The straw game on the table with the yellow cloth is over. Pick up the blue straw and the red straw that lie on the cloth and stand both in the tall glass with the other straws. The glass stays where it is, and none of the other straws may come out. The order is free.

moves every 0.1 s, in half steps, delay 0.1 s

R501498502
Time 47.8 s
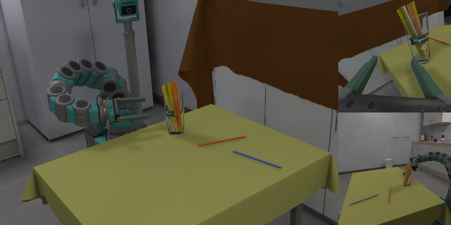C523 R464656629597507522517541410080e376635669

R500494500
R500484500e500484500
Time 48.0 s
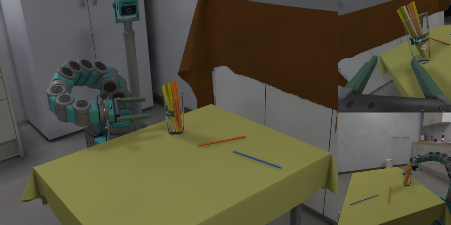C523 R464656629597507522517541410080e376635669

R500468500e500468500
R501454502e500460500
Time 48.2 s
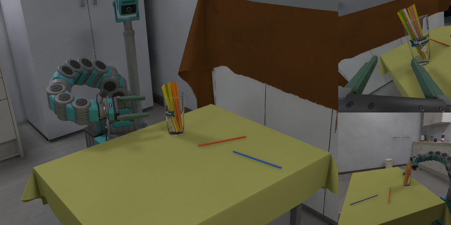C523 R464653629597507522517541410080e377634669

R501448502e501454502
R499452503e501454502
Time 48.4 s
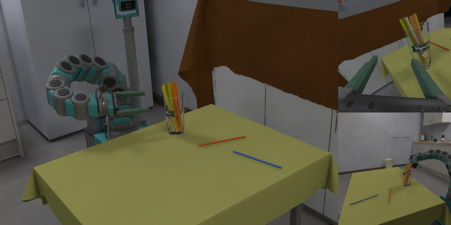C523 R465648629597507522517541410080e377629669

R499458503e498460501
R501458502e500460500
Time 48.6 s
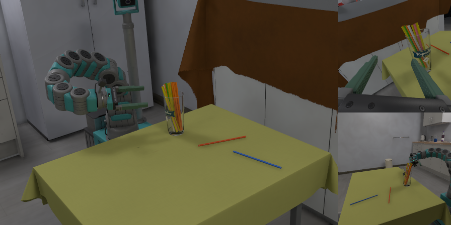C523 R464643629597507522517541410080e377624669

R501460502e500460500
R500460500e500462500
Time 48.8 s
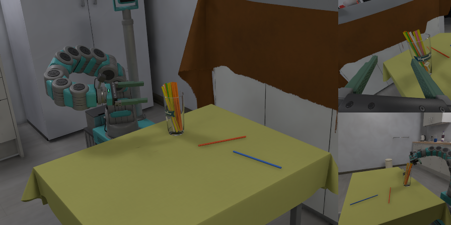C523 R464638629597507522517541410080e377620669

R500462500e499464498
R501466502e499464498
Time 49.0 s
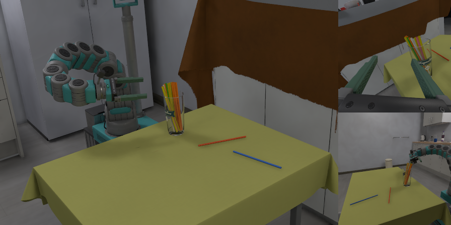C523 R464634629597507521517541410080e377615669

R501474502e499468498
R499486503e499484498
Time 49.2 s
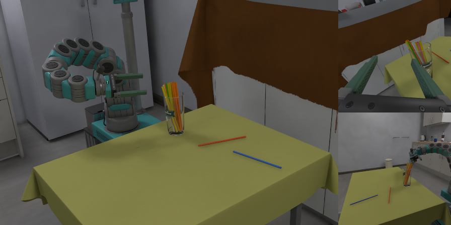C523 R464631629597507522517541410080e377611669

Re497496502
hold
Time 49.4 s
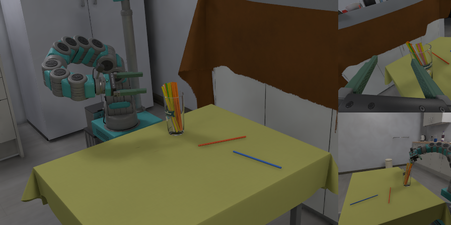C523 R464630629597507522517541410080e376609669

R500498500
hold
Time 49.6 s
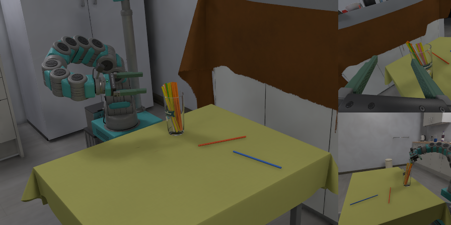C523 R464630629597507521517541410080e376609669

R503496501498500501460
R514484493486498500460
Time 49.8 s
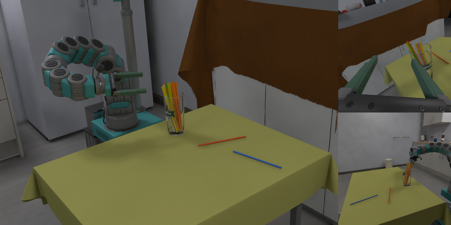C523 R464630629597507522517541410080e376609669

R530468480471498500460
R549454469455496502500
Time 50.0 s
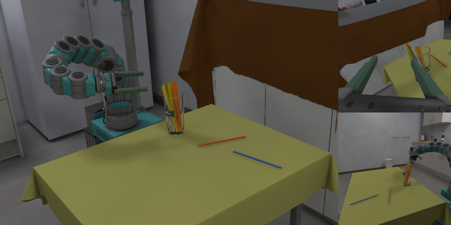C523 R466628628597509522518534408079e378608668

R563444461441492502460
R572444456431490501460
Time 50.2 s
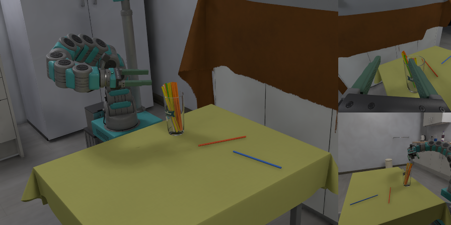C523 R472622624596514522520516403061e383604666

R573448455428488501461
R579456456425488503500
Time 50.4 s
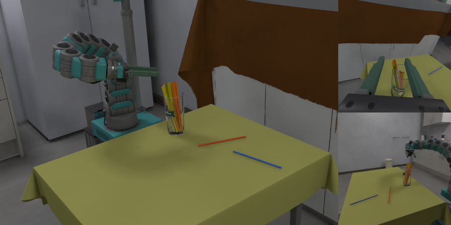C523 R480617618595521522524491403043e392599661

R582462453420488504500
R587470450417490506500
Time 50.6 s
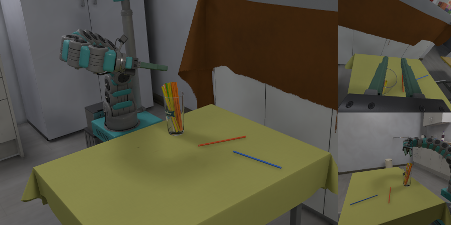C523 R488612613594529519530465411025e402596658

R590480443416494509500
R591490442414492513500
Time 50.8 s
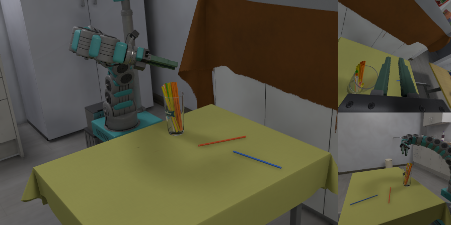C523 R498610607592538513535440428018e412592655

R591502442413490518500
R589520439417488523500
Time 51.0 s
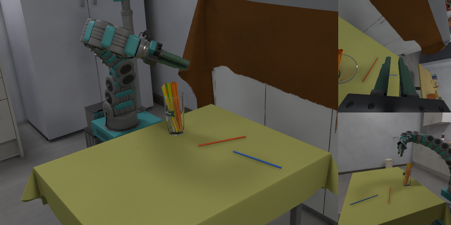C523 R508609600589546503541423451018e422590654

R586536438418486529500
R580554440422482534500
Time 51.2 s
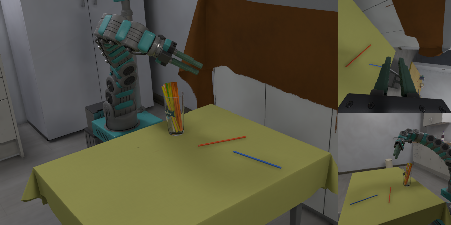C523 R518612594584554493551417479018e433588653

R574568442425478539500
R563584443430476543500
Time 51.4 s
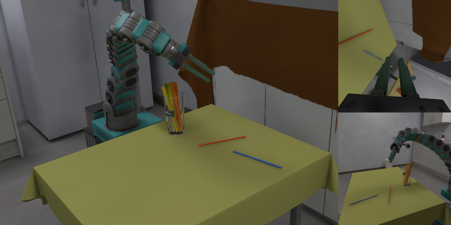C523 R527618587577561483563423507018e444588653

R552594445437474546500
R537602451445472547500
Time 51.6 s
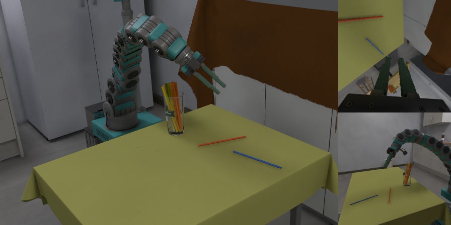C523 R534628581568568474573439531018e454591652

R529610454452470547500
R519608460461472542500
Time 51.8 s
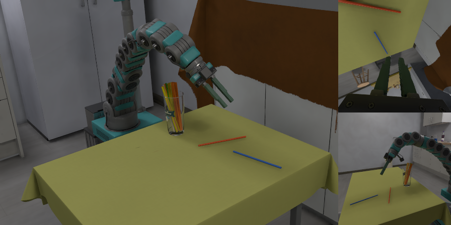C523 R538639576559574468577460549018e463594651

R510600464465474534500
R502588472472478526500
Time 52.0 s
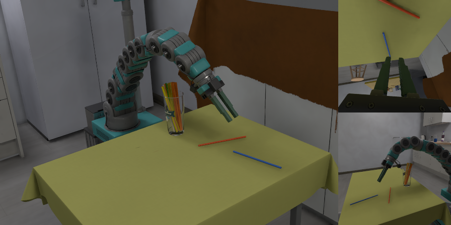C523 R540650572551577463576479562018e470599649

R500574478479484519500
R497552485485488513500
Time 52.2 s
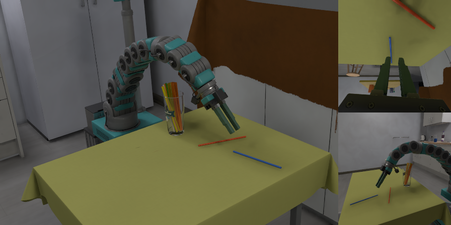C523 R541660569547578460572492569018e473602649

R496534491490492510500
R495518496
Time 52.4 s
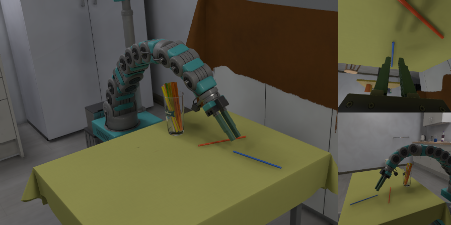C523 R541665568546578458569498572018e475605648

hold
hold
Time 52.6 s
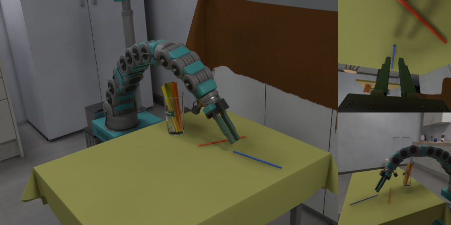C523 R541667567545579458568500573018e475605648

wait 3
R498496501
hold
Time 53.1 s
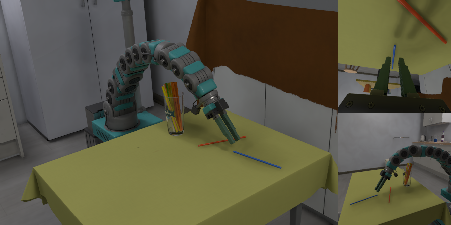C523 R541666567545579457569500573018e475605648

R498496501
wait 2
R503510493499500498490
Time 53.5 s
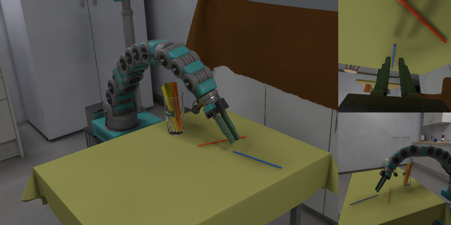C523 R541666567545579457569500573018e475605648

R507520488
R505524489
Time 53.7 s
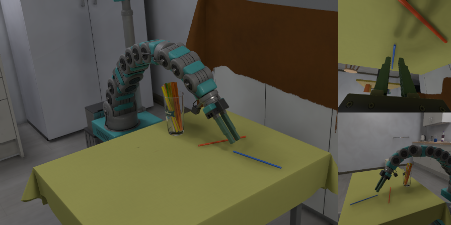C523 R541667567545578457569500573018e476606648

R501518494
R499510498
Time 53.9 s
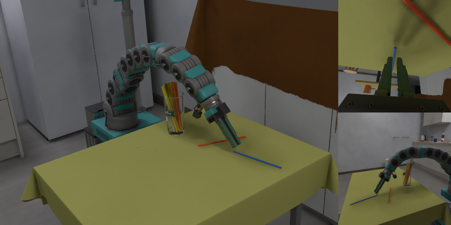C523 R542670565545578457569500573006e476608646

R498506501
hold
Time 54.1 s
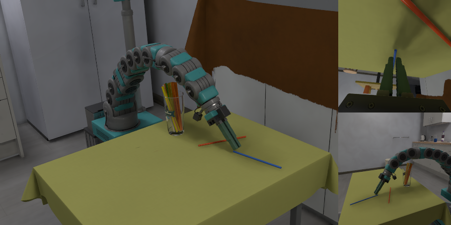C523 R542672565545578457569500573006e477609646

hold
hold
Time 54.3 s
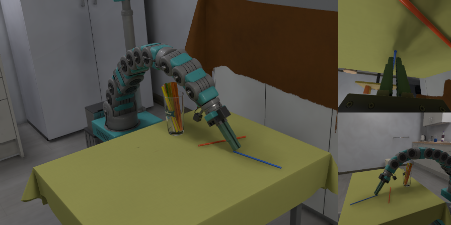C523 R542672565545578457569500573006e477609646

R498502501
R498504501501500502500
R498504501
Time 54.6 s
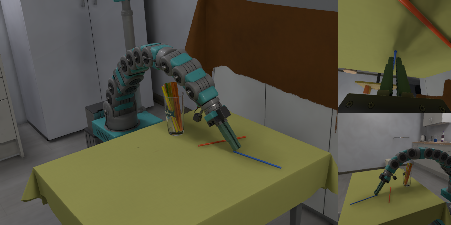C523 R542673565545578457569500573006e477609646

R497504499
R497502499
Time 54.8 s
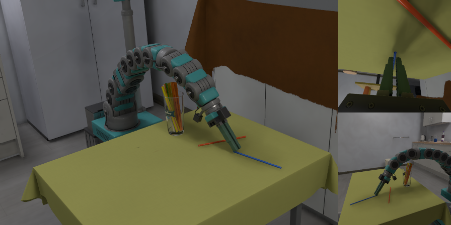C523 R542673565545579457569500573006e477609646

R498502501
R498502501
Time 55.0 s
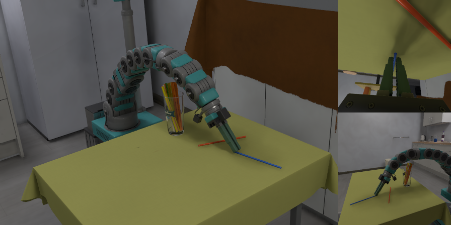C523 R542674565545579457569500573006e477610646

R498502501
hold
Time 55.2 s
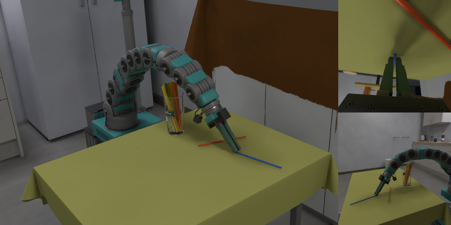C523 R542674565545579457569500573006e477610646

R498500501
hold
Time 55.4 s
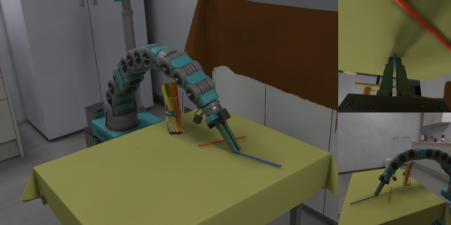C523 R542675565545579457569500573006e477610646

hold
hold
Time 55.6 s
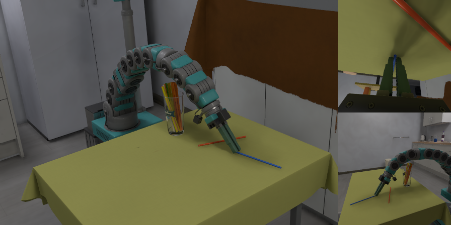C523 R542675565545579457569500573006e477610646

R498492501
R498482501
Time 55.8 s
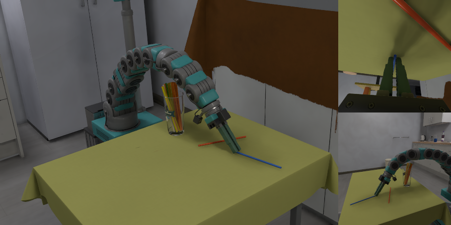C523 R542675565545579457569500573006e477610646

R497472499
R499466498
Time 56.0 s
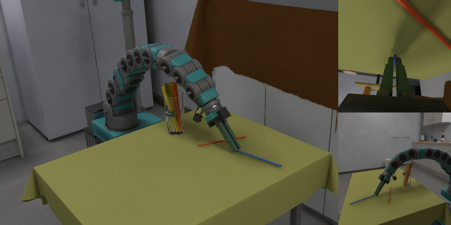C523 R542673565545579457569500573006e477609646

R500474500
hold
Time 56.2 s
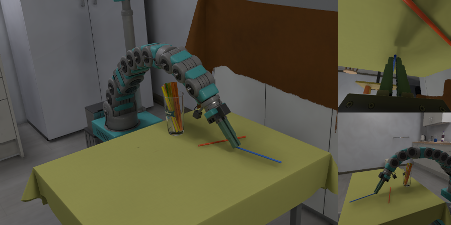C523 R542669565545579457569500573006e477608646

hold
hold
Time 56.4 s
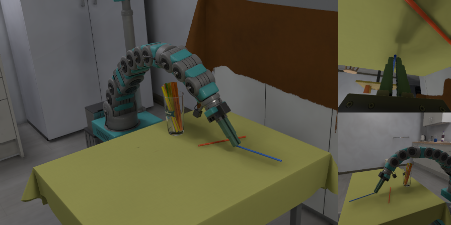C523 R542669565545579457569500573006e477608646

R497482502504506495500
R493464505509514492500
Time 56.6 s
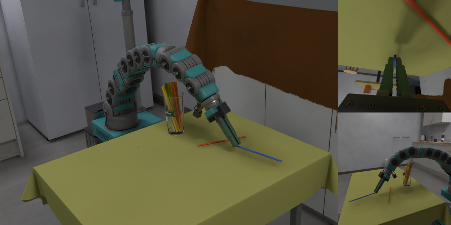C523 R542669565545579458569500572006e477608646

R487440509517526486500
R480424516524536479500
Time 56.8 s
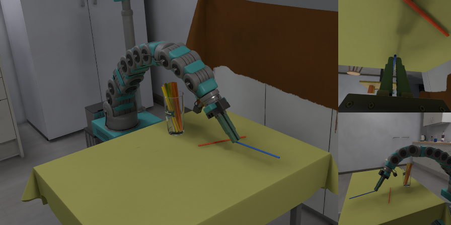C523 R541664566545579458574494567006e476606647

R471404522532546469500
R463396528541552460500
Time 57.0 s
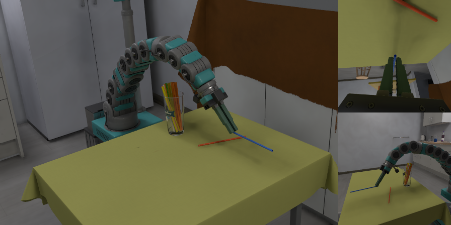C523 R539655568546578459582480554006e474603648

R457398532544556455500
R452404536549558454500
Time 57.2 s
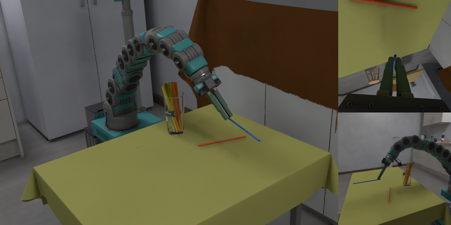C523 R535643571551577461586460532006e469597650

R449406539550556453500
R446416542553554454500
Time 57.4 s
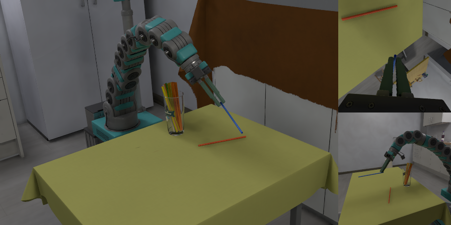C523 R530632575556574463581441504006e462592653

R444420546557552456500
R441422545561552458500
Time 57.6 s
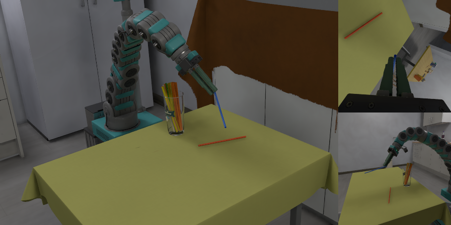C523 R524624580561571465567430476006e455587657

R441426548564550459500
R435428554565546460500
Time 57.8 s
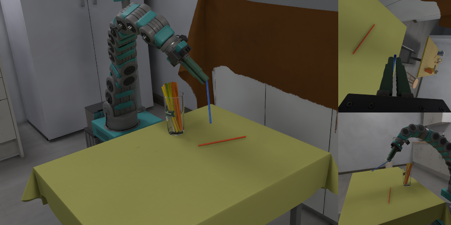C523 R518615585566568469549430448006e447583660

R433430558567544464500
R430432557568544465500
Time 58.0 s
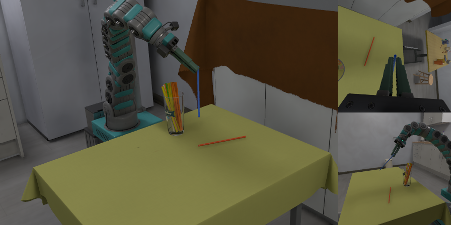C523 R511608592571565474528439425006e439580663

R432436564566538469500
R434442562562532474500
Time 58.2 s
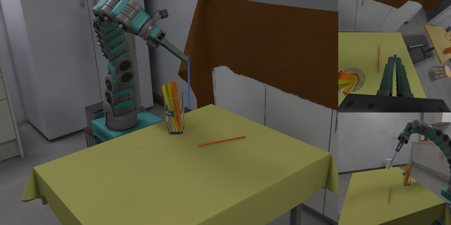C523 R503601598576562478507458409006e431577667

R444452556552526481500
R454462546540520487500
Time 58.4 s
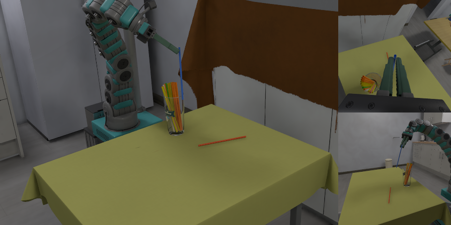C523 R497595605579559482493479402006e423575670

R467476533528512491500
R479486522518506495500
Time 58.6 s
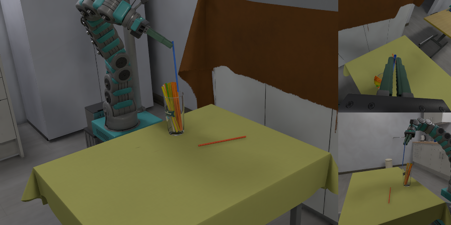C523 R492591610580557484486493401006e418574673

R489492512
hold
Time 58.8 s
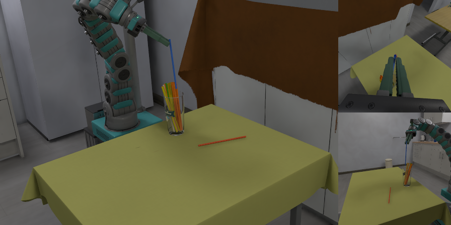C523 R490590612581557486484498401006e416573674

hold
hold
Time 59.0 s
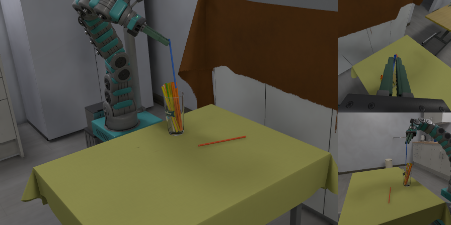C523 R490590612581557486484498401006e416573675

R500516500
R500536500
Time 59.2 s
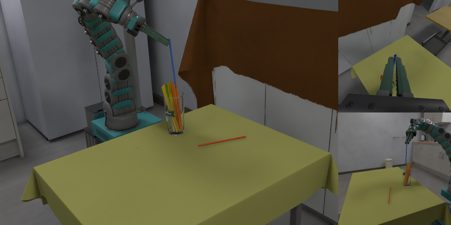C523 R490591612581557486484498401006e416573674

R501556502
R503574501498498501500
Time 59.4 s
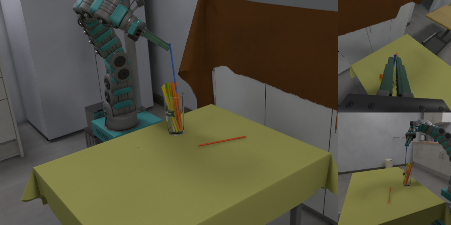C523 R491596611581557486484499401006e415574675

R502584499
R502586499498500501500
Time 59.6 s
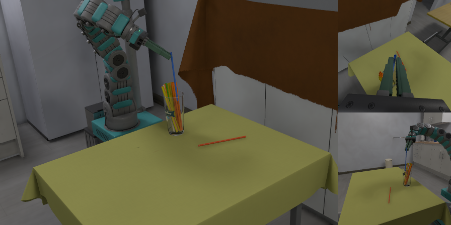C523 R491605611581557486485498401006e413576676

R501584502
R502580503498498504500
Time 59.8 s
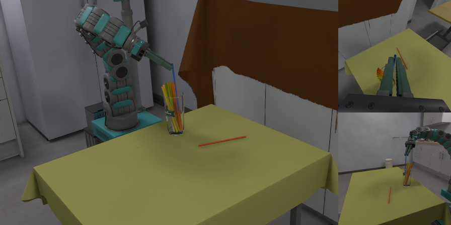C523 R492615611581557486485497401006e411578676

R501566502
R501552502
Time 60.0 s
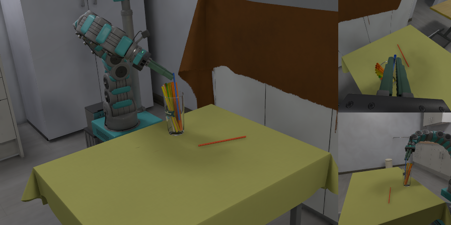C523 R492623611580558487486496401006e409581676

R498534501
R498524501
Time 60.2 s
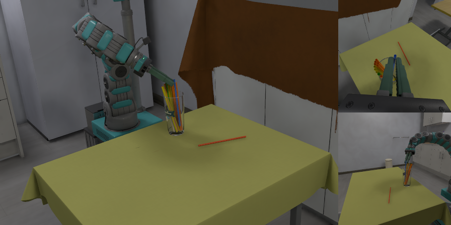C523 R492628611580558487486496401006e408583675

R498510501
hold
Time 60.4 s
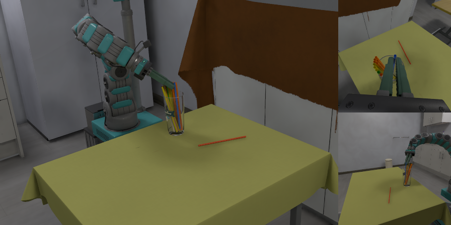C523 R492631611580558487486496401006e408584674

hold
R498498501500500500512
hold
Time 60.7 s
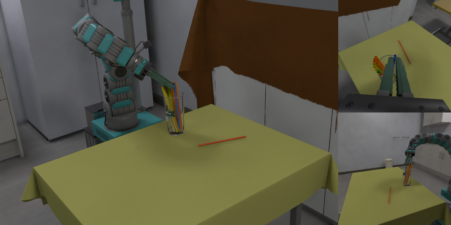C523 R492631611580558487486496401006e408584674

hold
hold
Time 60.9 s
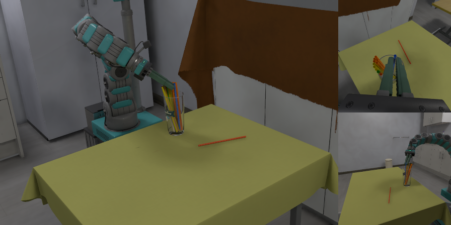C523 R492631611580558487486497401007e408584674

hold
hold
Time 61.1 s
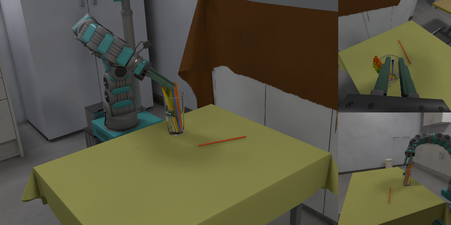C523 R492631611580558487486497401018e408584674

hold
hold
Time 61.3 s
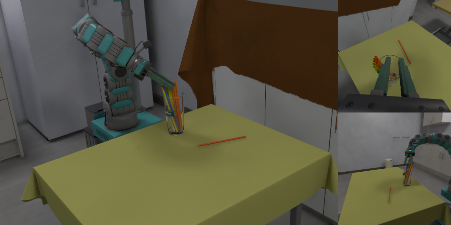C523 R492631611580558487486497401018e408584674

R492476503
R484454501
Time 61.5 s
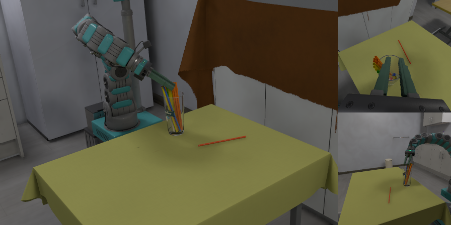C523 R492630611580558487486497401018e408584674

R482444491
R490448475
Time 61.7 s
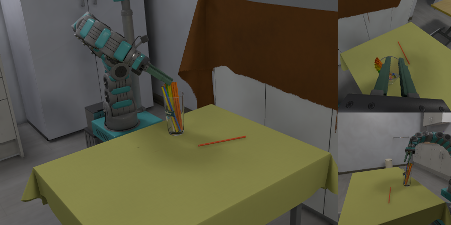C523 R490624611580558487486496401018e408583675

R512466450502502499500
R536492429503502501500
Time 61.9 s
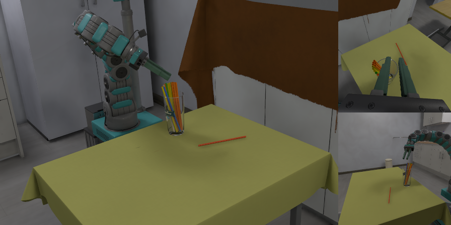C523 R489619607580558487486497401018e409581674

R557524424
R566544426501496502500
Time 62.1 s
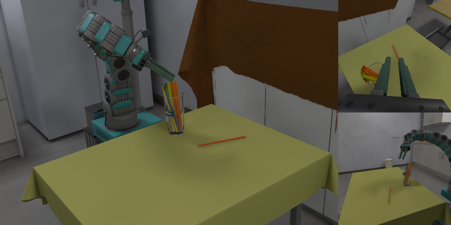C523 R494619599580559487486498401018e415582667

R564564441501486502500
R557584456501478502500
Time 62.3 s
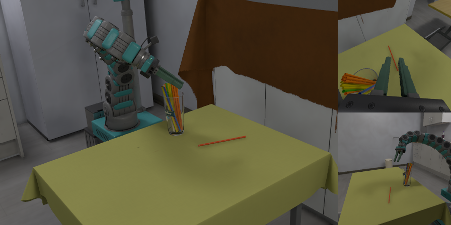C523 R501625591579560490489499401018e423587658

R543592468500474500500
R533598477501470502500e547582420
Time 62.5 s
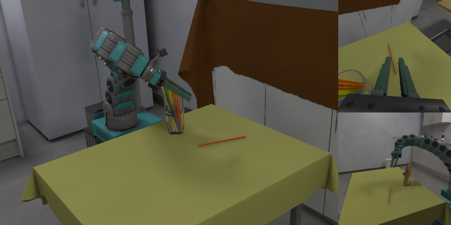C523 R507635587579561498498499400018e430595648

R524596486501472502500e538576428
R516592491501474502500e532576437
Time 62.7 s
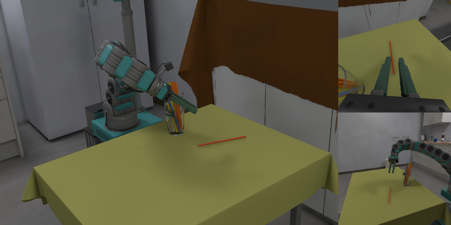C523 R510646584578562507510500400018e436604639

R509578496500478500500e522566451
R504564499500484500500e511546463
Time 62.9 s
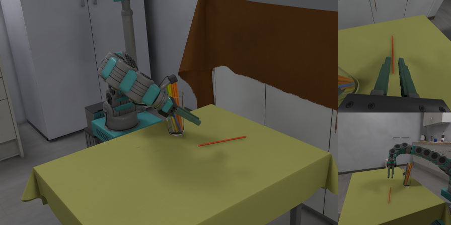C523 R512656583577562515519500402018e439612632

R502544499500490500500e505528475
R500526500e505520487
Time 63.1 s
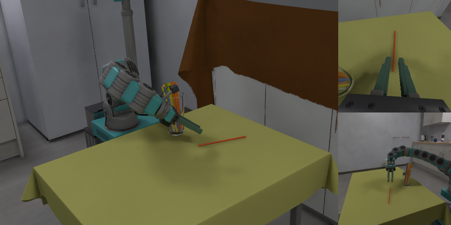C523 R512662583576562519524500403018e440617628

R501512502500498500500e506514491
R501504502e502506496
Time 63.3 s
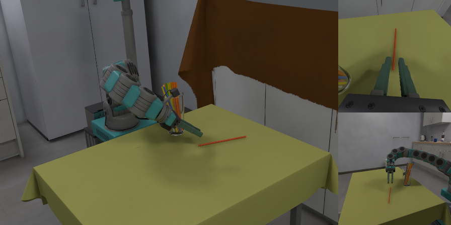C523 R512665583576562520525500403018e440619627

hold
R498498501
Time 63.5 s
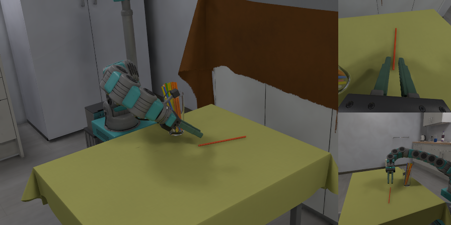C523 R512665583576562520526500403018e440619626

R500500500500500500490
R507512503
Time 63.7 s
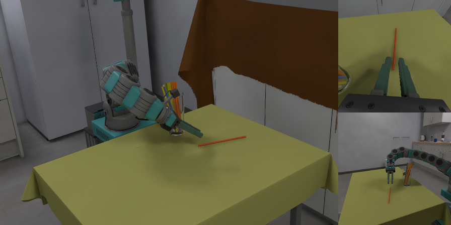C523 R512665583576562520526500403018e440619626

R512522504
R511524505
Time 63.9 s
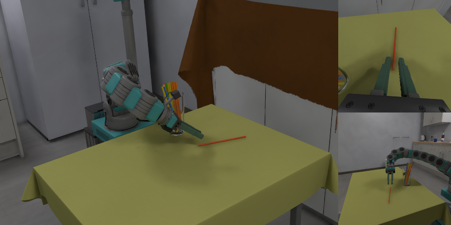C523 R513667583576562520526500403018e441619626

R503522505
R499514503
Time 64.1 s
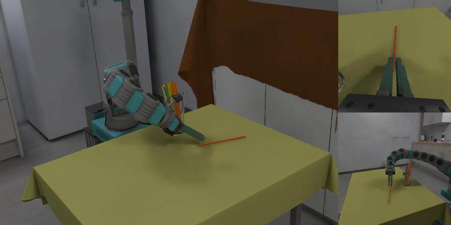C523 R515670584576562521526500403006e442620626

R500508500
hold
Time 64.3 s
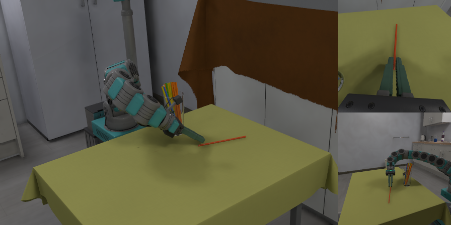C523 R514671584576562520526500403006e442621626

hold
hold
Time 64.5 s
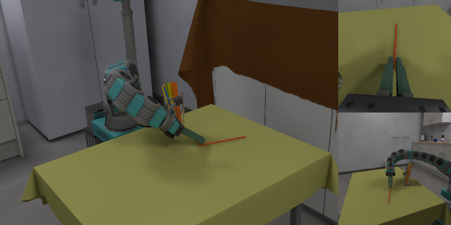C523 R515672584576562520526500403006e442621626

R498500501500498500500
R498504501
R498506501
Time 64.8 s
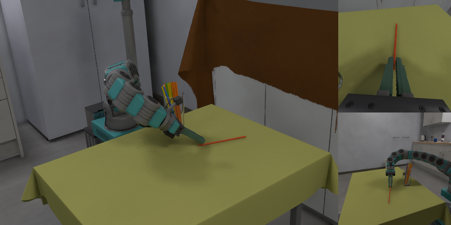C523 R515672584576562521526500404006e442621626

R499504503
R501504502
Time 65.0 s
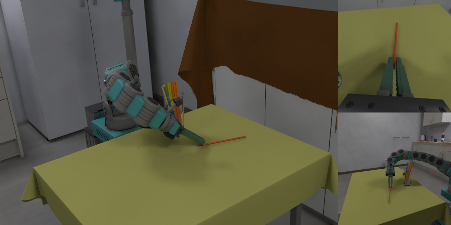C523 R514673583576562521527500404006e442622626

hold
R498502501
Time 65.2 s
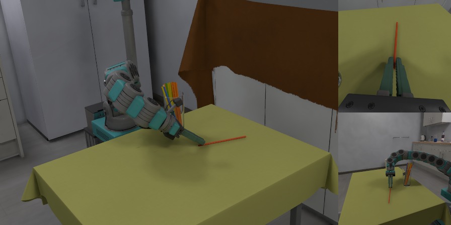C523 R515673584576562521527500404006e442622626

R498502501
hold
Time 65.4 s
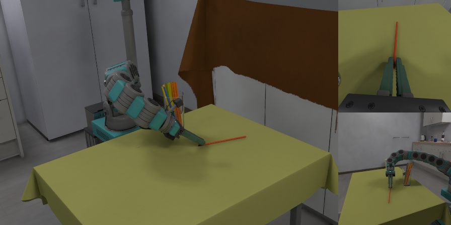C523 R515674584576562521527500404006e442622626

R501502502
hold
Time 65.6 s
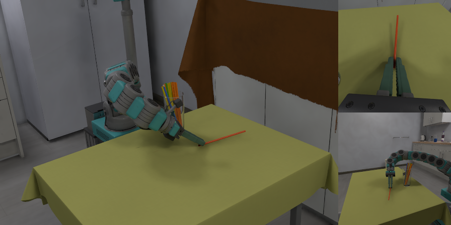C523 R514674584576562521527500404006e442622626

R498498501
hold
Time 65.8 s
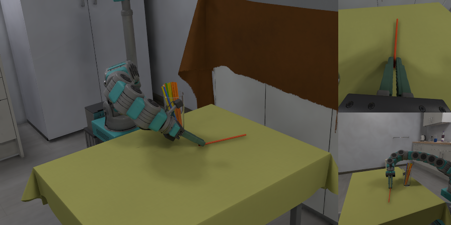C523 R515674584576562521527500404006e442622626

hold
R501492502
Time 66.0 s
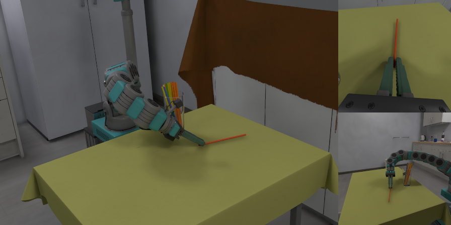C523 R514674584576562521527500404006e442622626

R501484502
R498472501
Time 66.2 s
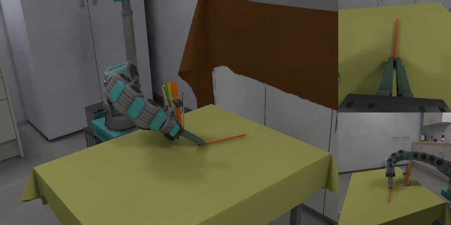C523 R515674584576562521527500404006e442622626

R498466501
R498476501
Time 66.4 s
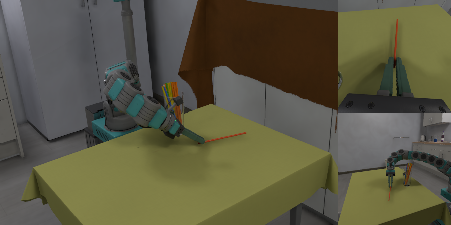C523 R515671584576562521527500404006e442621626

R499490503
R499498503500500500500
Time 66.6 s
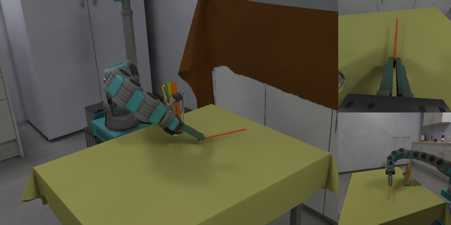C523 R514668583576562521526500404006e442620626

hold
hold
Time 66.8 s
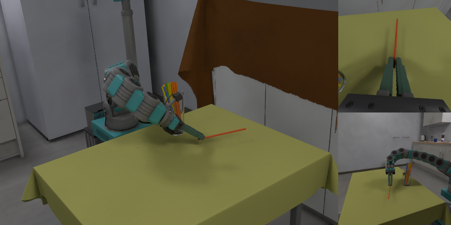C523 R514668584576562521526500404006e442620626

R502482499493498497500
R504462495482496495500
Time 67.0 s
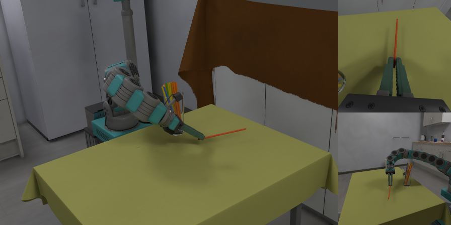C523 R514668584576562521526500404006e442620626

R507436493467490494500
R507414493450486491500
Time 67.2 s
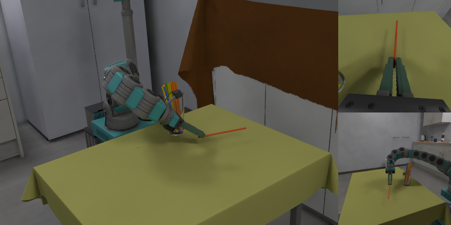C523 R515665583576562518528494404006e442618627

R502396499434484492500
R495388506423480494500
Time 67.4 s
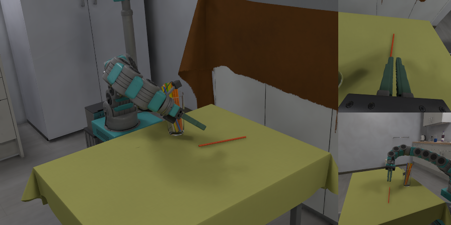C523 R516656582577562511533476409006e441612631

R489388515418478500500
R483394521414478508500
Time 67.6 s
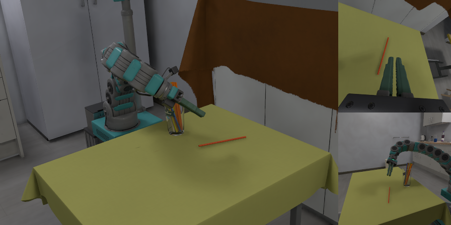C523 R515644582578562499538451422006e439601640

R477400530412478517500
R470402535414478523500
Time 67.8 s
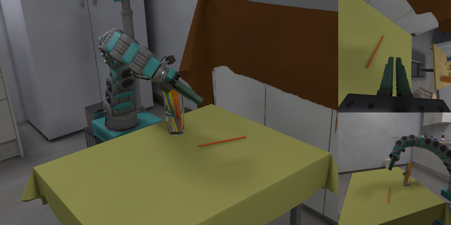C523 R514632585577562486546430445006e436591651

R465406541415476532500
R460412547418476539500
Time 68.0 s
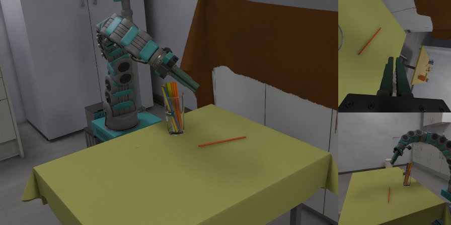C523 R511622588574561471555421474006e433582664

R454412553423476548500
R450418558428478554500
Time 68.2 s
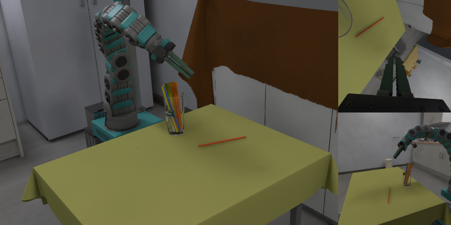C523 R507612593568560459568426504006e431575677

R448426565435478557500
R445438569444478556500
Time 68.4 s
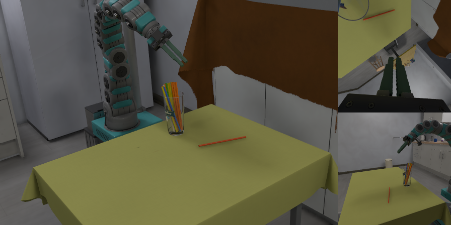C523 R501603599560560447579446528006e431569690

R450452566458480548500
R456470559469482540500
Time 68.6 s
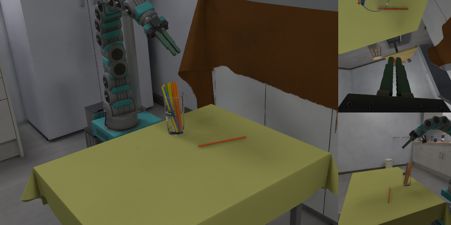C523 R495596607552559438585472545006e431565703

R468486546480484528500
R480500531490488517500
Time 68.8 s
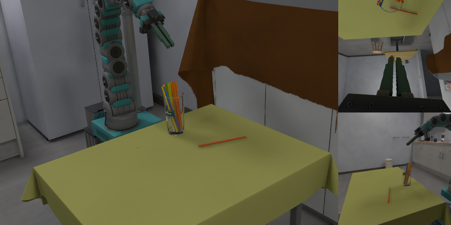C523 R491592614547559434585492553006e429563712

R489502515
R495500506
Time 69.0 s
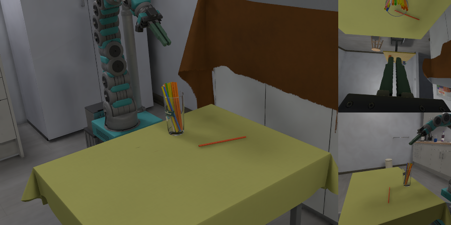C523 R489592618546559434582500557006e427563716

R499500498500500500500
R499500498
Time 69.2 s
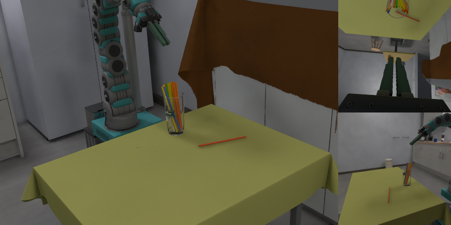C523 R488593619546559434582501557006e427563717

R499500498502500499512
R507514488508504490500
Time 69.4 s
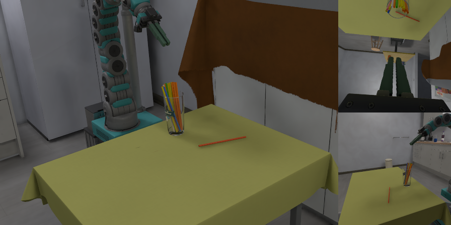C523 R488593618546559434582501557006e427563717

R518534473519510478500
R526552453533514463500
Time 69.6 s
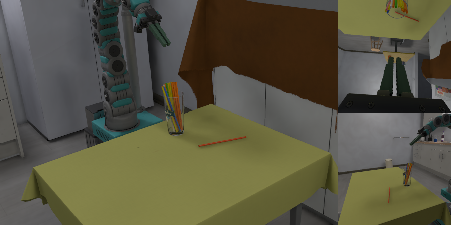C523 R489594618547559435582497556009e427564715

R531562440545518450500
R532568434555522445500
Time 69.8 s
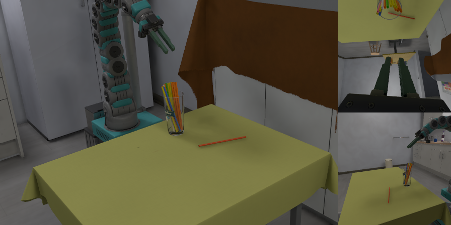C523 R492599613551560439584480551018e427565708

R531566435563522447500
R528564438568522451500
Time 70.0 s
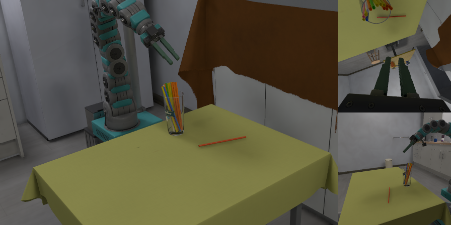C523 R496607605559561447580454537018e425569696

R527566440572522456500
R527568448576522462500
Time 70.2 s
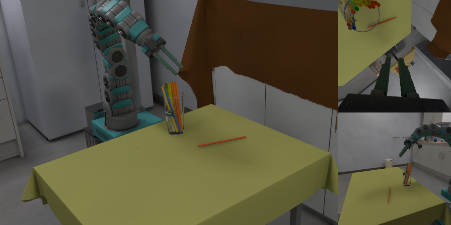C523 R499614598567561458572432515018e424574683

R523570453578524469500
R522570458578524476500
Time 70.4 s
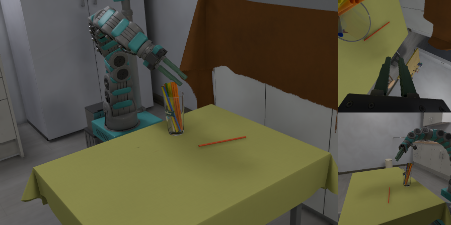C523 R502622592573561470561422488018e426580669

R522574465578522483500
R522578473577520488500
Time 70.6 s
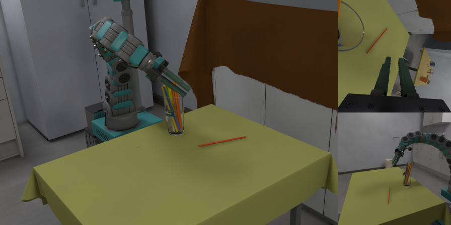C523 R504630587577561481551424460018e428587657

R520580479574520495500
R517580486570520500500
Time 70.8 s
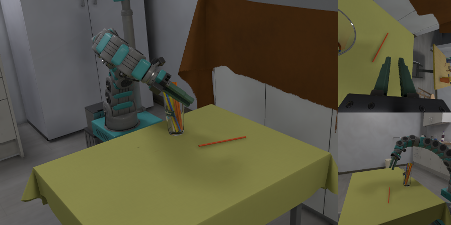C523 R507638584578562494544438435018e431596646

R519582492568520504500
R517576496561516507500
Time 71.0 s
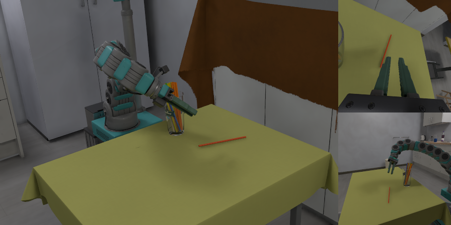C523 R509648582578562505538458418018e435605637

R515568497547514509500
R511554502534510508500e514548461
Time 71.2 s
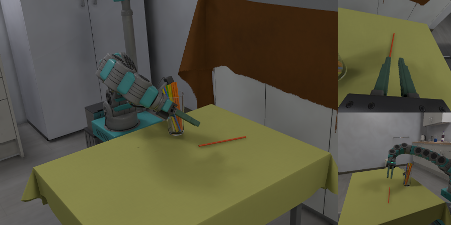C523 R510656581577562514533479408018e438614629

R508534504523506506500e505528472
R502522503514504503500
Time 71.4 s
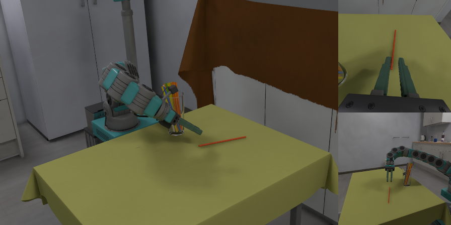C523 R512663581576562520530493405018e440619625

R501506502506502501500
hold
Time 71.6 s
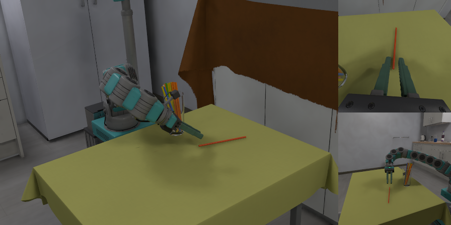C523 R513666581576562522528500404018e440621623

R501498502
hold
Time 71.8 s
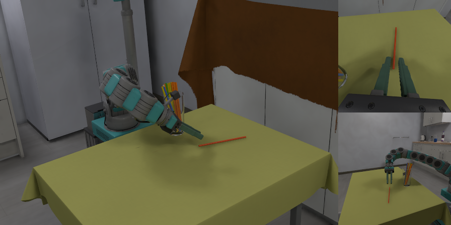C523 R512666581575562522528500404018e441622623

R499498503
hold
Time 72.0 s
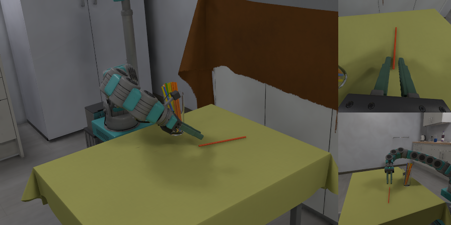C523 R513666581575562522528500404018e441622623

hold
hold
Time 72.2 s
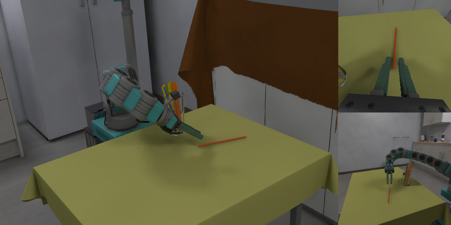C523 R513666581575562522528500404018e440621623

R508508504500500500494
R513520505
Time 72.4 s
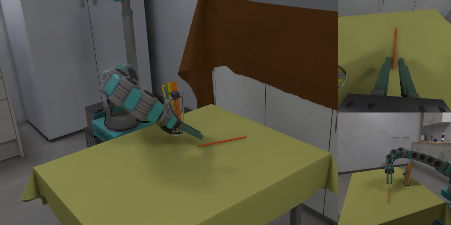C523 R513666581575562522528500404018e440621623

R512522504
R506518501
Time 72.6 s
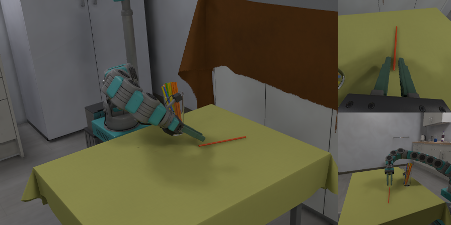C523 R514669582575562523528501404015e441622623

R501514502
R499508503
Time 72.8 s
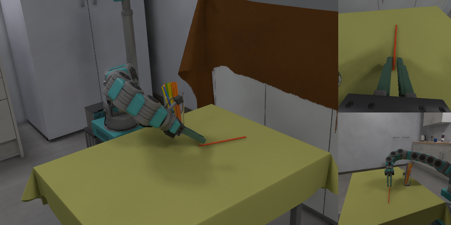C523 R515671582575562522528500404012e442622623

R499502503
hold
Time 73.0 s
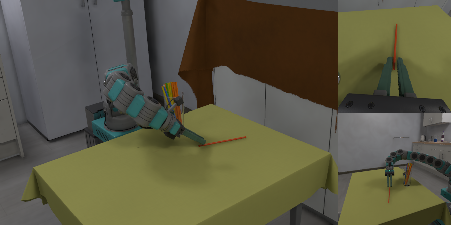C523 R515672582575562522528500404012e442623623

hold
R498498501500498500496
hold
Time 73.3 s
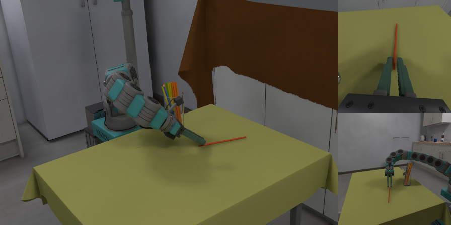C523 R515672582575562523528500404012e442622623

hold
R501498502
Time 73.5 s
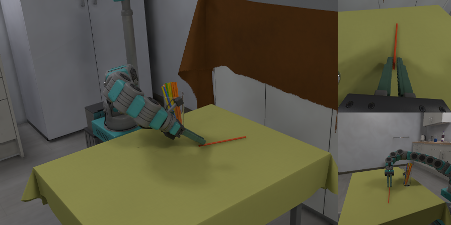C523 R515672582575562523529500404006e442623623

hold
hold
hold
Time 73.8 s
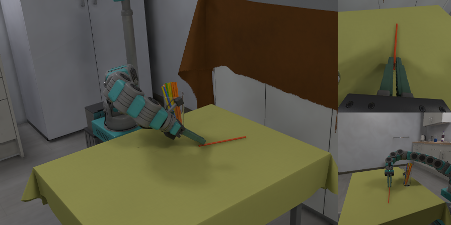C523 R515672582575562523529500404005e442623623

R498498501499502498505
hold
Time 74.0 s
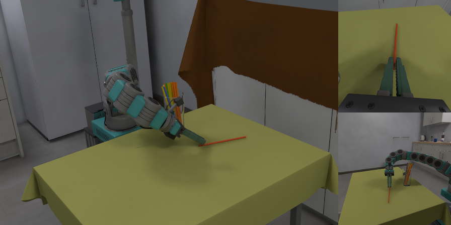C523 R515672582575562523529500404005e442623623

R499496503500500500500
hold
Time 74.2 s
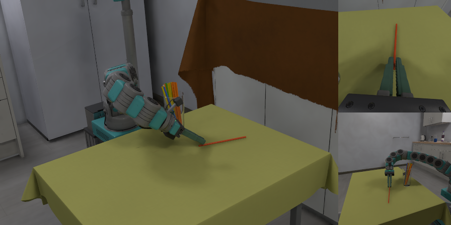C523 R515672582576561522528500404005e442622623

hold
hold
R498498501500500500497
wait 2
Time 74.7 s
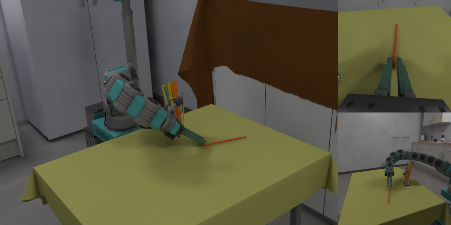C523 R515672582576562523528500404010e442623623

R501498502
hold
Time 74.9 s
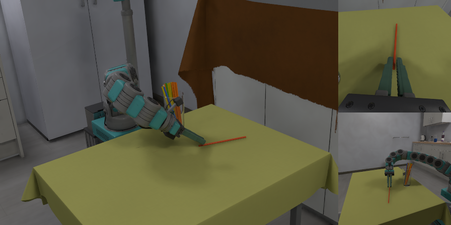C523 R515672582576561523528500404005e442623623

hold
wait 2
R498498501498500501506
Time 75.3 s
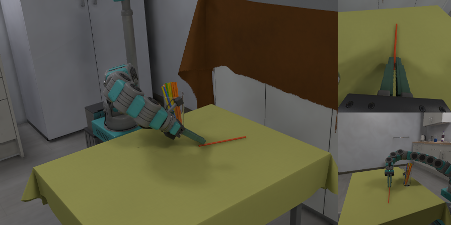C523 R515672582576561523528500404004e442623623

hold
R499498503500500500500
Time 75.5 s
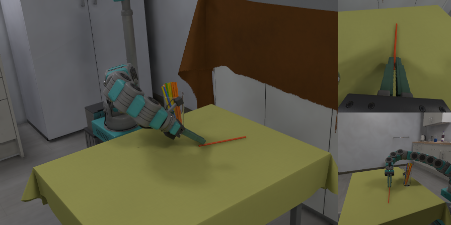C523 R515672582575562522528500404004e442622623

hold
hold
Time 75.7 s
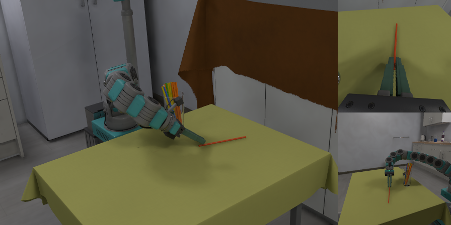C523 R515672582575562522528500404008e442622623

hold
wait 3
R500498500500500500503
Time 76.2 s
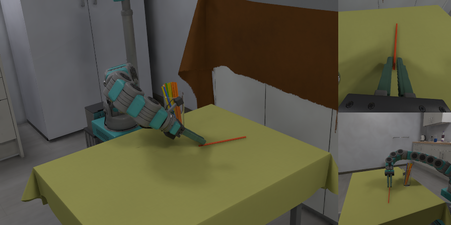C523 R515672582575562522528500404010e442622623

hold
hold
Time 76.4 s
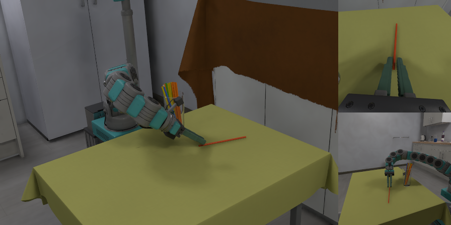C523 R515672582575562522528500404010e442623623

R499498503500500500495
hold
hold
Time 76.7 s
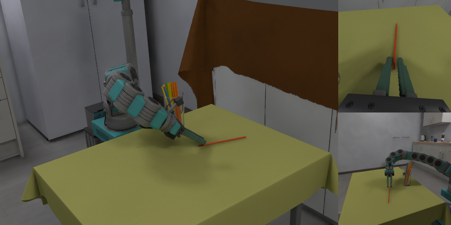C523 R515672582575562523528500404013e442623623

hold
hold
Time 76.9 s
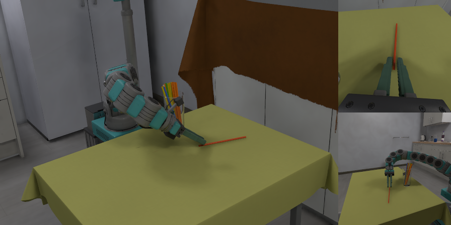C523 R515672582575562523528500404007e442623623

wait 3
R500500500
R500504500
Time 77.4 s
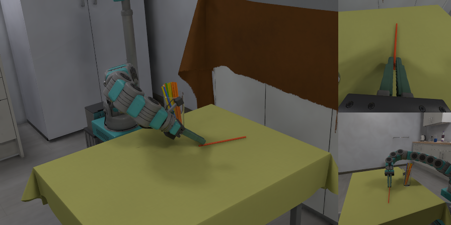C523 R515672582575562522528500404005e442623623

R498506501499500498500
R499504503
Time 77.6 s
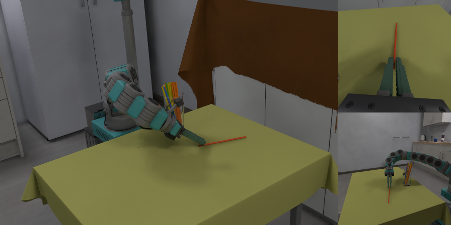C523 R515673582575562522528500404005e442623623

R498502501
R500502500
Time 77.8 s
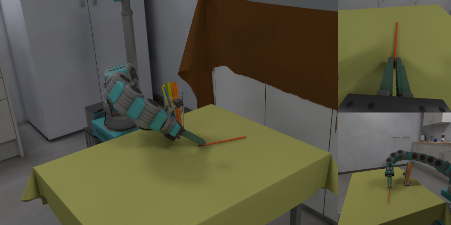C523 R515673582576561522529500404005e442623623

R500502500
hold
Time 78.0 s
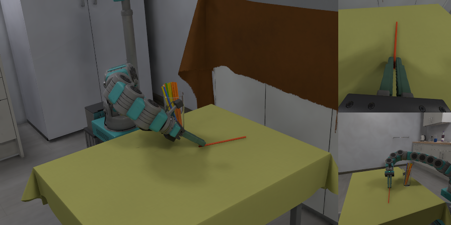C523 R515674582576561522528500404005e442623623

R498502501
hold
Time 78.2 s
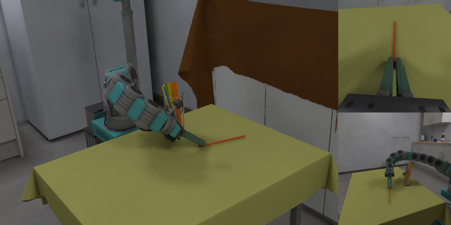C523 R515674582576561522529500404006e442623623

hold
hold
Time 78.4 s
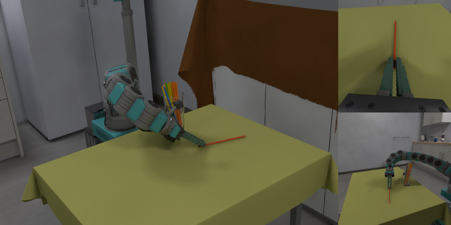C523 R515675582576561522528500404006e442623623

R500492500
R501482502
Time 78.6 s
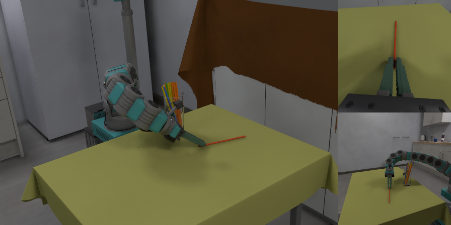C523 R515674582576561522528500404006e442623623

R499472503
R499466503
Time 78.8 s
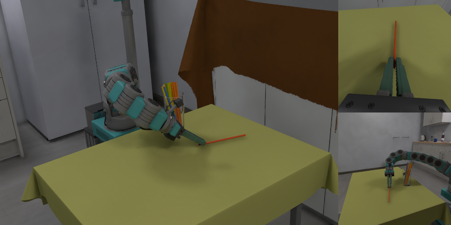C523 R515672582576562522528500404006e442623623

R499476503
hold
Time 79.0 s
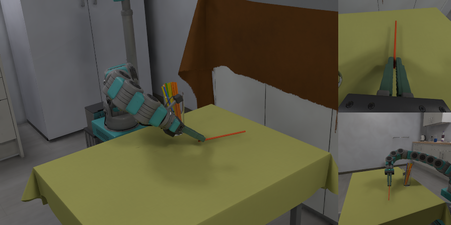C523 R515669582576562522528499404006e442622624

hold
hold
hold
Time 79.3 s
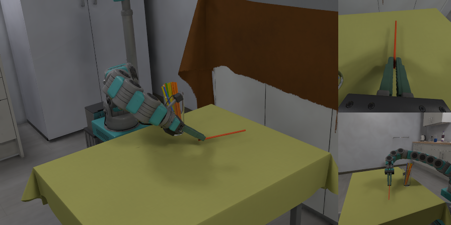C523 R515668582576562522528500404006e442622624

hold
R500498500
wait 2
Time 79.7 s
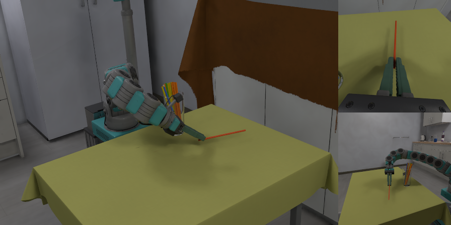C523 R515668582576561522528500404006e442622623

R500498500
hold
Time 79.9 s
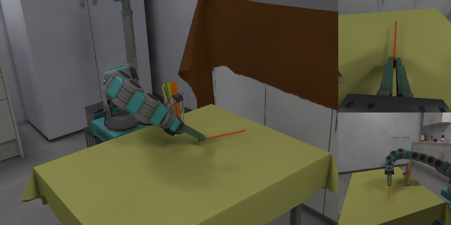C523 R515669582576561522528500404006e442622623

hold
R498494501
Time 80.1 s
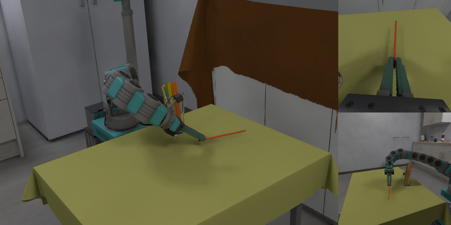C523 R515669582576561522528500404006e442622623

R497482502494496499500
R498464504483494497500
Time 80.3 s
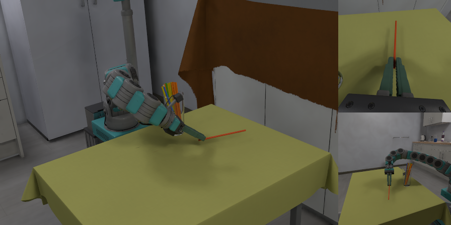C523 R515668582576562522529499404006e442622623

R495438506467488494500
R491414508452482490500
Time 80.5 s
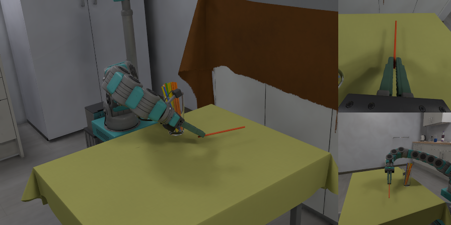C523 R515663582576562519532491406006e442619625

R486402512436476491500
R483390514422470493500
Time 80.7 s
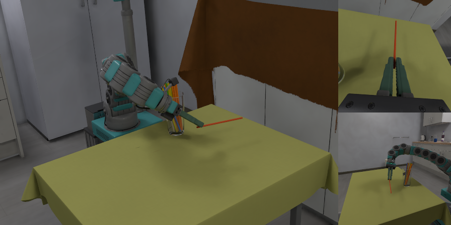C523 R514653583577562513538471412006e440612630

R478388517416466497500
R476394519413466504500
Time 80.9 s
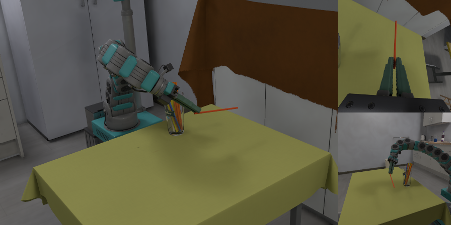C523 R512641585578563502547445431006e437602638

R473396521412466509500
R471400525415464514500
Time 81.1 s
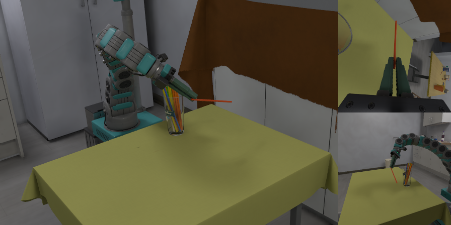C523 R509630587576564491555428459006e435592647

R469404529417464520500
R467404533417464528500
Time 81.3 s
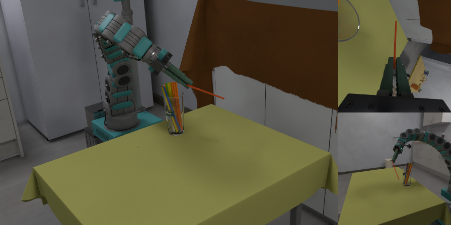C523 R506619589574564481564423491006e432584657

R462406543421462533500
R457416551424462538500
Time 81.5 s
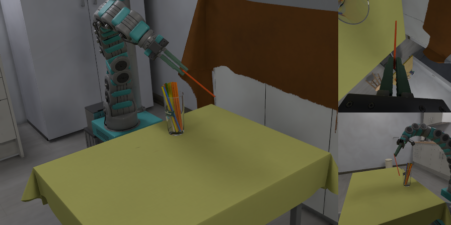C523 R502609593570565470571433523006e431577667

R453426562429462539500
R451438567439464539500
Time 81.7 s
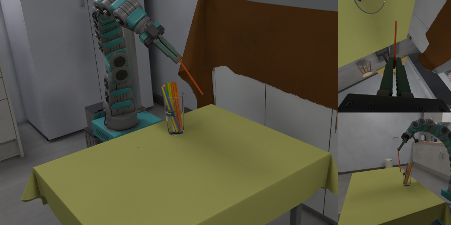C523 R497600599566565462574454550006e429571678

R454458563452468533500
R462480558464470525500
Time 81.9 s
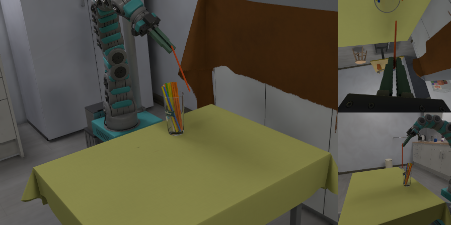C523 R492594607562565456571478567006e427566689

R472494544476476519500
R481496532486484512500
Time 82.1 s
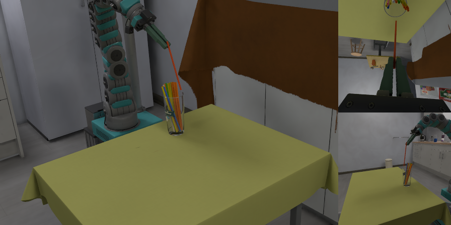C523 R488593613561565454565492576006e423565697

R491502516495492506500
hold
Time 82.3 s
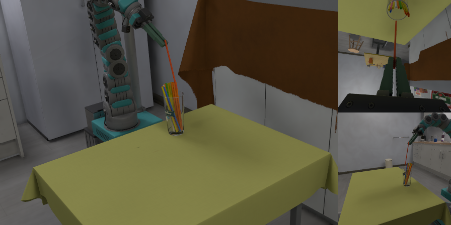C523 R487592615561565454561498579006e421564700

hold
hold
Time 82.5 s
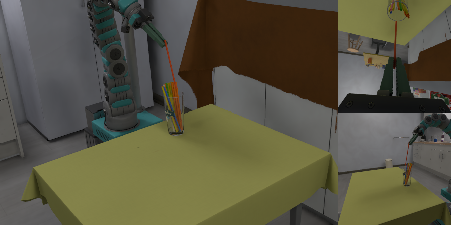C523 R487593615561565455561498579006e420564701

hold
hold
R502520499501500502500
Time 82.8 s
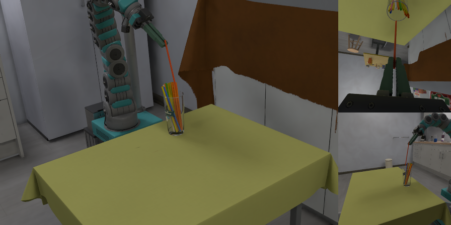C523 R487593615561565455561498579006e421564700

R504542495503500505500
R509562492506500508500
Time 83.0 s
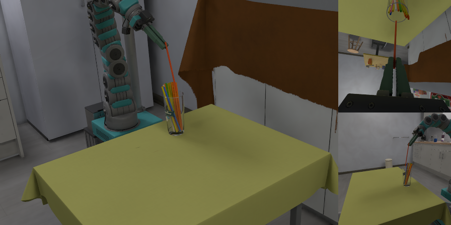C523 R487596615560566455561498579006e421564700

R512574489506500508500
R515582490507500510500e529514485
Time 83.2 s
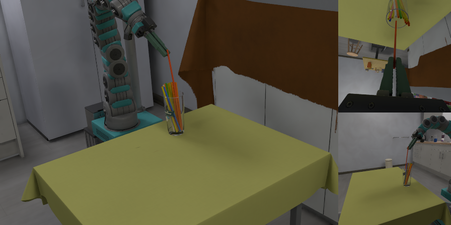C523 R489603614558569457561498579006e422565699

R513582491507500510500
R510574490507500510500
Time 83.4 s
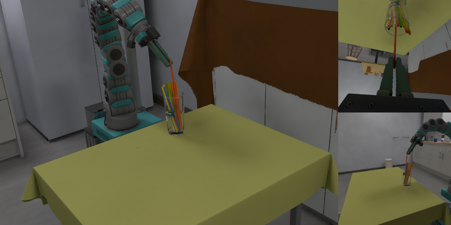C523 R490613613555572459561498579006e425567697

R509568492506500508500
R507558495
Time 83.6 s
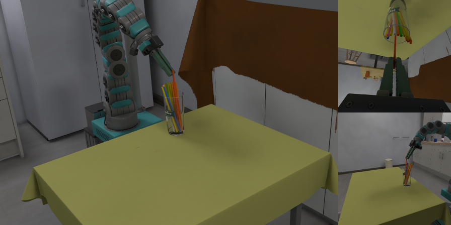C523 R492621612553575461561498579006e428569695

R500544500
R498530501
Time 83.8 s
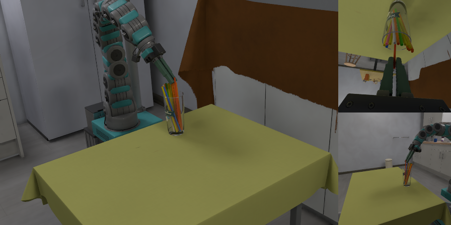C523 R492627611552576461561498579006e429570693

R498522501
R499512503
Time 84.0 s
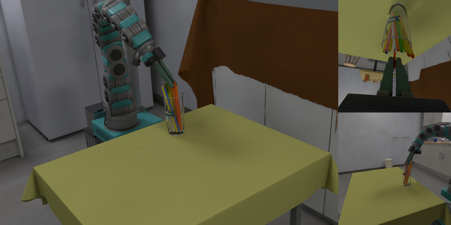C523 R492630611552576461561499579006e428571693

hold
hold
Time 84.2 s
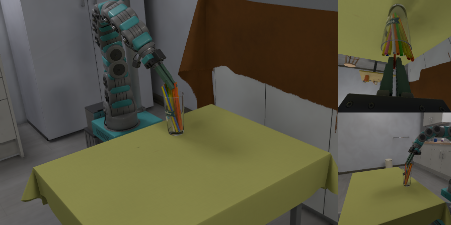C523 R492631611552576461561499579006e428572693

hold
R500498500500500500512
hold
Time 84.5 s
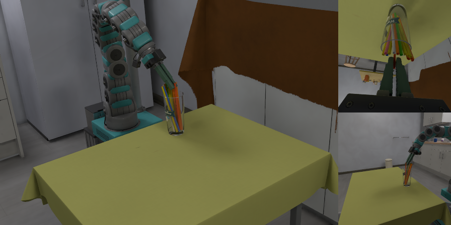C523 R492631611552576461561499579006e428572693

R498498501
hold
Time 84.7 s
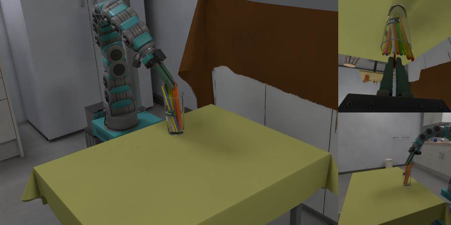C523 R492631611552576461561499579006e429572693

hold
hold
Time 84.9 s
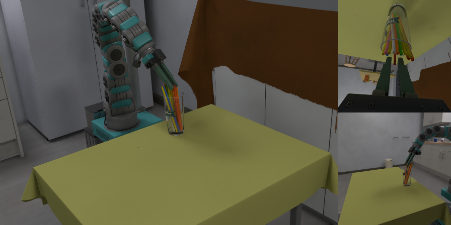C523 R492631611552576461561499579018e428572693

R497496499
R494486502
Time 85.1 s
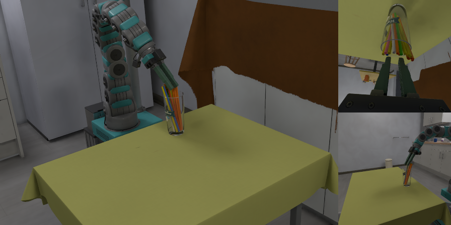C523 R492631611552576461561499579018e428572693

R492470506
R490450510
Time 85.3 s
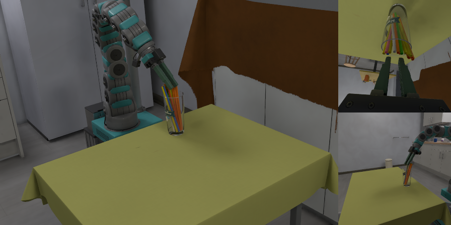C523 R492630611552576461561499579018e428571693

R485436510500500500522
R480426514
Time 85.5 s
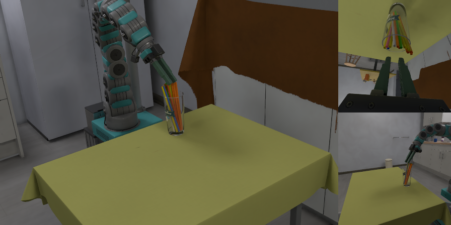C523 R491625612552576461561499579018e428570695

R480420514
R482430512
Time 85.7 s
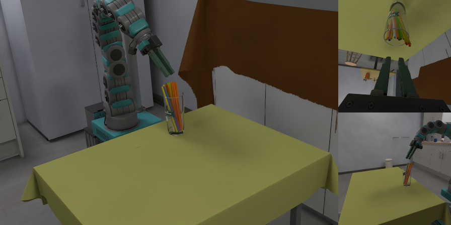C523 R489617614552576461561499579018e427568696

R486442507
R490460507
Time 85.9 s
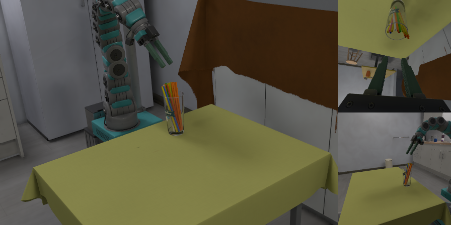C523 R487609615552576461561499579035e426566697

R493472505
R495486503
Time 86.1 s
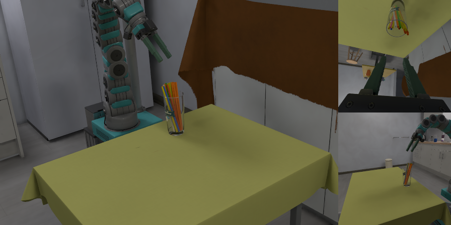C523 R486604616552576461561499579040e426565697

hold
hold
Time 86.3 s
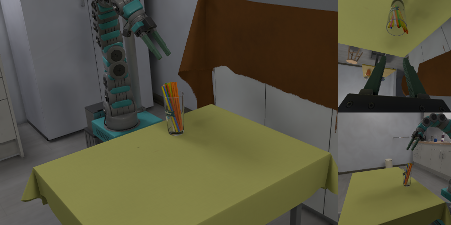C523 R486603616552576461561499579040e426564697

hold
hold
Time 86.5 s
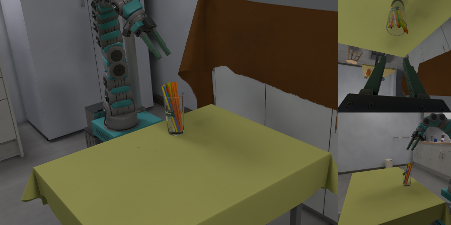C523 R486603616552576461561499579040e426564697

hold
hold
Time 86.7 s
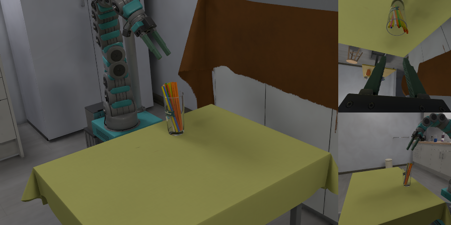C523 R486603616552576461561499579040e426564697

hold
hold
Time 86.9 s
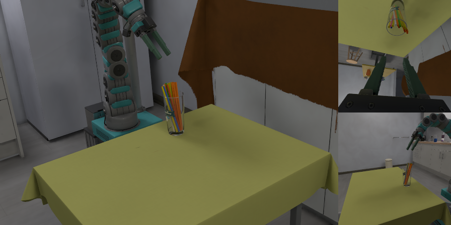C523 R486603616552576461561499579040e426564697

hold
hold
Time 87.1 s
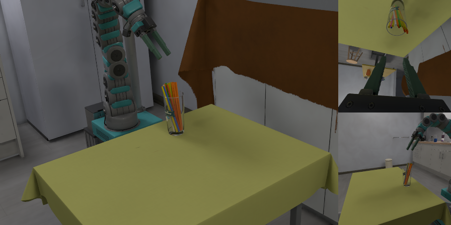C523 R486603616552576461561499579040e426564697

done
